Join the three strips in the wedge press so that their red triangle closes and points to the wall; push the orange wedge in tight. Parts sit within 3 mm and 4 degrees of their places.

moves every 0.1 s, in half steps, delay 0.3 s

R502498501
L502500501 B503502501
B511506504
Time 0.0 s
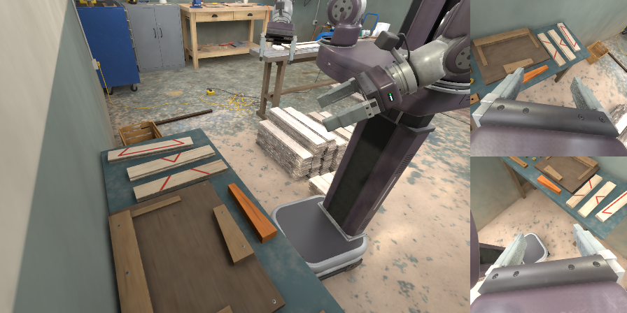C538 R542561464488570429401496513094e563454497 L552559366422560516518497598094e605456364

R499500497 B522512508
B533518512
B542524515
B549529517
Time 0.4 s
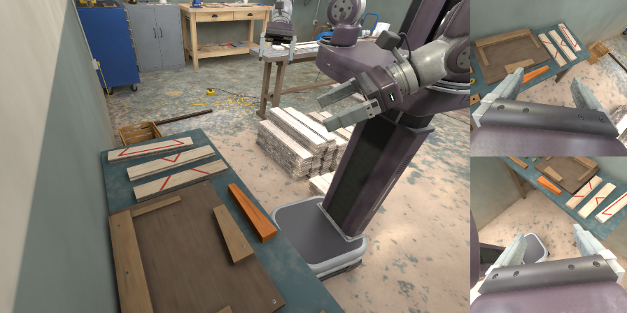C538 R540561463488569429401496513094e561454495 L551559364422560515517498599094e604456362

B555532519
B557533520
B558533521
B556532520
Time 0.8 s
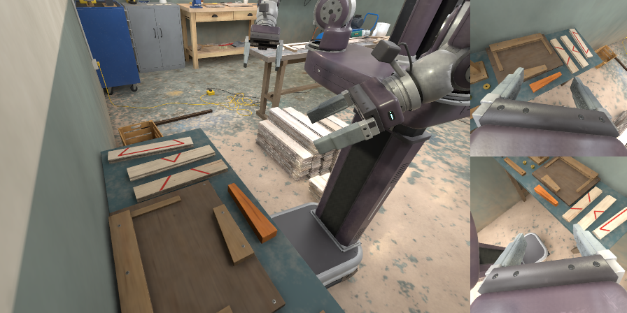C538 R525561442492570429400497508094e546454478 L540560344421561512513497599094e595457347

B553530519
B546527517
L505496503 B540523515
B530517511
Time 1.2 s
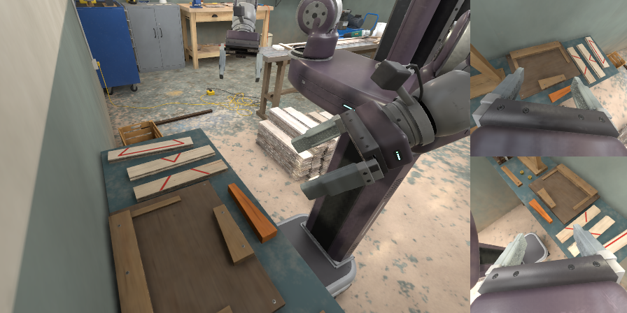C538 R507561414496570429400497502094e526454452 L528560318421561507507497600094e582456325

B520511507
hold
hold
hold
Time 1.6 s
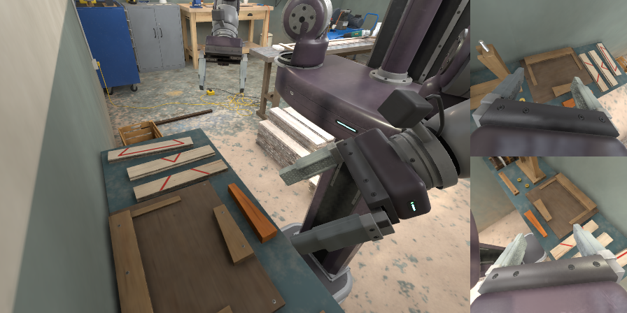C538 R496561396499570429400497498094e513454433 L521560300421561504503497600094e575456308

R501502503 L501500503 B501500500
R497510496e498510499 L497512496e498510499
R497520494e501520498 L497522494e500522500
R499530497e503532499 L499532497e502532501
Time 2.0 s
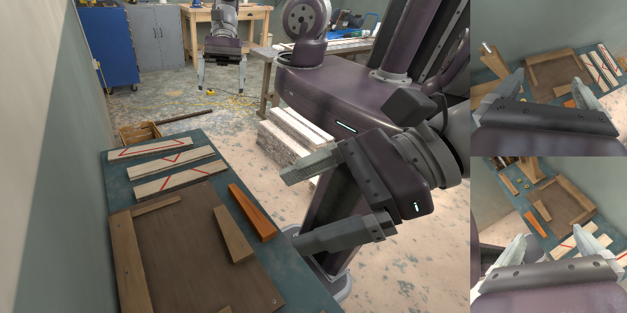C538 R496561396499570428400496498094e512454431 L522559301420560504503498600094e574456306

R502540501e500540500 L504538502e498540499
R504548502e495548502 L503548504e496550495
R502554501e491552504 L502554501e495554493
R500552500e494552503 L500554500e497552494
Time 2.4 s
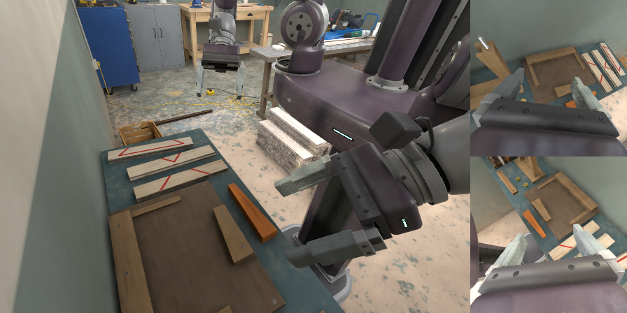C538 R495567395499570429400497498094e511458430 L521565299421561504503497600094e573460305

R500546500e500546500 L501546498e500546500
R503546499e500546500 L501546498e500546500
R503544499e501546498 L503544499e502546501
R503544499e501546498 L502544501e502546501
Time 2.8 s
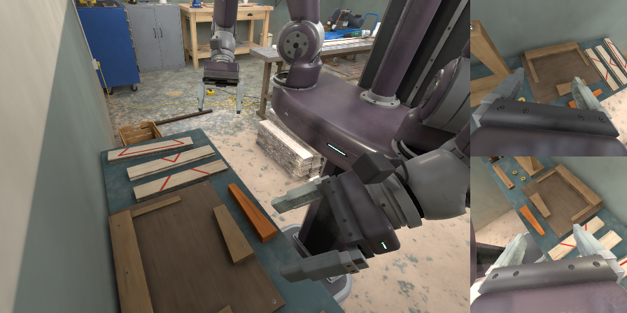C538 R495578395499570428400497498094e509468431 L521576300420561504503497600094e572471304

R500544500e501544498 L502542501e502544501
R500546500e500546500 L500546500e500546500
R500544500e503546499 L501544498e502546501
R502546501e500548500 L501548498e500548500
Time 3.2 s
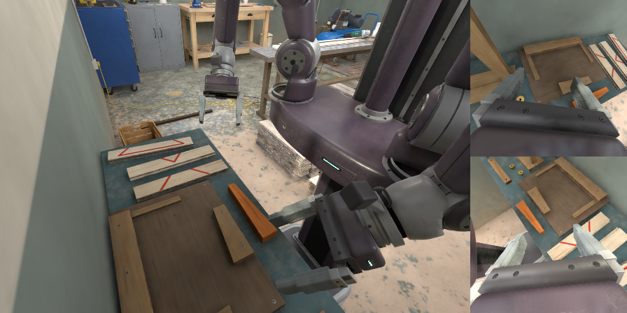C538 R496587395499570428400496498094e510478431 L521585300420560504503497600094e572481304

R502544501e503546499 L502546501e502546501
R503544499e501546498 L502544501e501546503
R501544498e501546498 L502544501e502544501
R502546501e500546500 L501544498e500546500
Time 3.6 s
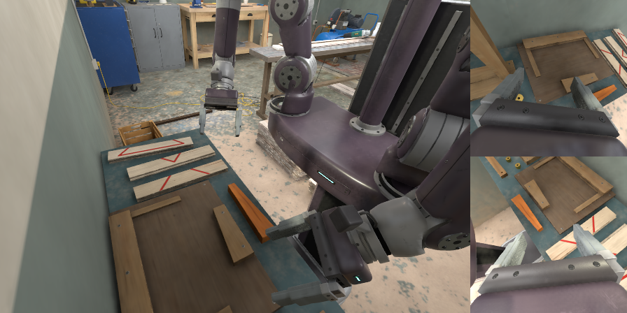C538 R496597395499570428400497498094e509488431 L521595300420561504503497600094e572491304

R502544501e500546500 L500544500e500546500
R500544500e500544500 L500544500e502544501
R500536500e506540497 L502538501e503540506
R500528500e513532493 L502528501e508530511
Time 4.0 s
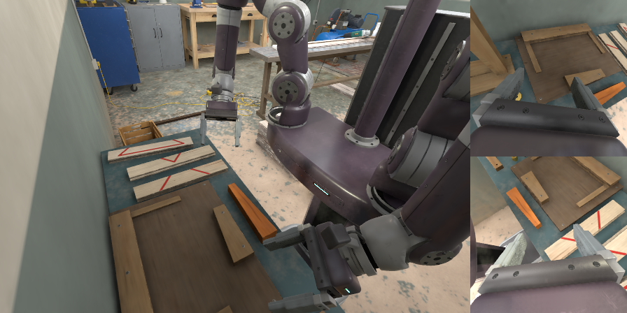C538 R496607395499570428400497498094e510497431 L521605300420560504503497600094e572500304

R502516501e509518496 L503514499e505518507
L502506501e502508501
hold
hold
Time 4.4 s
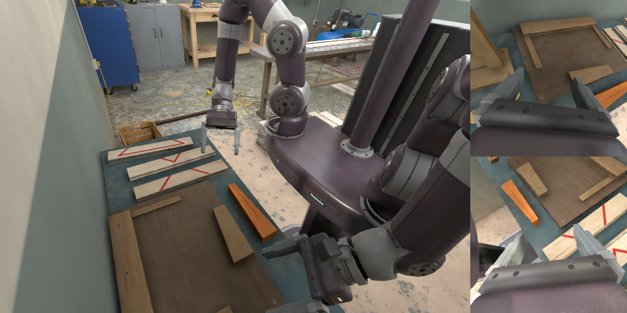C538 R495614395499570428400497498094e511506430 L521612300420561504503497600094e573508305

hold
R473490504503508499500 L480496521499506497482
R442482510503518499500 L456492544499514493500
R415472518503528499500 L435490565498520490500
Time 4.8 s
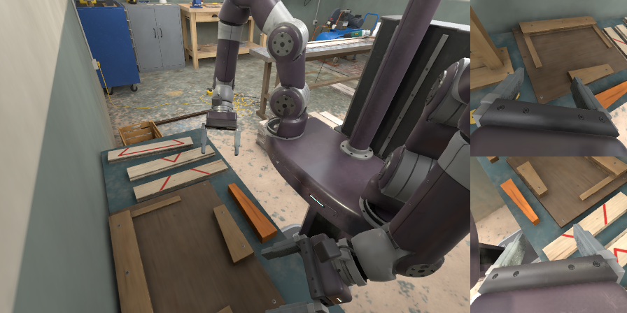C538 R495614395499570428400497498094e511507430 L521612300420560504503497600094e573509306

R404468523503532499500 L426488574499520488500
R396462524503534499500 L421488580499520488500
R397460522501536498500 L421488580498518487500
R400456521499534497500 L422490578498514487500
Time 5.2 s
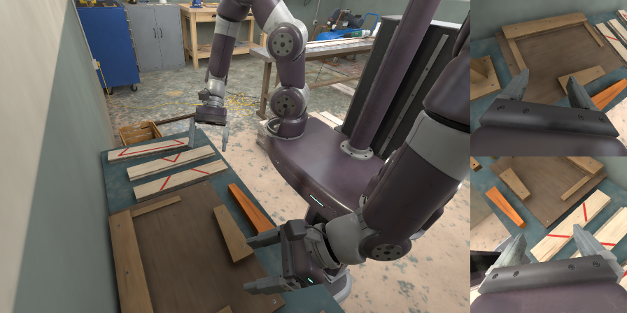C538 R483610398490572431401497512094e512505429 L511611309425565511512498599076e569507312

R401452524498534499500 L422492578498510487500
R399450523497534501500 L419496579498506487500
R401450524496534503500 L420496577499500486500
R402452527497532501500 L423500576497494485500
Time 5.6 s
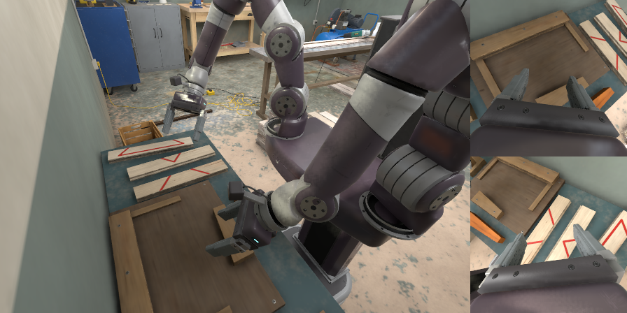C538 R461602403475573436407499536094e513503427 L495610325433572518523498597076e563505322

R403454528497530501500 L425502576496488486500
R401454528497528501500 L431504579499484488500
R404458530497528501500 L439504576500480491500
R420466527500524500500 L444506574499478493500
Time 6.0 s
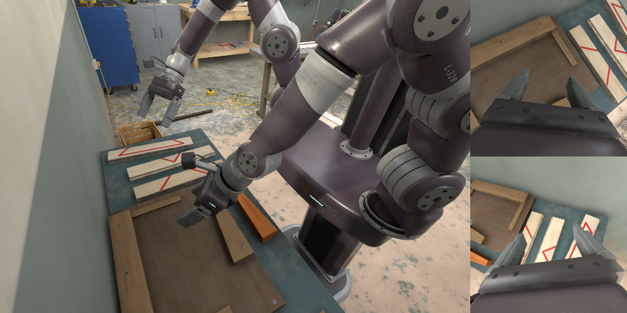C538 R440593408461572442417500556094e511503426 L478610341441580515521498598076e554507330

R437472521500518500500 L449506577498476495500
R465482511499510502500 L454508586499472497500
L456510594500468500500
L462512600501466503500
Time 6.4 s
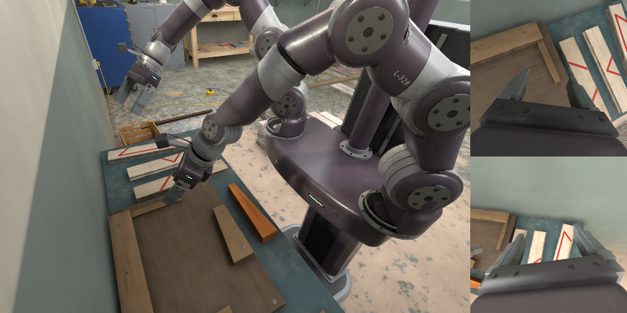C538 R421585414452572450429501570094e506505427 L465612357446584506507498600076e546514341

L469512599501466507500
R503498499 L477516601500466509500
L482518601497466510500
L485522601496466512500
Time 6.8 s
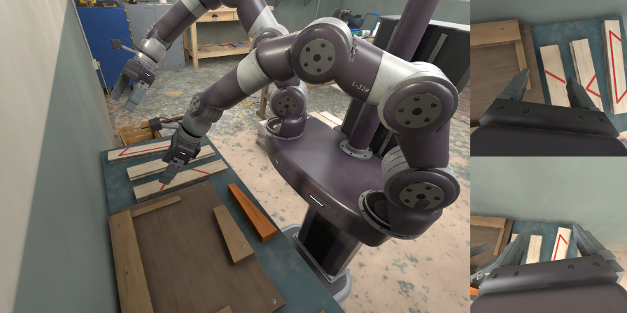C538 R418584415450571451431501572094e504506427 L456614377446584493484498599076e539525354

L488526594496470512500
L496526571497478510500
L500524546498484508500
L501518523
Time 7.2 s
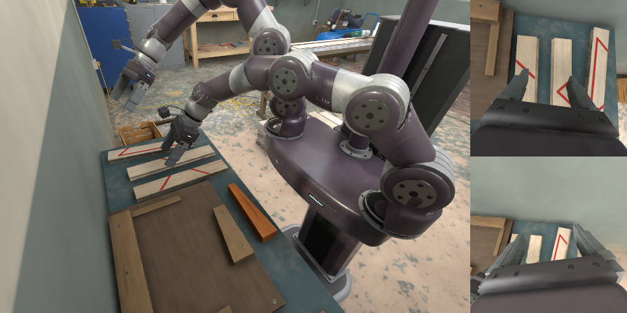C538 R418584415450571451431501572094e504506427 L452619398445580477460499592076e535541371

L502514510501496503500
L501508503
hold
hold
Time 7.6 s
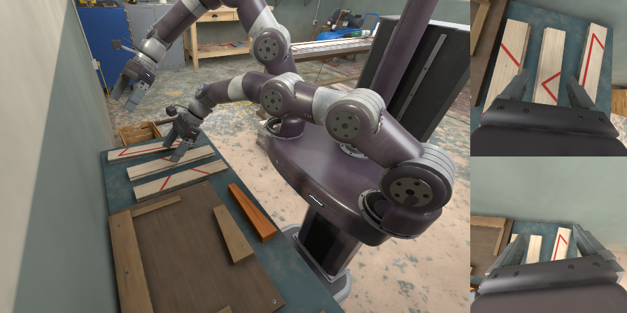C538 R418584415450571451431501572094e504506427 L451624406444578470451499587076e533556381

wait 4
R505496498 L505496498
hold
hold
R504496497
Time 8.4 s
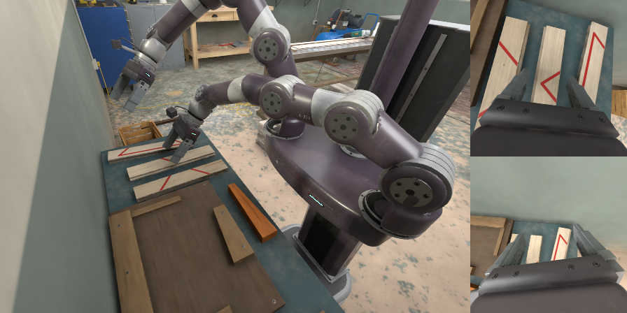C538 R418584415450571451431501572094e504506427 L451625407444578470451498587076e533558381

hold
hold
L501512498
L499530497497500501500
L499540497
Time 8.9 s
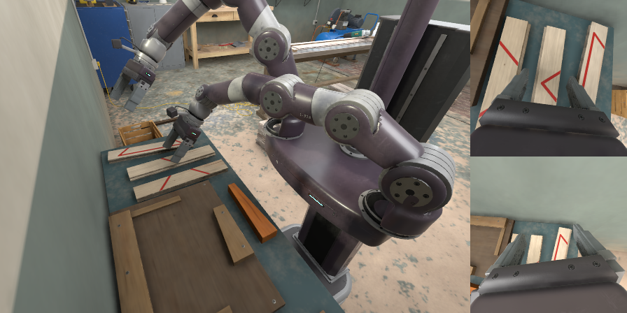C538 R418584415450571451431501572094e505506427 L451624407444578470451498587076e533557381

L500536500
L503526499500502500500
L503512499
hold
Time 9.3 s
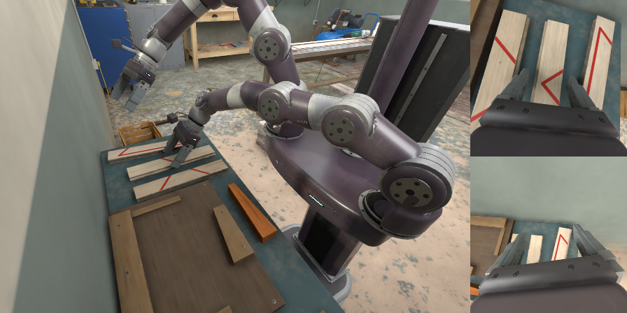C538 R418584415450571451431501572094e505506427 L451631406444577469451499587076e533562382

hold
L503498499500500500470
hold
hold
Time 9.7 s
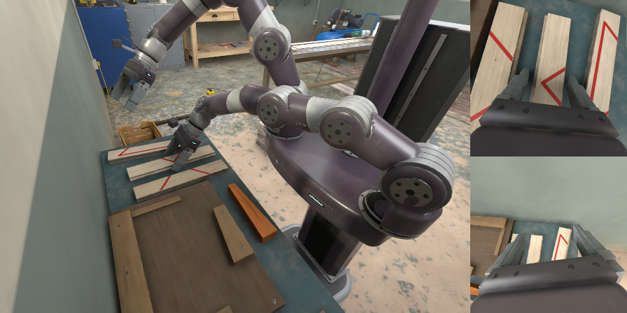C538 R419584415450571451431501572094e505506427 L451633406444577470452499588076e532564382

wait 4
L504488497
L502476496
L501452489499506502500
L500432479499512502500
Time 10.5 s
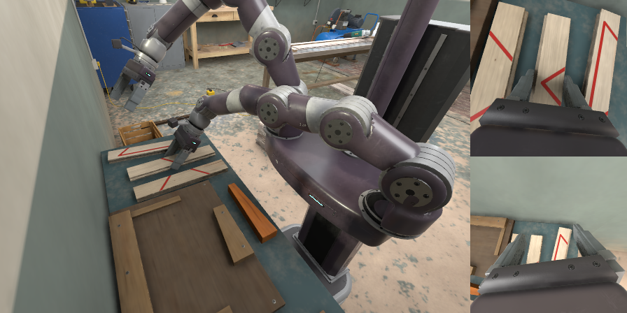C538 R418584415450571451431501572094e505506427 L451633407444577470452499588058e532565382

L498428462501520503500
L498440444500530500500
L501458435500536500500
L502474433499538502500
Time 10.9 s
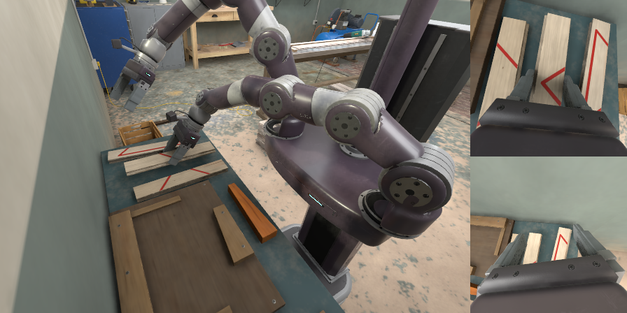C538 R418584415450571451431501572094e505506427 L450625405442577472456500590058e533555379

L504486434499538502500
L508492434500538500500
L513496434500536500500
L515500433498536499500
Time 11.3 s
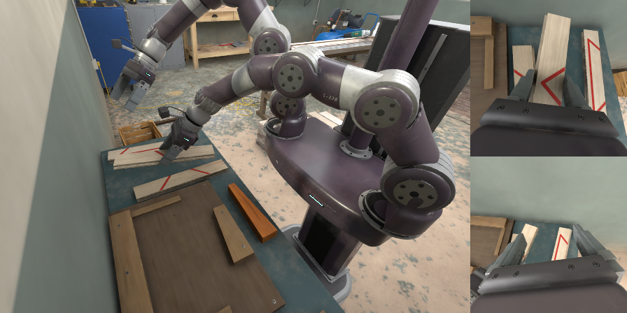C538 R418584415450571451431501572094e505506427 L450617392436576488480499598058e537537367

L519502431498538499500
L521504432499538497500
L525504432499536497500
L526506430498536499500
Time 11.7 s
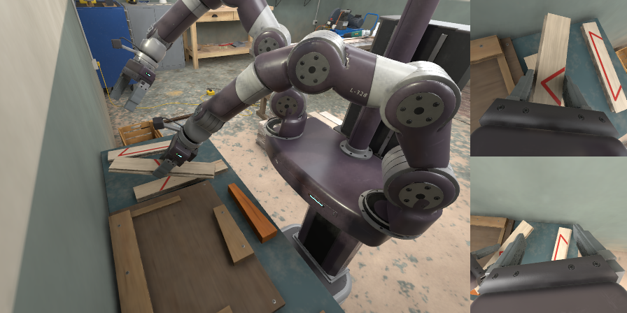C538 R418584415450571451431501572094e505506427 L452616379436576506508499600058e539529354

L525506427500538500500
L525504425500538500500
L523504424499538497500
L519502422498538499500
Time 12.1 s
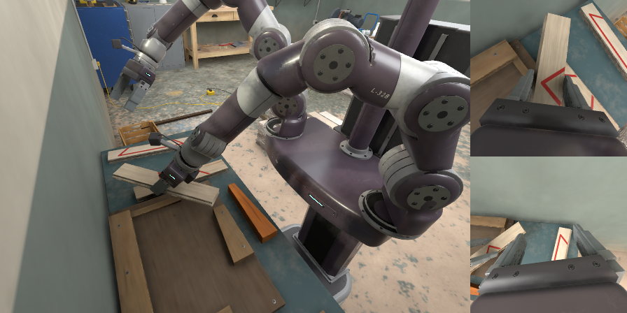C538 R418584415450571451431501572094e504506427 L456617364440577523535499594058e539524341

L516502420498536499500
L514500419500538500500
L513500416500538500500
L510500417499536502500
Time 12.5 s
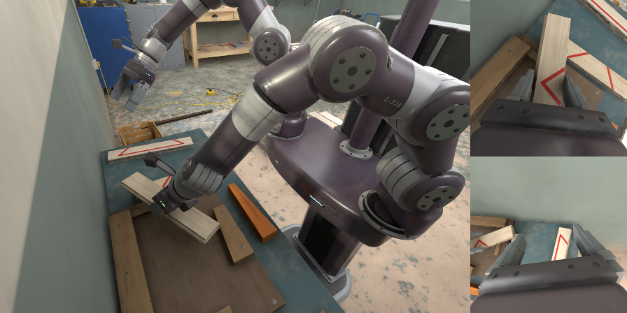C538 R418584415450571451431501572094e505506427 L461619349450577539560499580058e536522328

L507502427499532502500
L504506441500524500500
L502510458500516500500
L504512471499512502500
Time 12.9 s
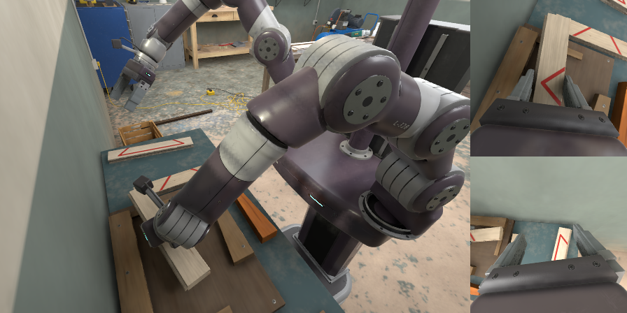C538 R418584415450571451431501572094e505506427 L464619332463577551580499560058e533525315

L502512483
L502508492500502500500
hold
hold
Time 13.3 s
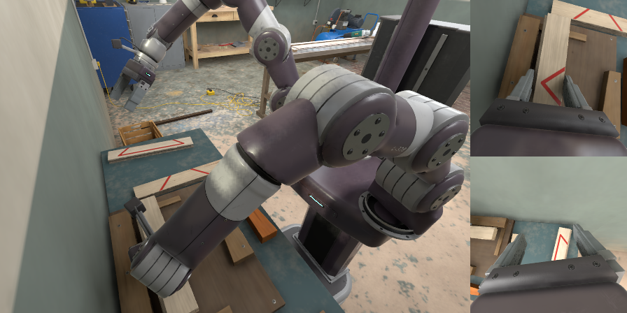C538 R418584415450571451431501572094e505506427 L465621322470577556588499548058e530531308

hold
L503498499
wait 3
L505508496498500499500
L508520493495502497500
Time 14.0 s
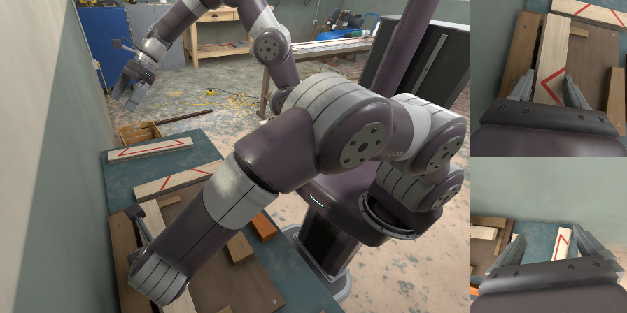C538 R418584415450571451431501572094e505506427 L465623321471577556588499547058e530532307

L508524493495502497500
L504518497
L500508504
L497502510
L499502506502500501500
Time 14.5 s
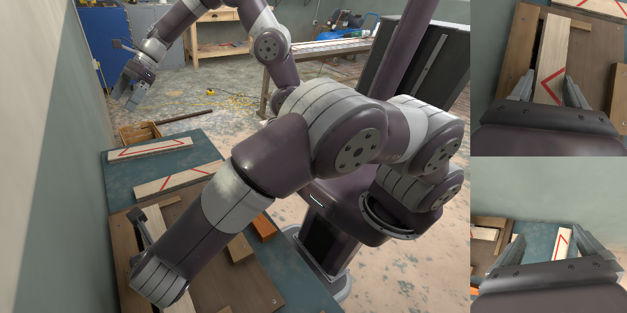C538 R418584415450571451431501572094e505506427 L465626320473579555589498546058e529534307

L501504503505500503500
L502508501505500503500
L502508501504500502500
R502498501 L502506501
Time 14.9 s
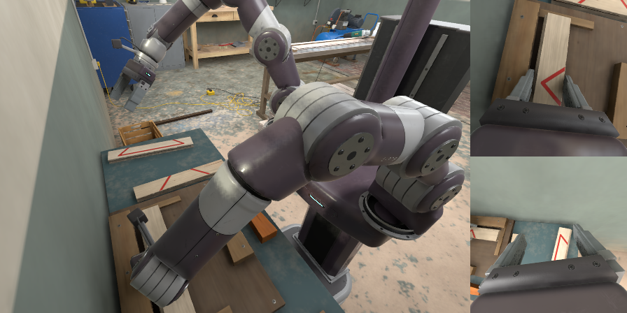C538 R419583415450571451431501572094e505506427 L465628321473579555589498546058e528535307

L502502501502500501500
hold
hold
L503498499500500500500
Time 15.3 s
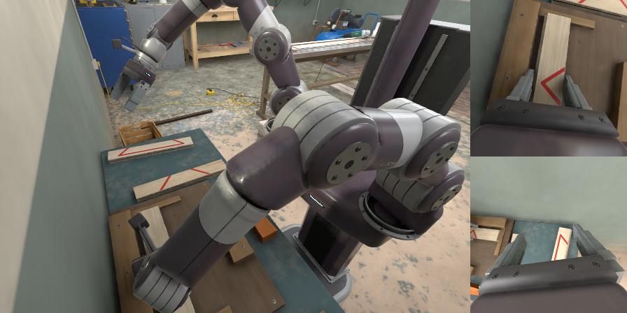C538 R419584415450571451431501572094e505506427 L465630321472578557589498546058e528537306

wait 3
L503498499500500500510
L503498499500500500504
hold
hold
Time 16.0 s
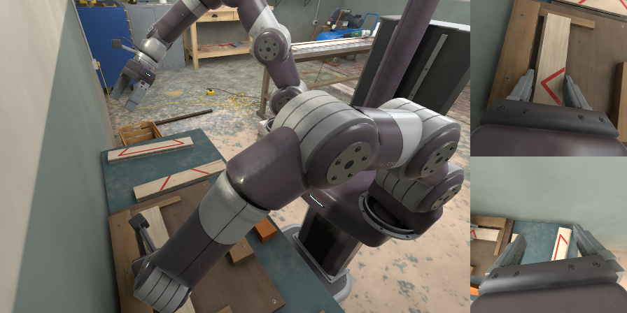C538 R418584415450571451431501572094e504506427 L465630321472577557589499546058e528537306

hold
L502498501
hold
L502494501496500512500
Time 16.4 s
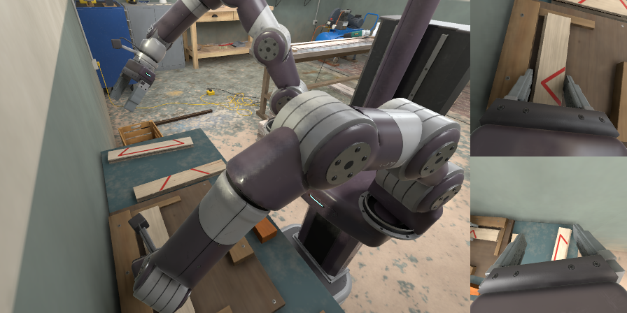C538 R418584415450571451431501572094e504506427 L465630321472577557589498546062e528537306

L504490500489500526500
L509488500482500533500
L509488500481500535500
L494490494487500525500
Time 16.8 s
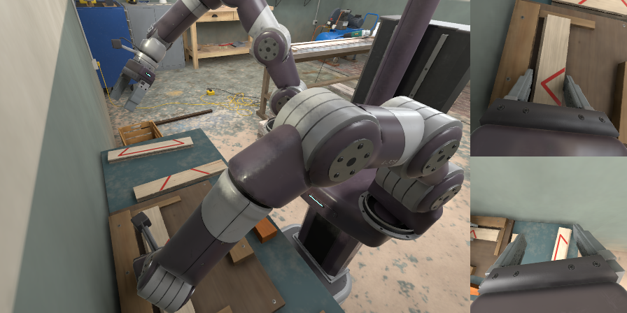C538 R418584415450571451431501572094e504506427 L465629321467577555589504546062e528536306

L478496486
L473498483
L476500485
L487498491
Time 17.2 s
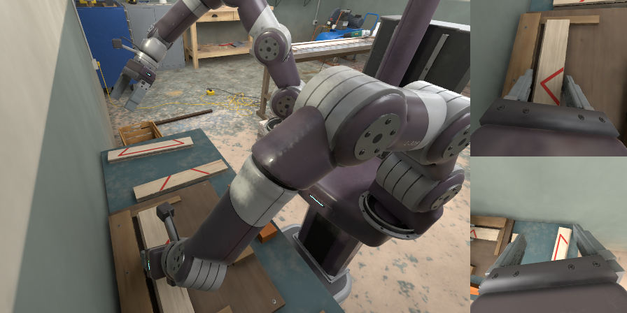C538 R419583415450571451431501572094e504506427 L464627321452574547585527545062e534531309

hold
hold
hold
R518516483501508498471 L502494501
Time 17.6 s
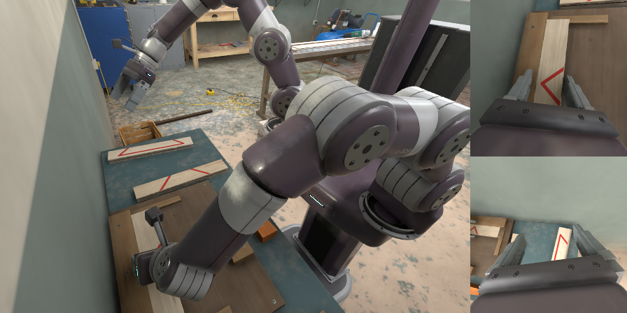C538 R419583415450571451431501572094e504506427 L461628319453574548586526545063e531533308

R538532468503518499500 L509488505
R555546457504522497500 L519466508499498502500
R566554454504524497500 L531448510503494499500
R572560455503520495500 L557444517507486495500
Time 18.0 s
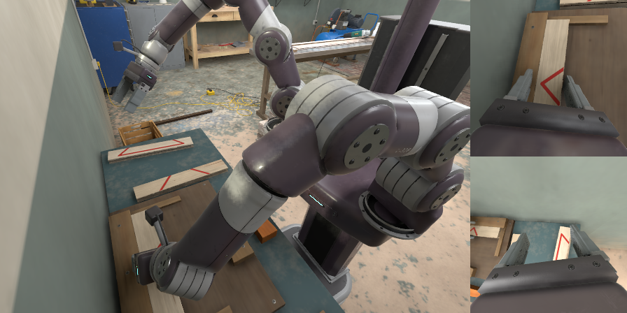C538 R420586413448571453434502575068e505506426 L461627319453574547586526545062e532533308

R575560458505516491500 L582450521512478491500
R574558460505512491500 L596458524515474490500
R576560457505508491500 L599464526515474490500
R576558455505504491500 L601462527515474490500
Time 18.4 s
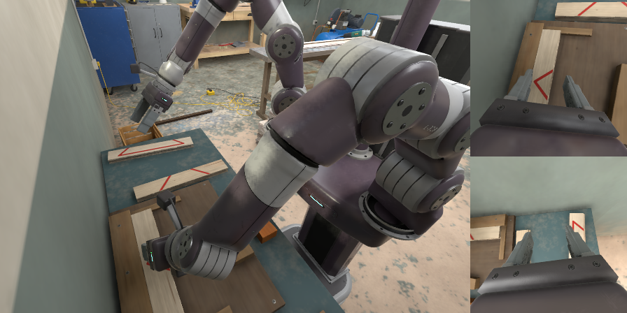C538 R434598404444574463446501584065e511503420 L469618322451574546582523552062e538524310

R576554455504502493500 L599458526515474490500
R574552456503502495500 L597454527516474491500
R569552455 L591452529518474492500
R555548466502500496500 L579458526516480495500e572460527
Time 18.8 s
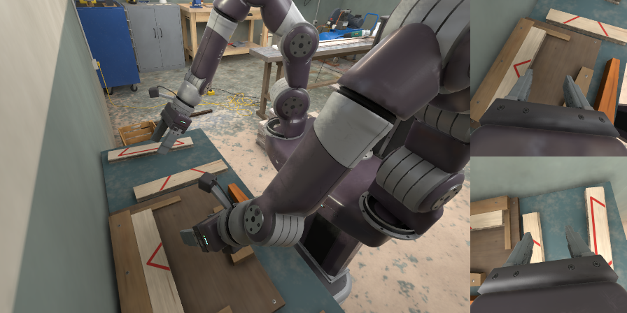C538 R450610395447579469450501587065e515504414 L489609327446573543572512569062e554512316

R535540478 L561466521514486496500
R518530487 L534480514508492498500
R507520495
R504510497
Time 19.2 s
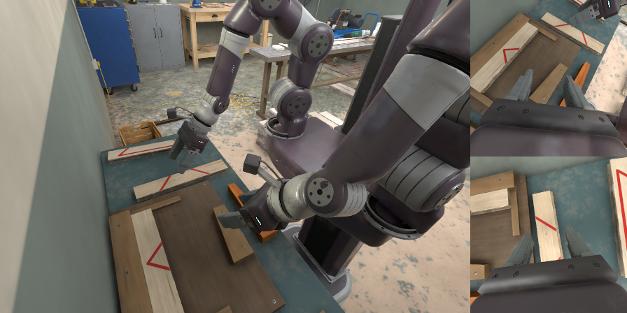C538 R462621387449581471451500587065e519510409 L507600332442570541559502580062e573502323

hold
hold
hold
hold
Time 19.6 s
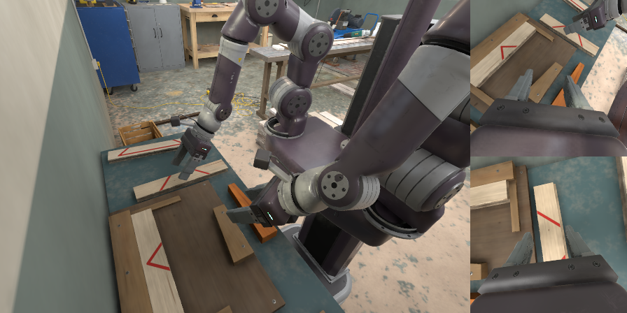C538 R464625386449581471451501587065e517513408 L509599333442570542557499582062e577500325

hold
hold
R499500502 L499498502
hold
R499498502
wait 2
R502510505
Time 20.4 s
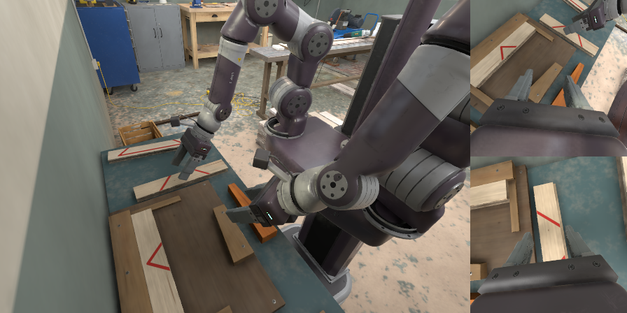C538 R464625386449581471451501587065e517513408 L509599334442570542557499582062e577500325

R502520508503500499500
R502526508
R500528504
R501530503
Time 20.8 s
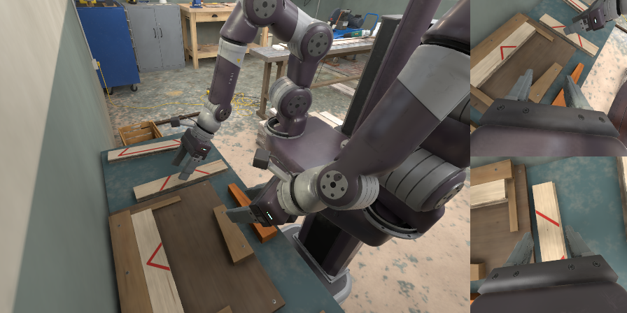C538 R464626387450581471451501587065e516513408 L509599333442570542557499582062e577500325

R502528501
R502516501
R503508499
hold
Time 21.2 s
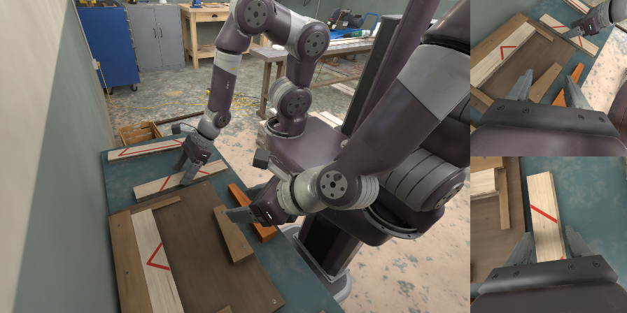C538 R464632387450582471451500587065e512518408 L509599333442570542557499582062e577500325

hold
hold
R500498500500500500481
hold
hold
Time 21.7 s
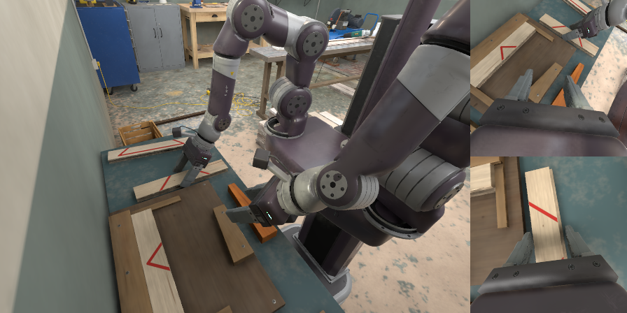C538 R464634387450582471451500587065e511520407 L509599333442570542557499582062e577500325

R502498501
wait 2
R500492500
R503482499
R504462493500496500500
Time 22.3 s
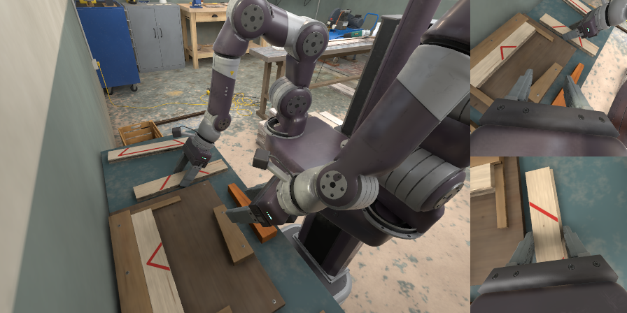C538 R464634387450582471451500587058e511520407 L509599333442570542557499582062e577500325

R507440483500492500500
R508434468499482502500
R511446449499470502500
R513464437497464501500
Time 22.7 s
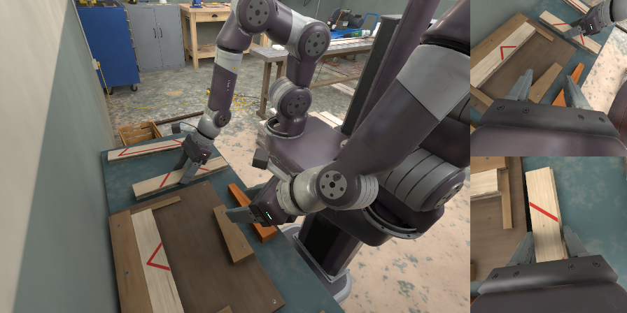C538 R464629386450582471449500586058e513517408 L509599334442570542557499582062e577500325

R515482433497462501500
R517492434497460501500
R514494435497460501500
R515494438498462499500
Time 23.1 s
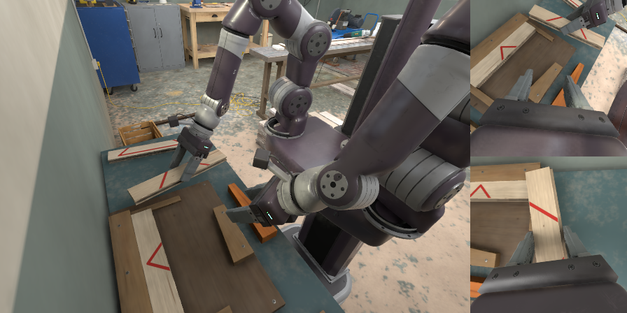C538 R466620376457581461433500574058e518509407 L509599333442570542557499582062e577500325

R515494438500462500500
R515494438499460502500e491500488 Le491494495
R516494441497460501500
R515496442498460499500
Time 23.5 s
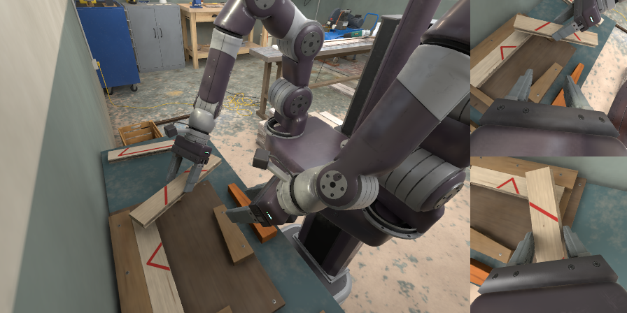C538 R469619363469581450415500553058e514509403 L509599333442570542557499582062e577500325

R514496444500462500500
R515496447500462500500
R517496448498462499500
R516498449498462499500
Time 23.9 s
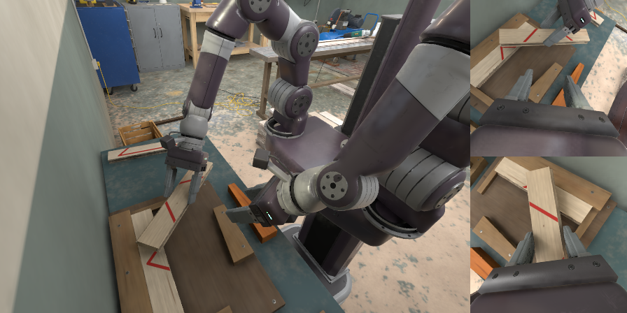C538 R471618351484581443404500527058e511510398 L509599333442570542557499582062e576499324

R513498450500462500500
R515500451500462500500
R515500451500462500500
R516502454499462502500
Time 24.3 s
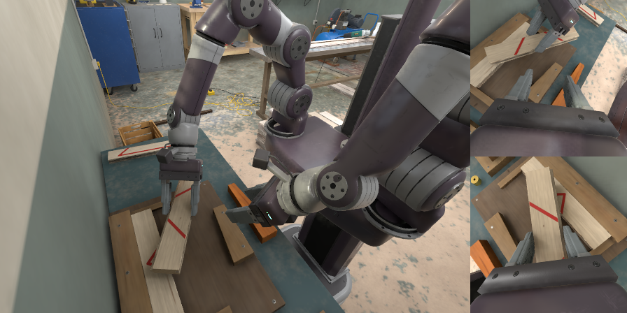C538 R474618340501581441400501500058e506512393 L509599333442570542557499582062e576499324

R515504456499462502500
R513508459500466500500
R511510467500474500500
R508510477500482500500
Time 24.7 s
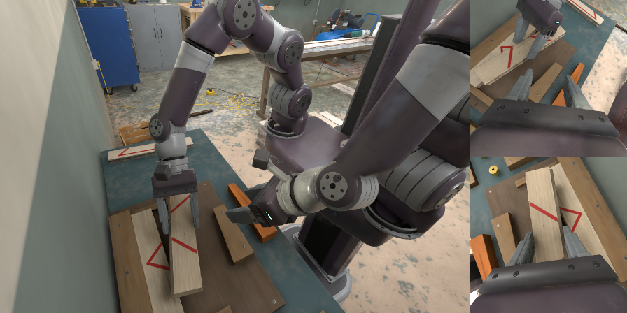C538 R476619330517581444404500472058e502516386 L509599333442570542557499582062e576499324

R506510485499486502500
R505510491
R502508496500496500500
R503504499
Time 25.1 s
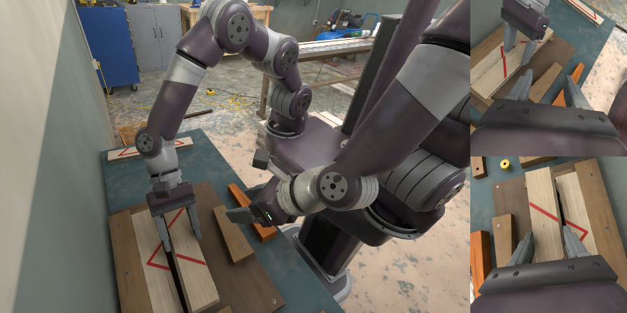C538 R478622323527581448411501455058e499521380 L509599333442570542557499582062e576499324

R500500500
hold
hold
hold
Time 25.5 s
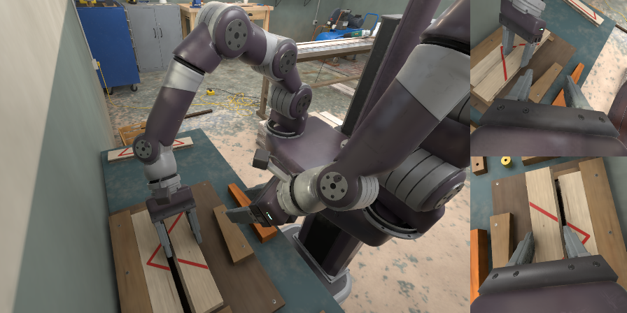C538 R478623322528581449412501452058e498523378 L509599333442570542557499582062e576499324

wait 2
R502508505503500504500
R502518508506500506500
R502520508505500503500
R503516504
R504510497
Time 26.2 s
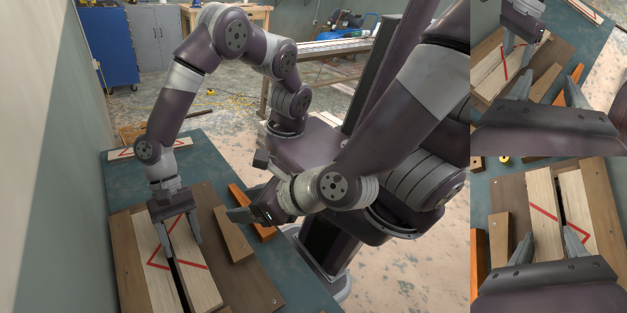C538 R478625323527582450412500453058e498523378 L509599333442570542557499582062e576499324

R506504492
R506502494498500499500
R504504497496500498500
R503508499495500497500
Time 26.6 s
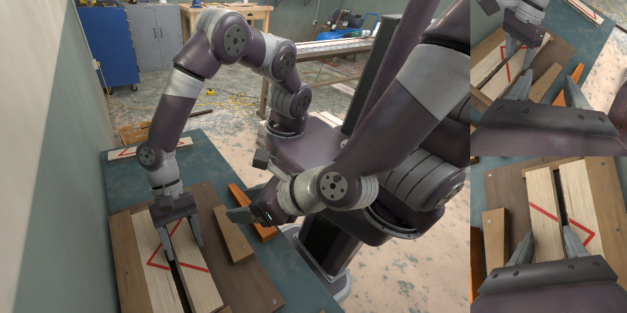C538 R479628323527583452412501452058e497525377 L509599333442570542557499582062e576499324

R502508501495500497500
R502506501
hold
hold
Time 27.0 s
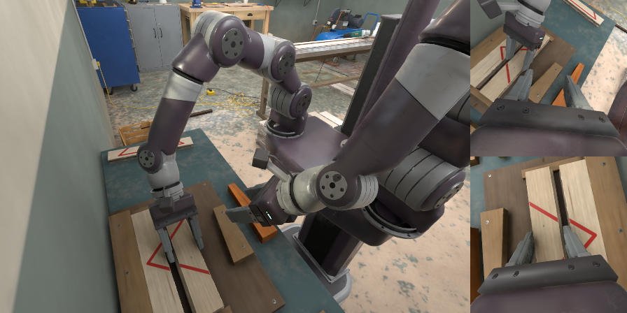C538 R479630322528581449412501452058e496527377 L509599334442570542557499582062e576499324

R503500499500500500510
R503500499500500500504
hold
hold
hold
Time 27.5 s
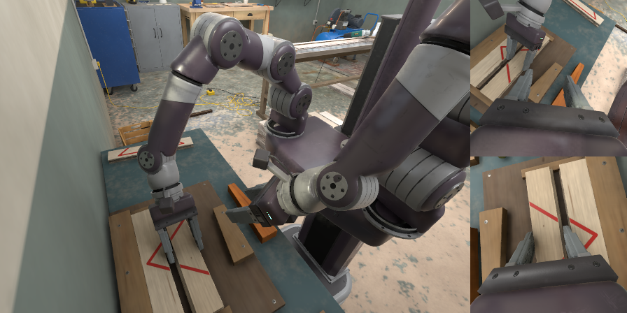C538 R479630322528581449412500452059e495527377 L509599333442570542557499582062e576499324

hold
R502496501498500504500
R502492501492500514500
R502486501485500528500
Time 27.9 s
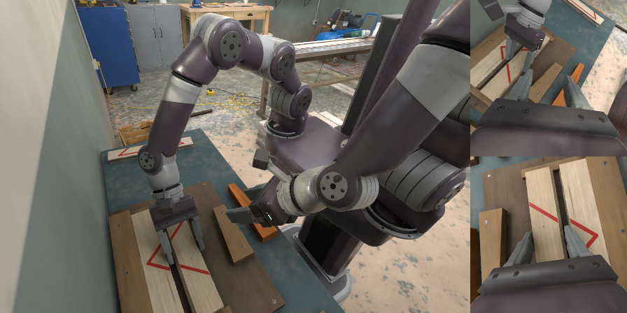C538 R479631322528581449412501452062e495528376 L509599333442570542557499582062e576499324

R502484501481500535500
R502484501482500533500
R487490495489500521500
R473496488
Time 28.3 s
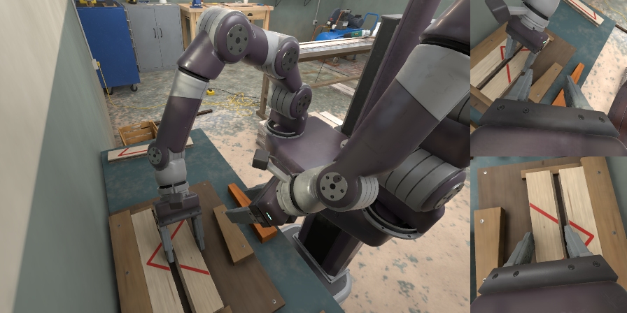C538 R479629322518580443413486453062e498525378 L509599333442570542557499582062e576499324

R471500487
R479502489
R488502493
hold
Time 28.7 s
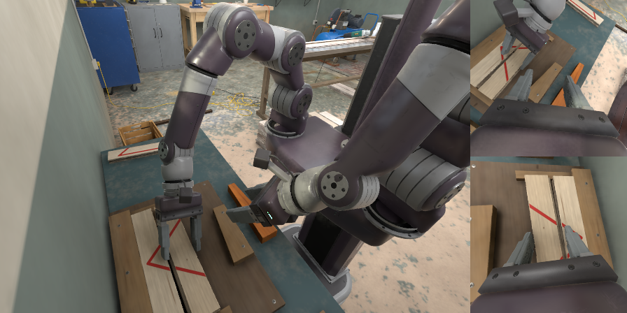C538 R476627321508578438416472454062e501524380 L509599333442570542557499582062e576499324

hold
L498500499
R496500495498500504513
R503498499
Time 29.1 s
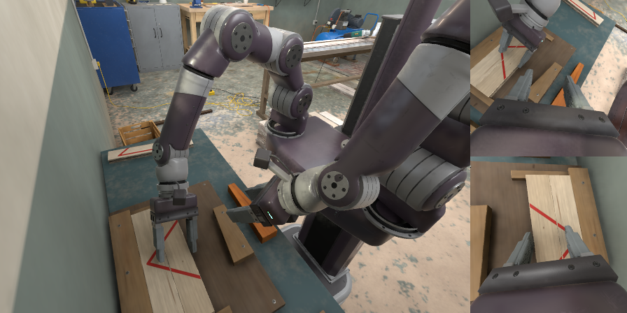C538 R475627320509578438415473454063e500525379 L509599334442570542557499582062e576500324

R514492508499502502500
R508466518500506500500
R497446528501512498500
R483448545500522496500
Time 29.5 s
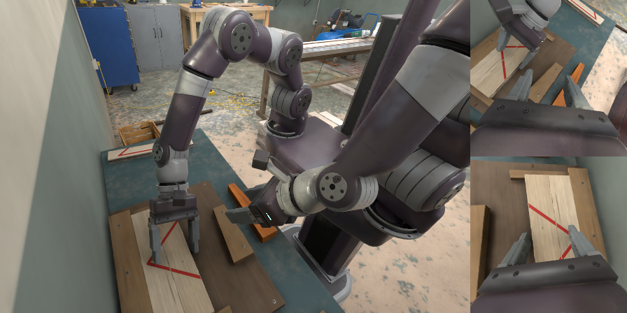C538 R475628320508578438416472454076e500525379 L508599333442570542557499582062e576500324

R472460565500532496500
R468474576501538494500
R469484579499540493500
R467492578499540493500
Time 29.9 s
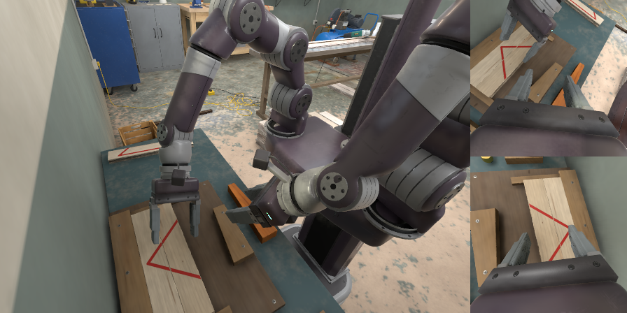C538 R473618327502578437410474465076e504517385 L509599333442570542558499582062e576500324

R465498581499538493500
R466502584499538493500
R466504588499540493500
R464504592498540495500
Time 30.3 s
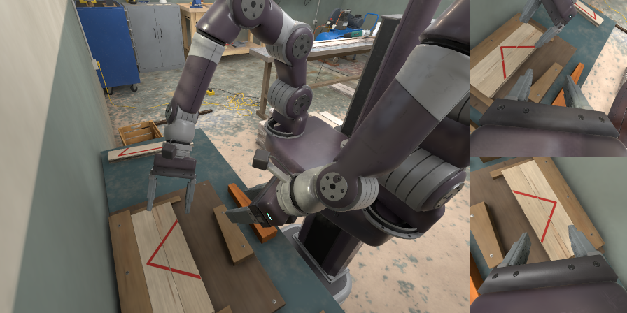C538 R466616343488578439403478491076e507512394 L509599333442570542557499582062e575500324

R464504596498540495500
R465504599497538494500
R464506601497540494500
R464508601497540494500
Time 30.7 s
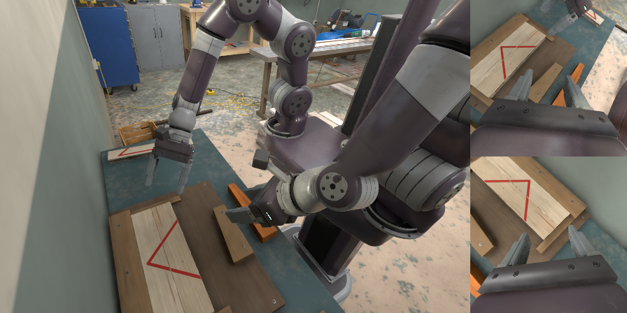C538 R459616361475578442403483519076e507511403 L509599333442570542558499582062e576500324

R464506601497538494500
R464506601496538495500
R465506599495540497500
R465506595493540496500
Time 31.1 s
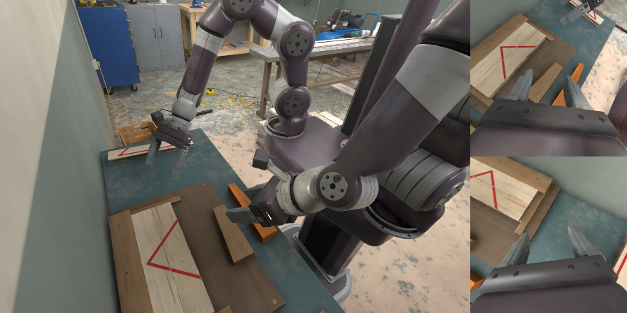C538 R452618382464578448412488545076e506512412 L509599333442570542557499582062e576500324

R467506591493540496500
R468506589494540499500
R469508588495540502500
R468512585493540501500
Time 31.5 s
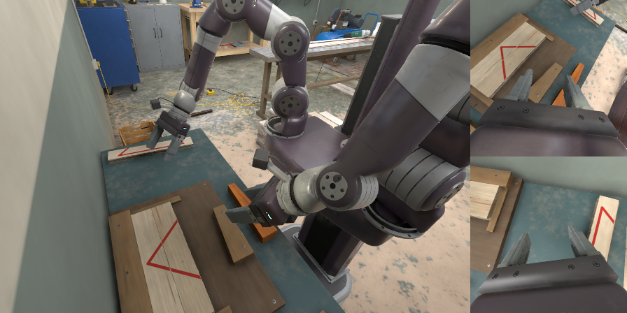C538 R444619402453576456427494568076e504513421 L509599333442570542557499582062e576500324

R470516581493538501500
R475518568496532500500
R482520550497524501500
R490518531499516502500
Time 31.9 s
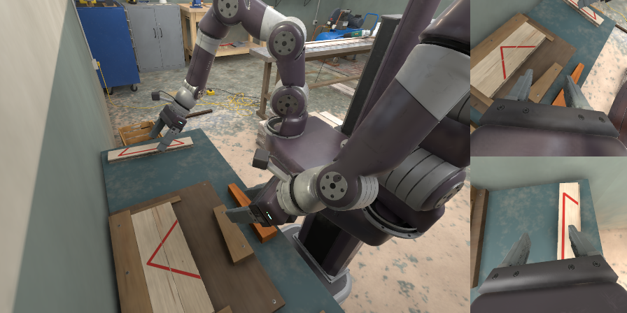C538 R438622419442575467449498586076e502516428 L509599333442570542557499582062e576500324

R497514514
R500506504
R500502500500502500500
hold
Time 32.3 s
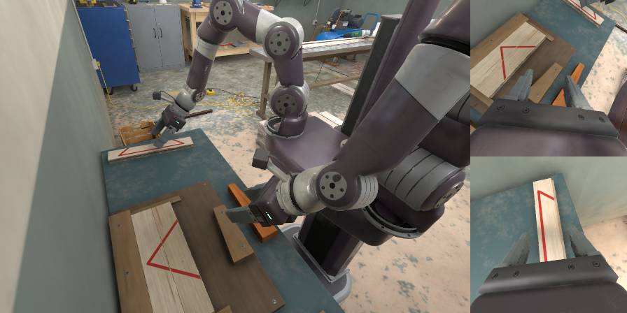C538 R435626428438574474462500592076e500521432 L509599334442570542557499582062e576500324

hold
hold
R502512496
R500526496
R500532496
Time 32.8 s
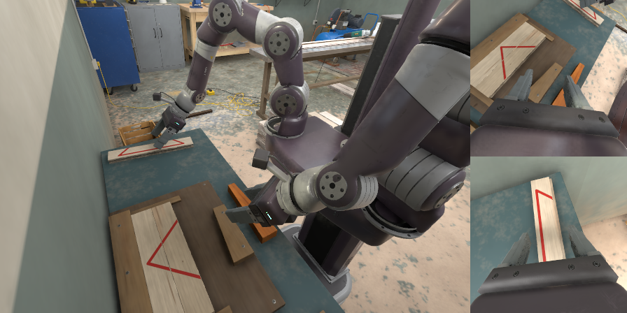C538 R434627428438574475463500593076e499522432 L509599334442570542557499582062e576500324

R499526497
R501516498
R503508499
hold
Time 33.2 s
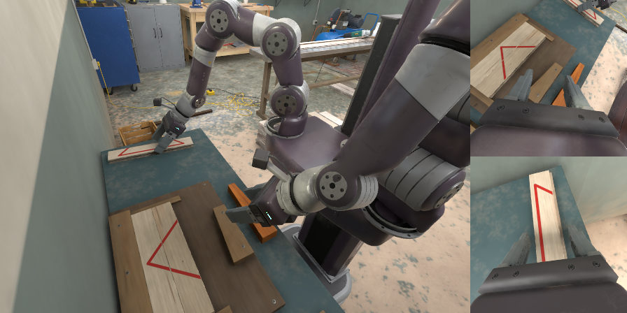C538 R434632428438574475463500593076e497525433 L509599334442570542557499582062e576500324

hold
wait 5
R503496499500502500470
hold
R503498499500500500500
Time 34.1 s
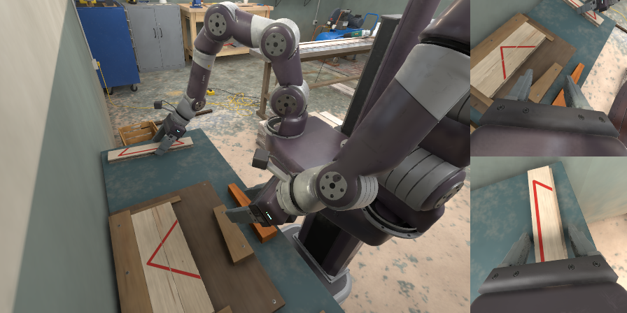C538 R434634428438574475463500593076e496528433 L509599334442570542557499582062e576500324

R501498498
hold
hold
R501492498
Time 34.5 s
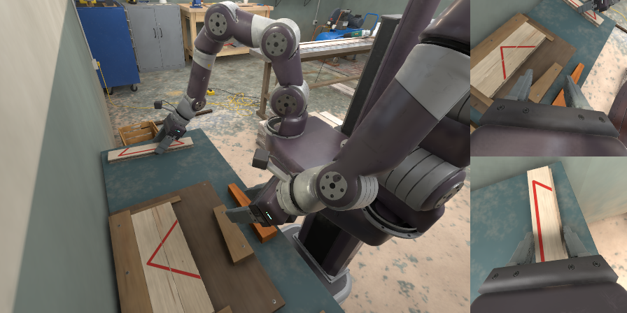C538 R434634428438574475463500593058e496527433 L509599334442570542557499582062e576500324

R504482497
R506460492500496500500
R511438483500492500500
R522426464499486502500
R538432438500474500500
R549450422500466500500
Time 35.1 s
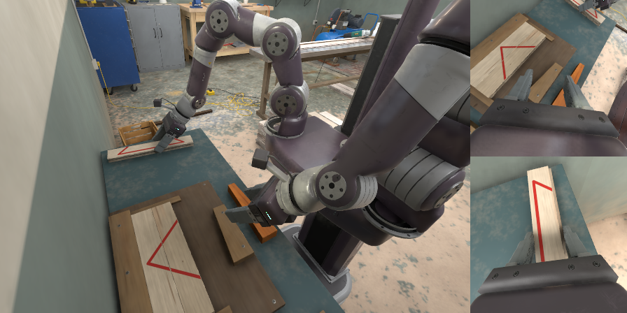C538 R435631427438574474462500593058e498524432 L508599334442570542557499582062e576500324

R551470414500462500500
R552484412498460499500e508480477
R553490415498460499500
R551492418500460500500
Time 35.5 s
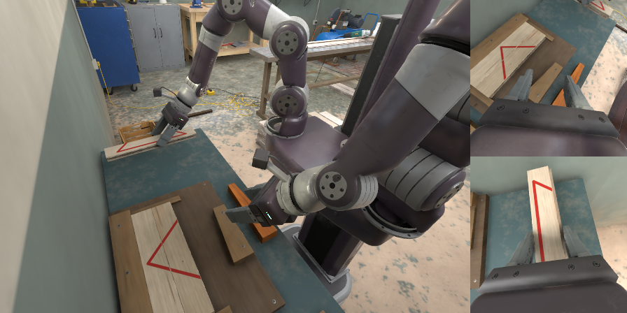C538 R441618416443575466448500585058e506514427 L509599333442570542557499582062e576500324

R551494418501460498500
R550492420500460500500
R549494422498460499500
R548496424498460499500
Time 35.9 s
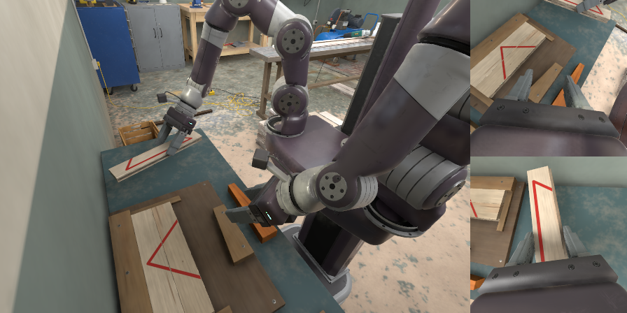C538 R451616399455575451427500568058e508510422 L509599333442570542557499582062e575499324

R547496425500460500500
R547496425500460500500
R547496425498460499500
R544496426498460499500
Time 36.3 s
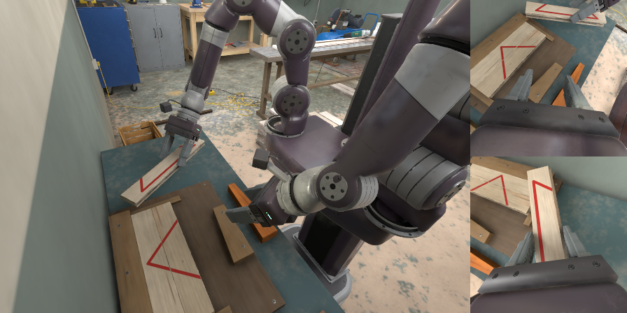C538 R461615383471576441411501545058e508509416 L509599333442570542557499582062e575499324

R543496428497460501500
R542498430497460501500
R541500431497462501500
R541502429498460499500
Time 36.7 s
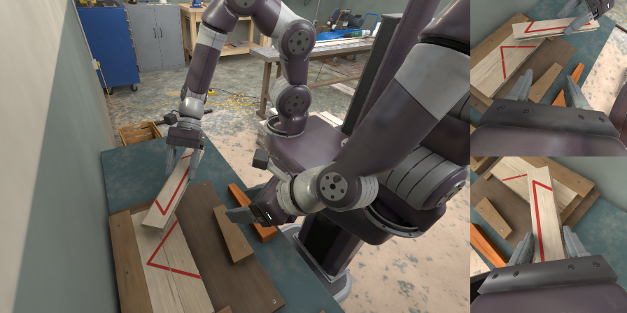C538 R469615368489576436402501518058e507509409 L509599333442570542557499582062e575499324

R540504430498460499500
R539506432496462500500
R537510431496462500500
R535514439496464498500
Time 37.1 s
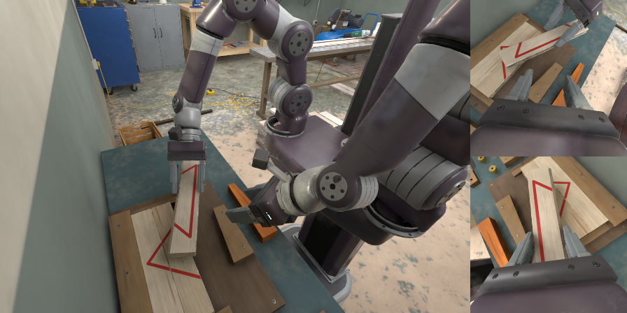C538 R477615354507575435401501490058e505511402 L509599333442570542557499582062e575499324

R528516452496472498500
R519516465497480501500
R512516477497488501500
R508516489498492499500
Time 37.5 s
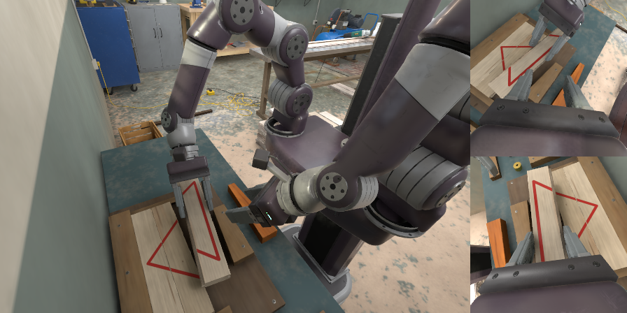C538 R485618340526574438407501463058e501515392 L509599333442570542557499582062e575499324

R505510496
R503504499
R503500499
hold
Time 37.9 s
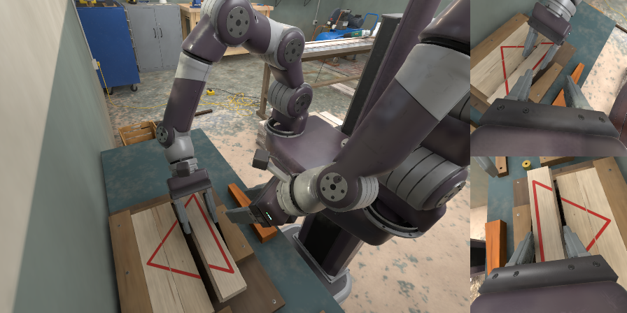C538 R487622334532573440411501453058e499520387 L509599333442570542557499582062e575499324

R500498500
hold
hold
hold
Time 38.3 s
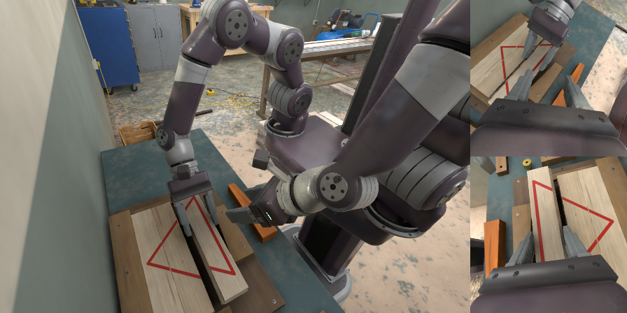C538 R488623334533573440412501453058e499520386 L509599333442570542557499582062e575499324

hold
hold
R501498503
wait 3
R500506504503500504500
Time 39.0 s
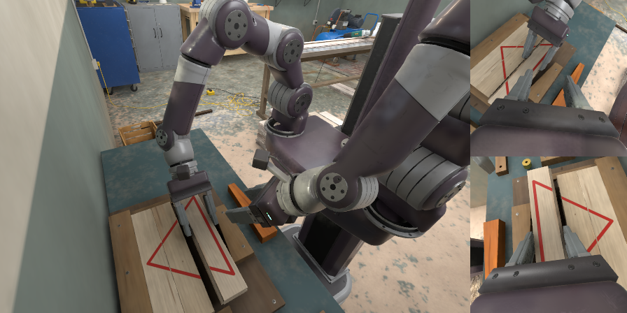C538 R487623334533573440412501453058e498521386 L509599333442570542557499582062e575499324

R500516509508498506500
R501520507
R502516501504500502500
R505508496
R506502492
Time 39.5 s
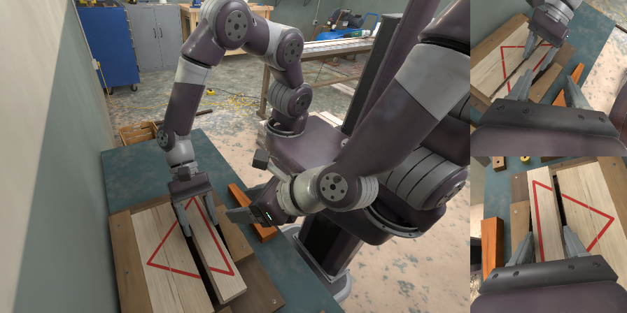C538 R487625335531576443412501453058e498521386 L509599333442570542557499582062e575499324

R506504494496500498500
R503506499495500497500
R501510498495500497500
R502510501496500498500
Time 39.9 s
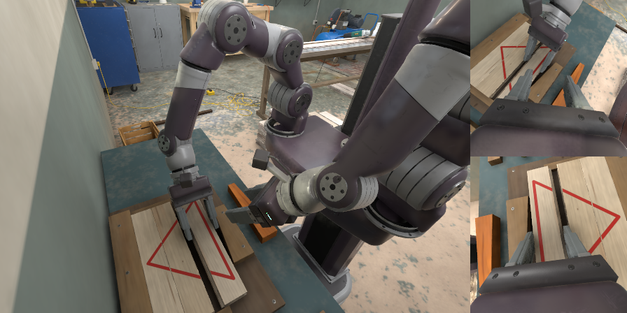C538 R488628334531577444412501453058e498522385 L509599333442570542557499582062e575499324

R502506501
R502500501497500501500
hold
hold
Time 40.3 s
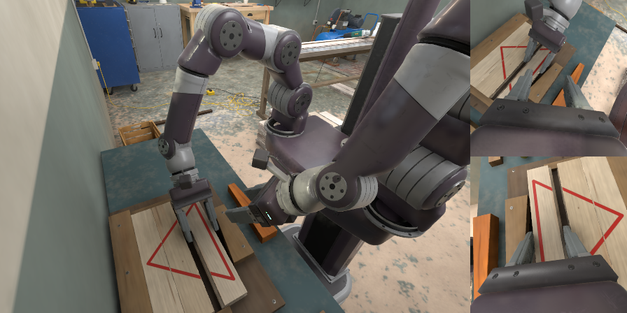C538 R488630334532574441412501453058e496525385 L509599333442570542557499582062e575499324

R503500499500500500510
R503500499500500500504
hold
hold
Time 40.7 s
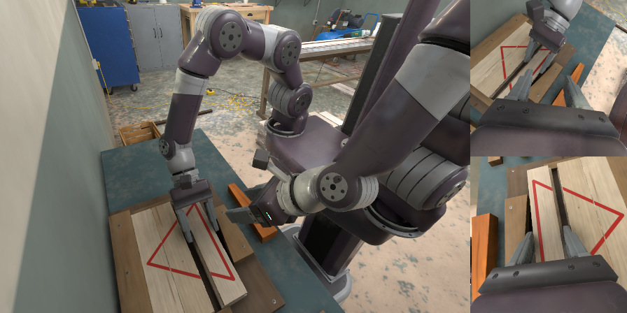C538 R488630334532574441412500453058e496525385 L509599333442570542557499582062e575499324

hold
hold
R501496503499500502500
R501492503492500514500
R502488501485500528500
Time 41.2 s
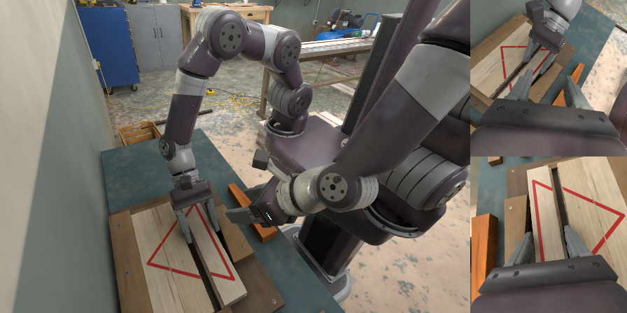C538 R488630334532574441412500453062e496525384 L509599333442570542557499582062e575499324

R502484501481502535500
R502486501482502533500
R488490493489500521500
R474496486
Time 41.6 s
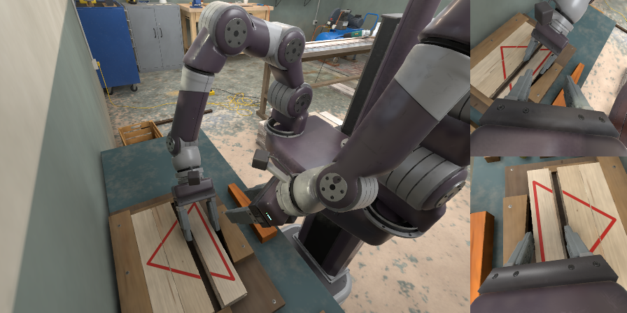C538 R488629334523573436413486453062e498524386 L509599333442570542557499582062e575499324

R472498485
R479500489
R488500493
hold
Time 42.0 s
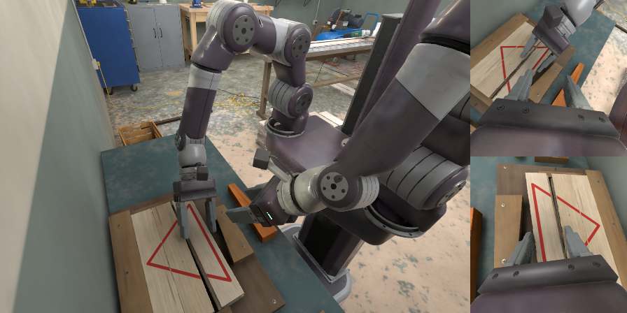C538 R485627333514571431415472455062e502523388 L509599333442570542557499582062e575499324

hold
hold
R503498499 L500500500500500500494
R510490503
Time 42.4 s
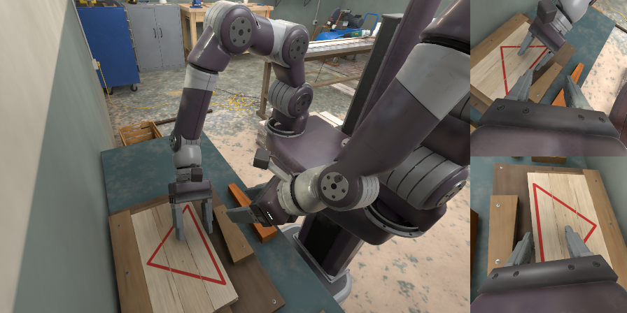C538 R483627332515571431415473454063e500524387 L509599333442570542557499582062e575499324

R508466502500506500500
R502444501502510496500
R494442499503520490500
R489450499502526483500 L503502504500502500500
R486450497501530480500 L508520518499510497500
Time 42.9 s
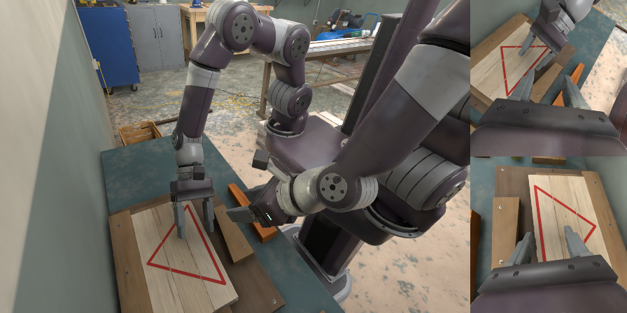C538 R484625332513571431415473456062e503521388 L509599333442570542557499582056e575499324

R481444497502530479500 L515540535497520496500
R481434497502532479500 L523560553496530495500
R485430499501530480500 L526568566496534495500
R489440499501526482500 L528564574497538496500
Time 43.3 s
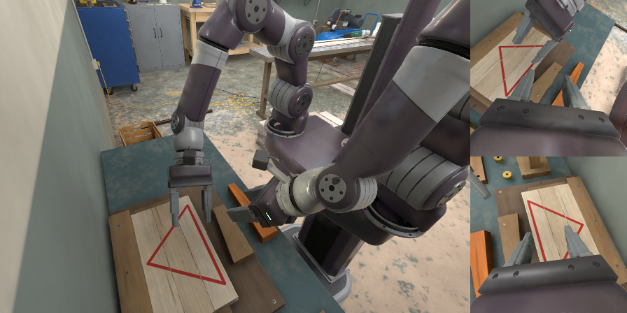C538 R482613332508572431406482471062e508513391 L509600335443570543560499580056e573500323

R491454500499520486500 L527554573497538496500
R496474500499512493500 L521546559499530497500
R498490499 L514540542498520499500
R501498498500500500500 L508530523500512500500
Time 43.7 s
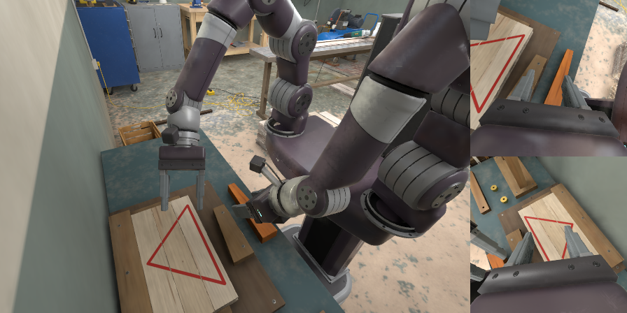C538 R478600331503572430400496492062e514505395 L514613347457573553577499564056e562507323

L504518509
R502498501 L504508502
hold
hold
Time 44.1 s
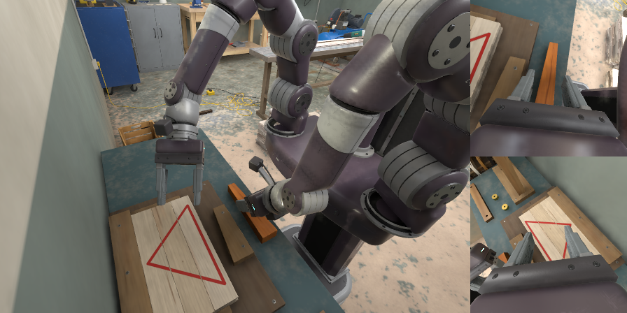C538 R477597331502572430400500497062e515504395 L517622357467574559586498550056e554513325

L500498500
hold
hold
hold
L503508499
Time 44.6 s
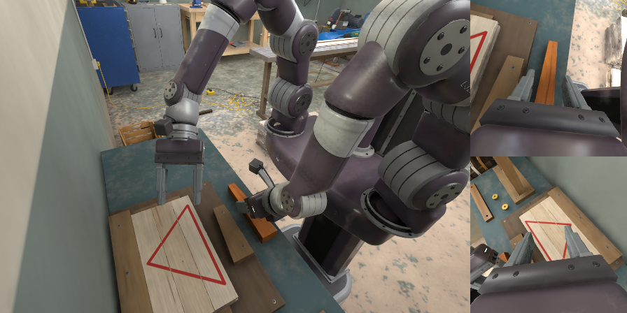C538 R477597331502571430400500497062e515504396 L517624357468574559586498550056e553514325

L504516500499500502500
L504520500
L503518499
L503512499
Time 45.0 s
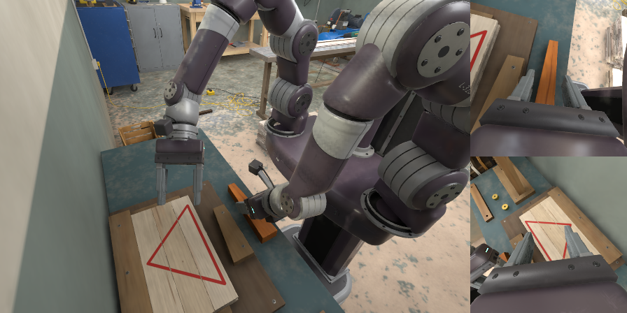C538 R477597331502571430400500497062e515504396 L517625357467574559586498550056e553514325

L502504501
L502500501
hold
hold
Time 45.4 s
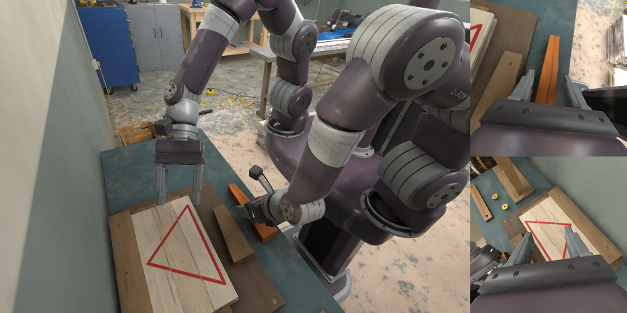C538 R477597331502572430400500497062e515504396 L517628357467574559586499550056e551518324

L502498501500500500477
hold
hold
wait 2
L502500501500500500496
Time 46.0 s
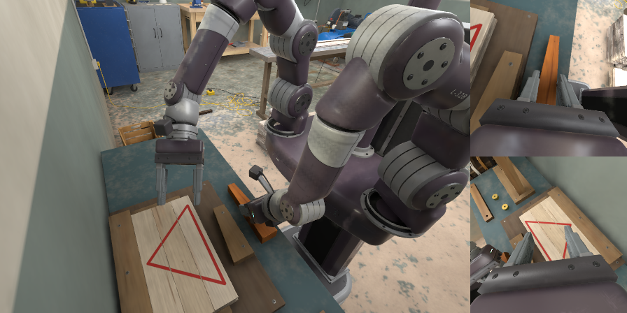C538 R477597331502572430400500497062e515504396 L517628357467574559586499550036e551518325

L502494501
L503482499
L503462495500494500500
L504442488500488500500
L506436476502478501500
L505444462502470501500
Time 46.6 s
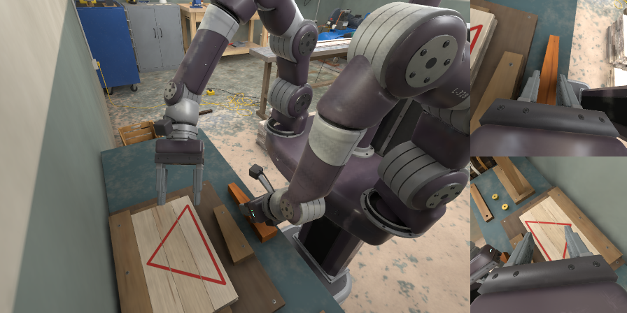C538 R477597331502572430400500497062e515504396 L517627357467574559586498550036e552517325

L500464445502464501500
L491480432501464503500
L490490434499464502500
L496492448500462500500
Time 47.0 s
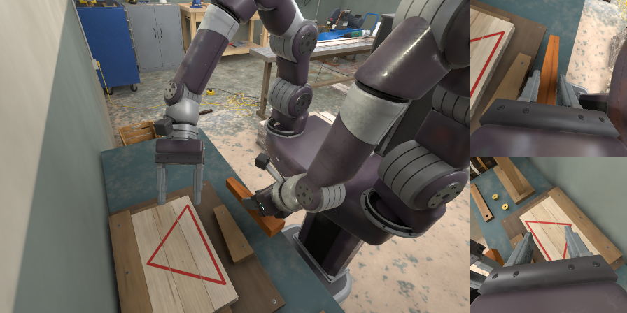C538 R477597331502571430400500497062e515504396 L518615352459574554578498562036e563507325

L504490463500462500500
L509488471498462499500
L510488478498466499500
L509488484499472497500
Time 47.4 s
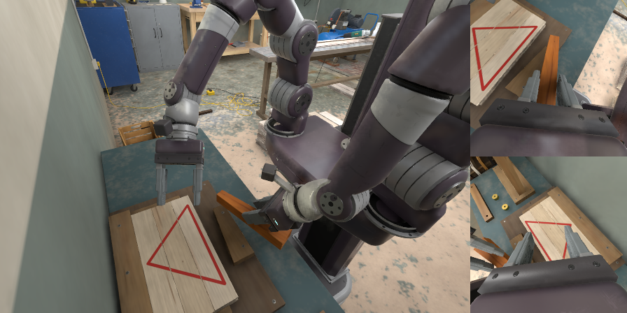C538 R477597331502572430400500497062e515504396 L517613339446573541559498581036e570505323

L506492489501482498500
L503496495500492500500
hold
hold
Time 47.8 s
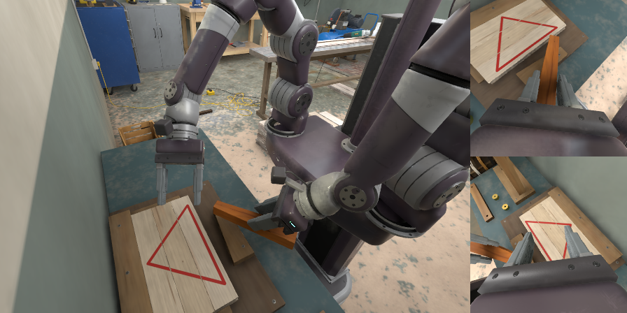C538 R477597331502571430400500497062e515504396 L518610334438574527538499592036e578503326

hold
B500495500
B500486500
B500475500
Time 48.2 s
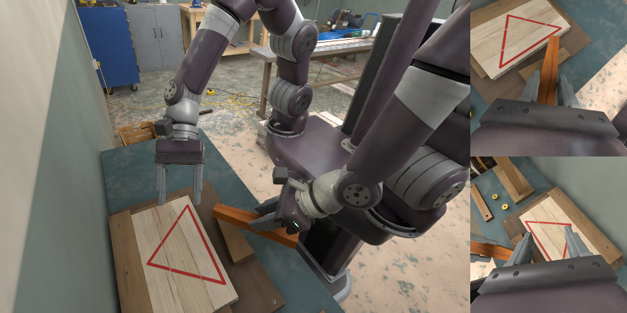C538 R477597331502572430400500497062e515504396 L518610333437574524535499594036e578503327

B500465500
B499456500
B499448500
B500442500
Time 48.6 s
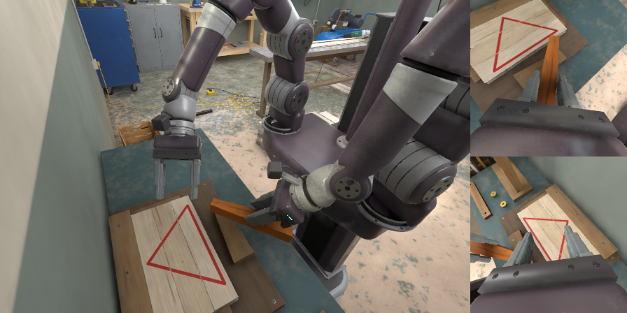C538 R474597336502572430400499497062e513504400 L515610339437574525535498594036e575503331

B500436500
B499432500
B499430500
B500428501
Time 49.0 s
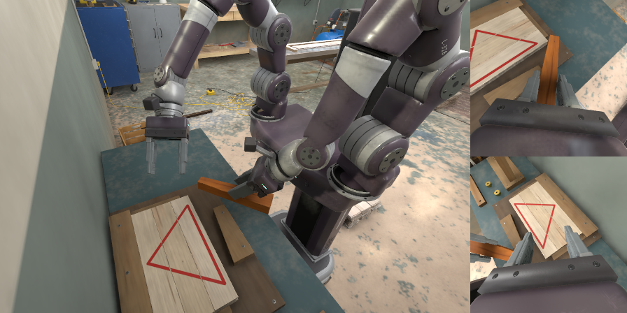C538 R464597357502572430400500497062e503504419 L505610359437574524535499594036e566503350

B500431501
B499433500
B499435500
B500441500
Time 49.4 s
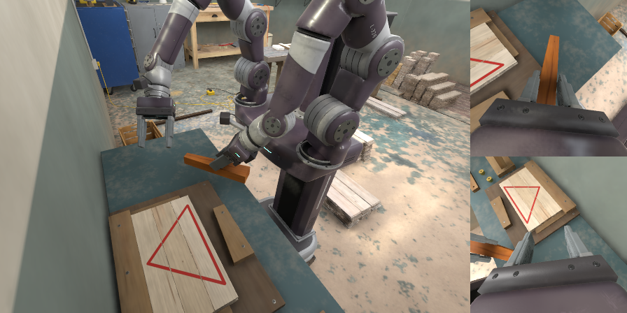C538 R450597383502571430400500497062e490504444 L491610385437574524535499594036e552503375

B500448500
B500455500
B499464500
B500474500
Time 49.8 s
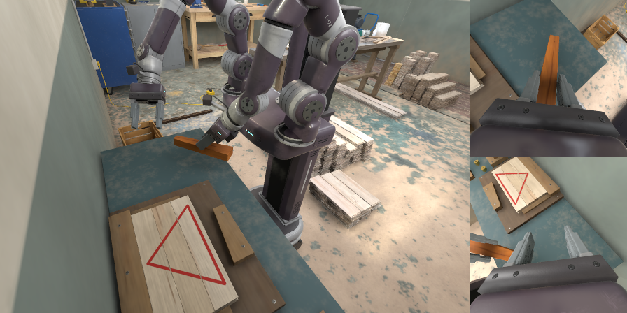C538 R437597406502571430400500497062e477504468 L479610408437574524535499594036e540503399

B500484500
hold
hold
hold
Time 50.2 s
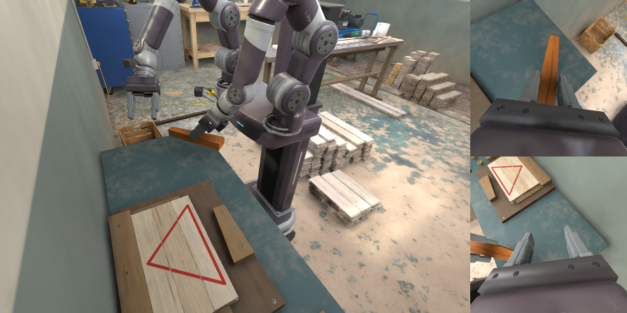C538 R431597418502571430400500497062e470504482 L472610421437574524535499594036e532503413

hold
hold
Re500502500 L502494471499492497500e493490492
Re500504500 L502490437497482494500e491482484
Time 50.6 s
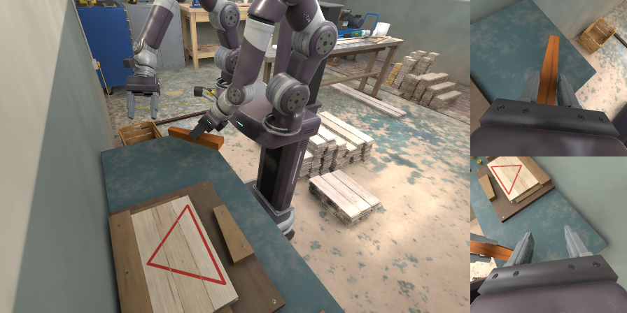C538 R431597418502572430400500497062e469504483 L472610420437574524535499594036e532503414

Re502504501 L502488408497472489500e497480480
L502484392496466486500
L502484390496464486500
L502484394497462489500
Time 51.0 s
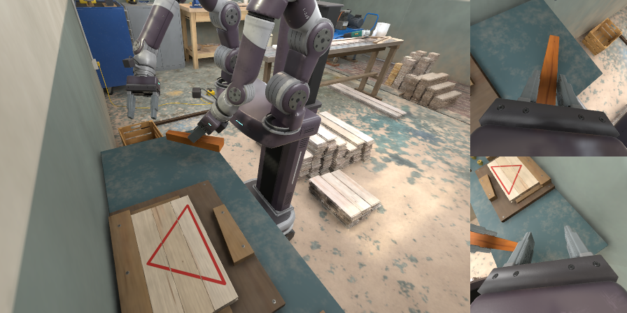C538 R431597418502571430400500497062e469504483 L472609412438576519527499596036e531501412

L504486404499462490500
L505486412499462490500
L505488423499460490500
L505490432499460493500
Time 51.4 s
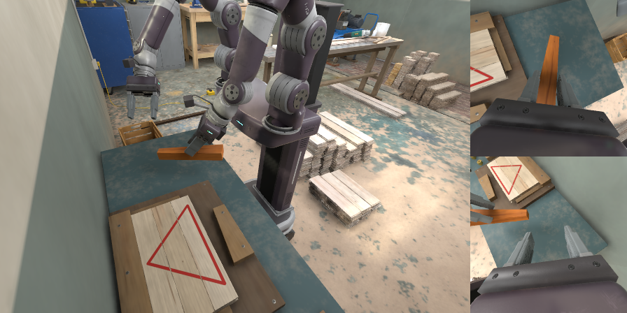C538 R431597418502571430400500497062e469504483 L472606390442581503502498600036e530497408

L504492441499460493500
L504492450501462494500
L504494459500462496500
L505496462499460497500
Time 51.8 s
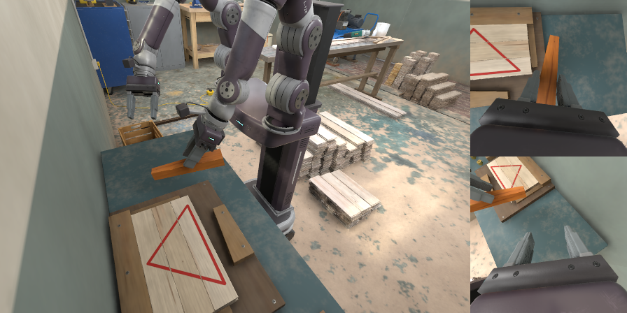C538 R431597418502572430400500497062e469504483 L473605375449585488475499597036e529496405

L506496467501460498500
L506496472501460498500
L506498476501462498500
L507500479501462498500
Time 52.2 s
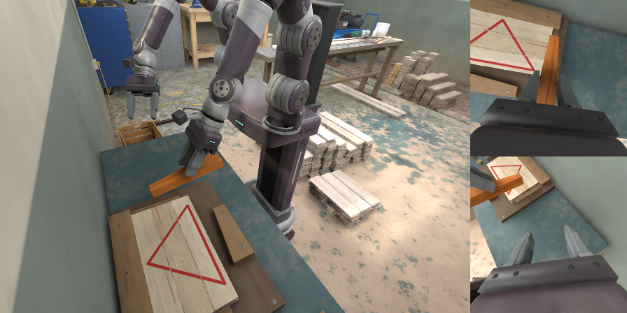C538 R431597418502572430400500497062e469504483 L474605366457587475449499586036e528497405

L509500480500462500500
L509500482499462502500e506524510
Re498498499 L509500482497462501500e499520506
L511502483497462501500e491514500
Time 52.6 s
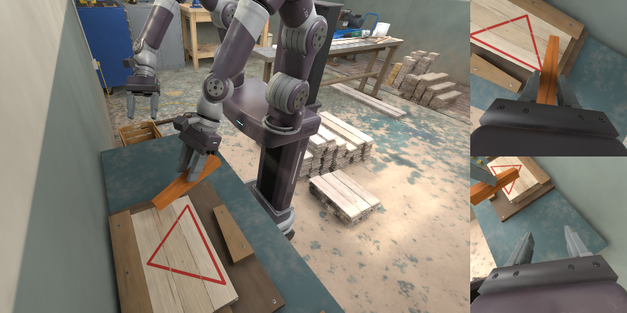C538 R431597418502572430400500497062e469504483 L475605360467588465427499569036e529500407

L511502483497462501500e486510497
L512506486496462503500e482508495
L513506484495462502500
L515506485495462502500
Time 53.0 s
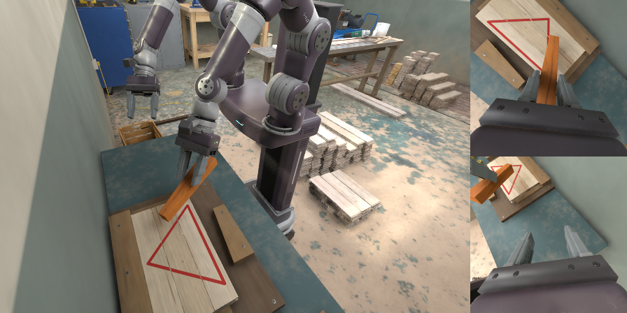C538 R431597418502572430400500497062e469504483 L477606356477587456411500546036e529504408

L517506486493462501500e479512493
L519506485492462502500e473508490
L520508484490464501500e470510488
L520510484490464501500e470514488
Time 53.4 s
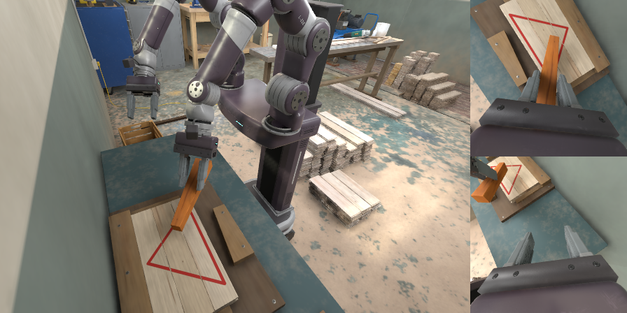C538 R431597418502572430400500497062e469504483 L479608353489585449402500520036e525506407

L522512485489464499500
L524512486489464499500
L524514486489464499500
L524516486488464498500
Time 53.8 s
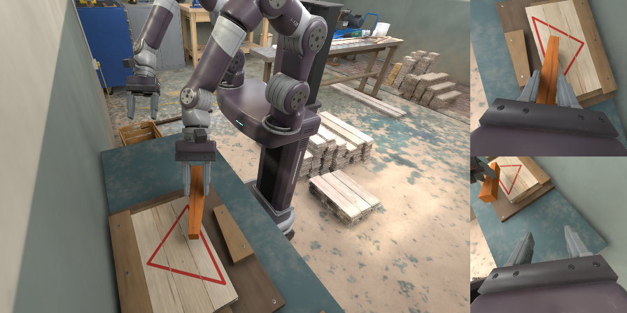C538 R431597418502572430400500497062e469504483 L483610349504582442400500493036e519508404

L522516489488470496500
L518516492492478498500
L513514493494486499500
L509514496496490498500
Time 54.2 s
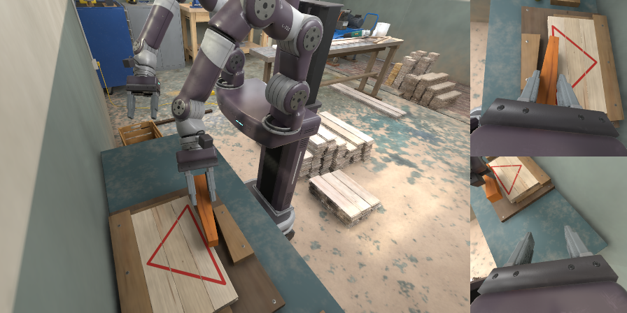C538 R431597418502572430400500497062e469504483 L488614346521576439405499467036e513513402

L504510500498494499500
L504506502
L502502501
hold
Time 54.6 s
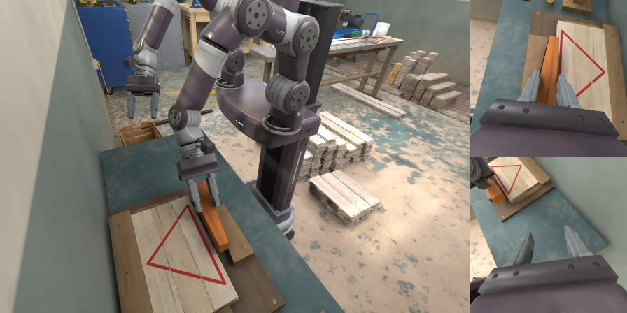C538 R431597418502572430400500497062e469504483 L490617344528574439409500458036e509517399

L502498501
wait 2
L502498501498498499500
hold
L501498503500500500500
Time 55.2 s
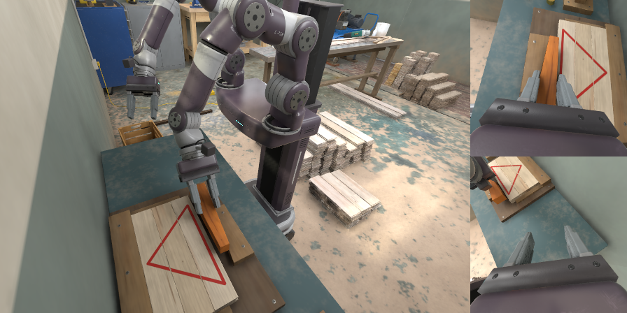C538 R431597418502572430400500497062e469504483 L490618344528574439409499458036e508518399

L502500501500502500490
L501510498
L501520494
L504526488
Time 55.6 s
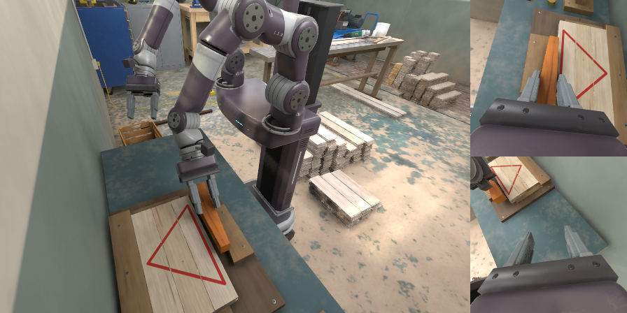C538 R431597418502572430400500497062e469504483 L490618344529573439410500457036e508519399

L509524484
L513518480
L514508474
L515504472
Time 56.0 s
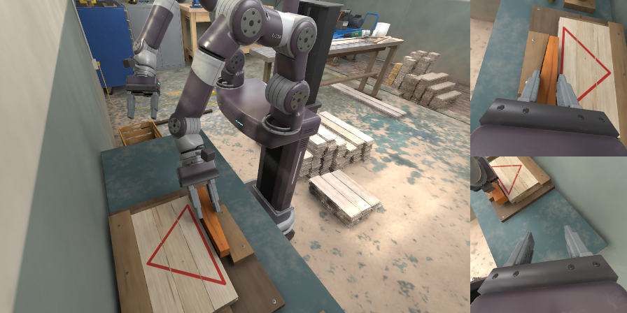C538 R431597418502572430400500497062e469504483 L490622343529573438410500457036e506521397

L515502472
L513500480498502499500
L508500486
L508500486
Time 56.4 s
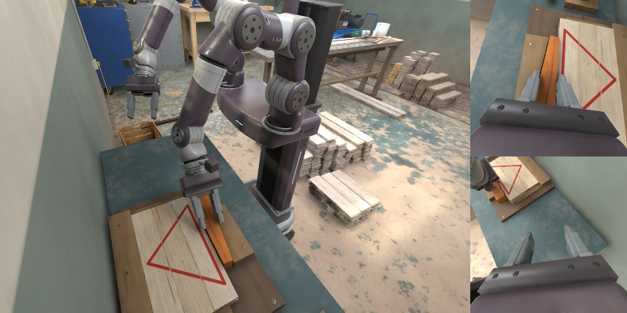C538 R431597418502571430400500497062e469504483 L493625337529573438409500458036e506523394

hold
hold
hold
L511502479
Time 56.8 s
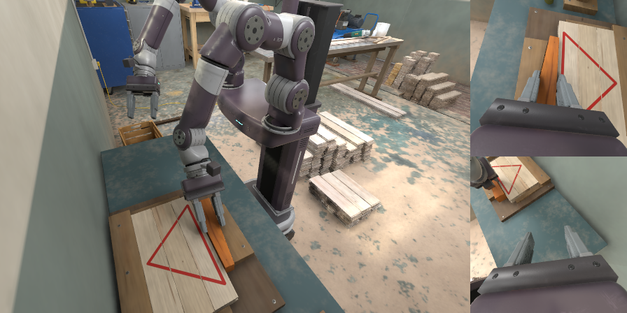C538 R431597419502571430400500497062e469504483 L494625336528574438409500459036e507524392

L517502468
L517502468
L513502475
L509502482
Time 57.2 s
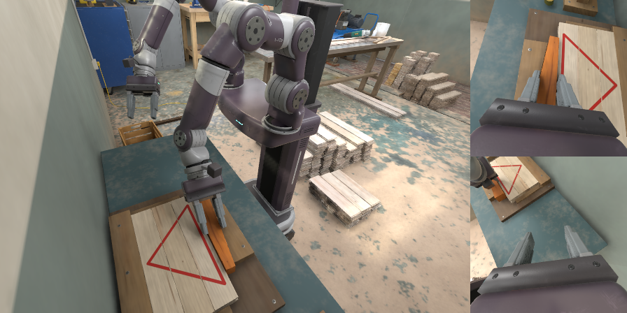C538 R431597419502571430400500497062e469504483 L495625334528574438409500458036e507524392

hold
hold
L504500493
L502498501
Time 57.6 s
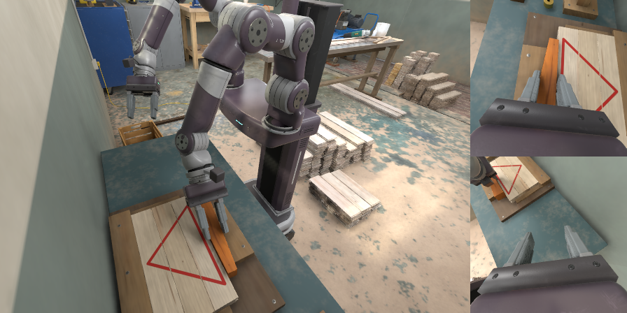C538 R431597419502571430400500497062e469504483 L496625331528574438409500459035e508524390

L497496510
L496496512
L498496512
hold
hold
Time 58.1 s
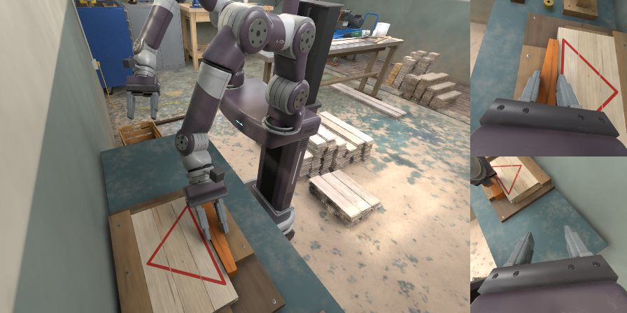C538 R431597418502572430400500497062e469504483 L496625331528573438409500458035e508524390

L500496504500500500500
hold
hold
hold
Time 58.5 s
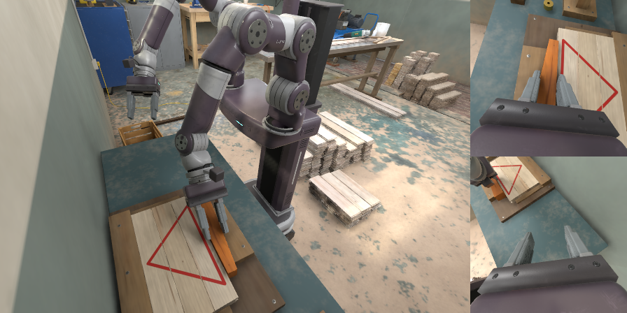C538 R431597418502572430400500497062e469504483 L496625331529572437409500458035e508524391

L501498503500500500500
hold
hold
hold
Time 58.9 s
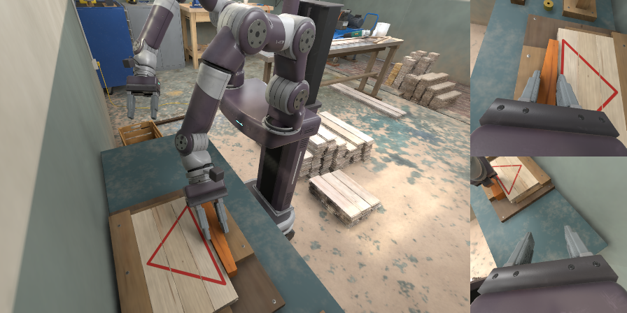C538 R431597418502572430400500497062e469504483 L496625331529572437409500458035e508524391

L502498501
hold
hold
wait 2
L502498501500500500540
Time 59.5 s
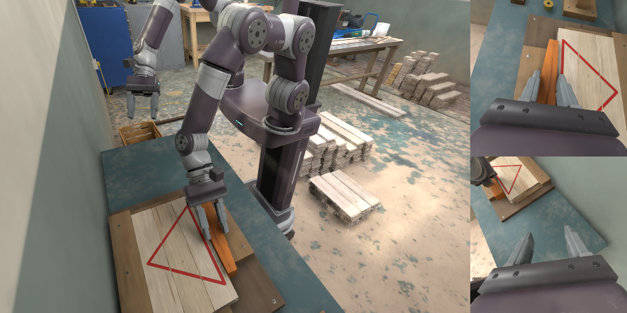C538 R431597418502572430400500497062e469504483 L496625331529572437409500458035e508525390

L502498501500500500540
L502498501500500500524
hold
hold
hold
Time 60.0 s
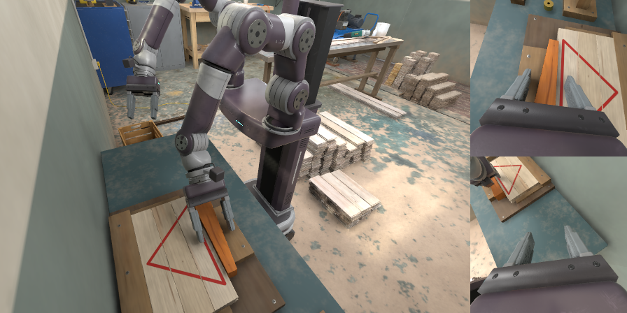C538 R431597418502572430400500497062e469504483 L496625331529572437409500458075e508524390

L498492508
L492476519502500501500
L488456535
L485438553
L486426568
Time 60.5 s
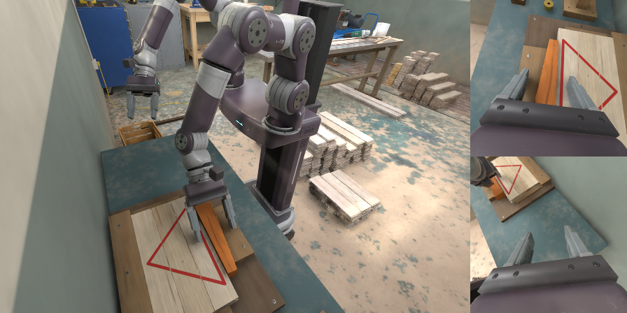C538 R431597418502572430400500497062e469504483 L496624332529572437409500458076e508524391

L488422577502498501500
L491428575
L495444563
L499460547
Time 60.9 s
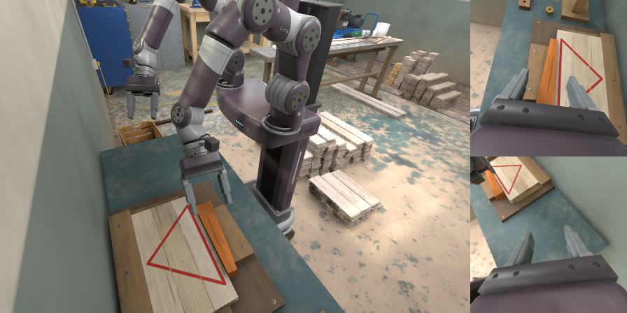C538 R431597418502572430400500497062e469504483 L493611343528573437409499459076e512515399

Re500502500 L501476528e507480513
L503490515e500488504
Le497496501
L502498501
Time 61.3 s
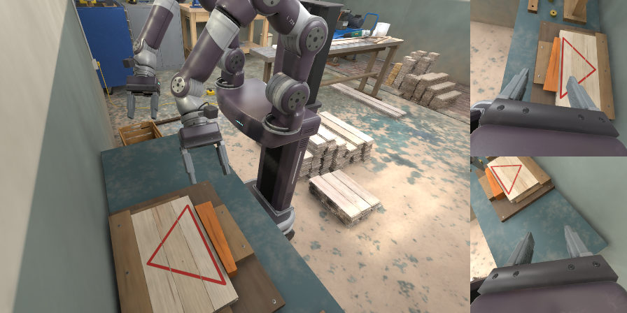C538 R431597418502572430400500497062e469504483 L491600355528573438409499458076e518508408

hold
hold
hold
hold
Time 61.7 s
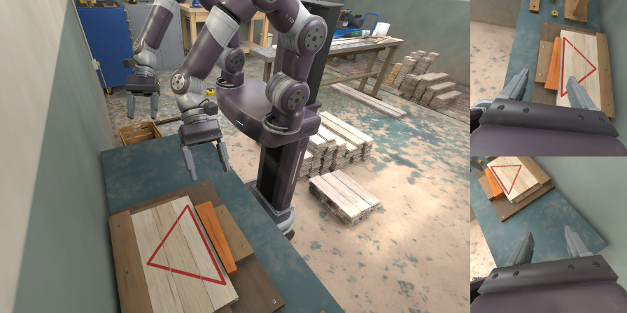C538 R431597418502572430400500497062e469504483 L491600356528573438409500458076e518506409

hold
hold
L503498504
hold
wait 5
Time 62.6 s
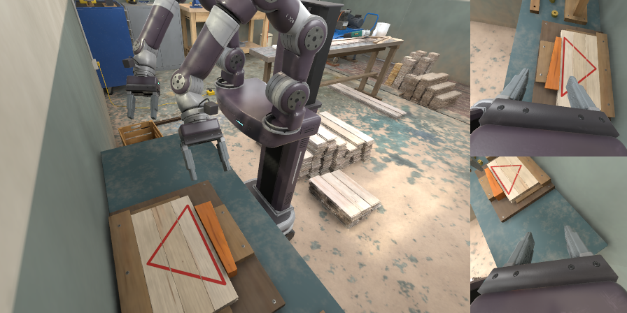C538 R431597418502572430400500497062e469504483 L491600356529573438409500458076e518506409

hold
hold
hold
hold
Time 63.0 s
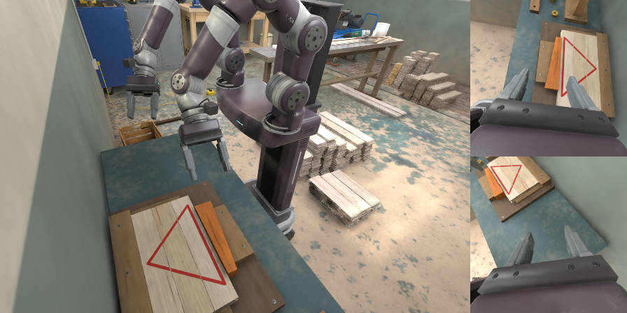C538 R431597418502572430400500497062e469504483 L491600356529573438409500458076e518506409

hold
hold
hold
hold
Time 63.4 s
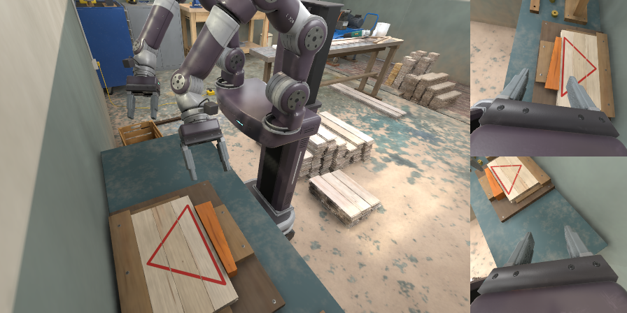C538 R431597418502572430400500497062e469504483 L491600356529573438409500458076e518506409

done
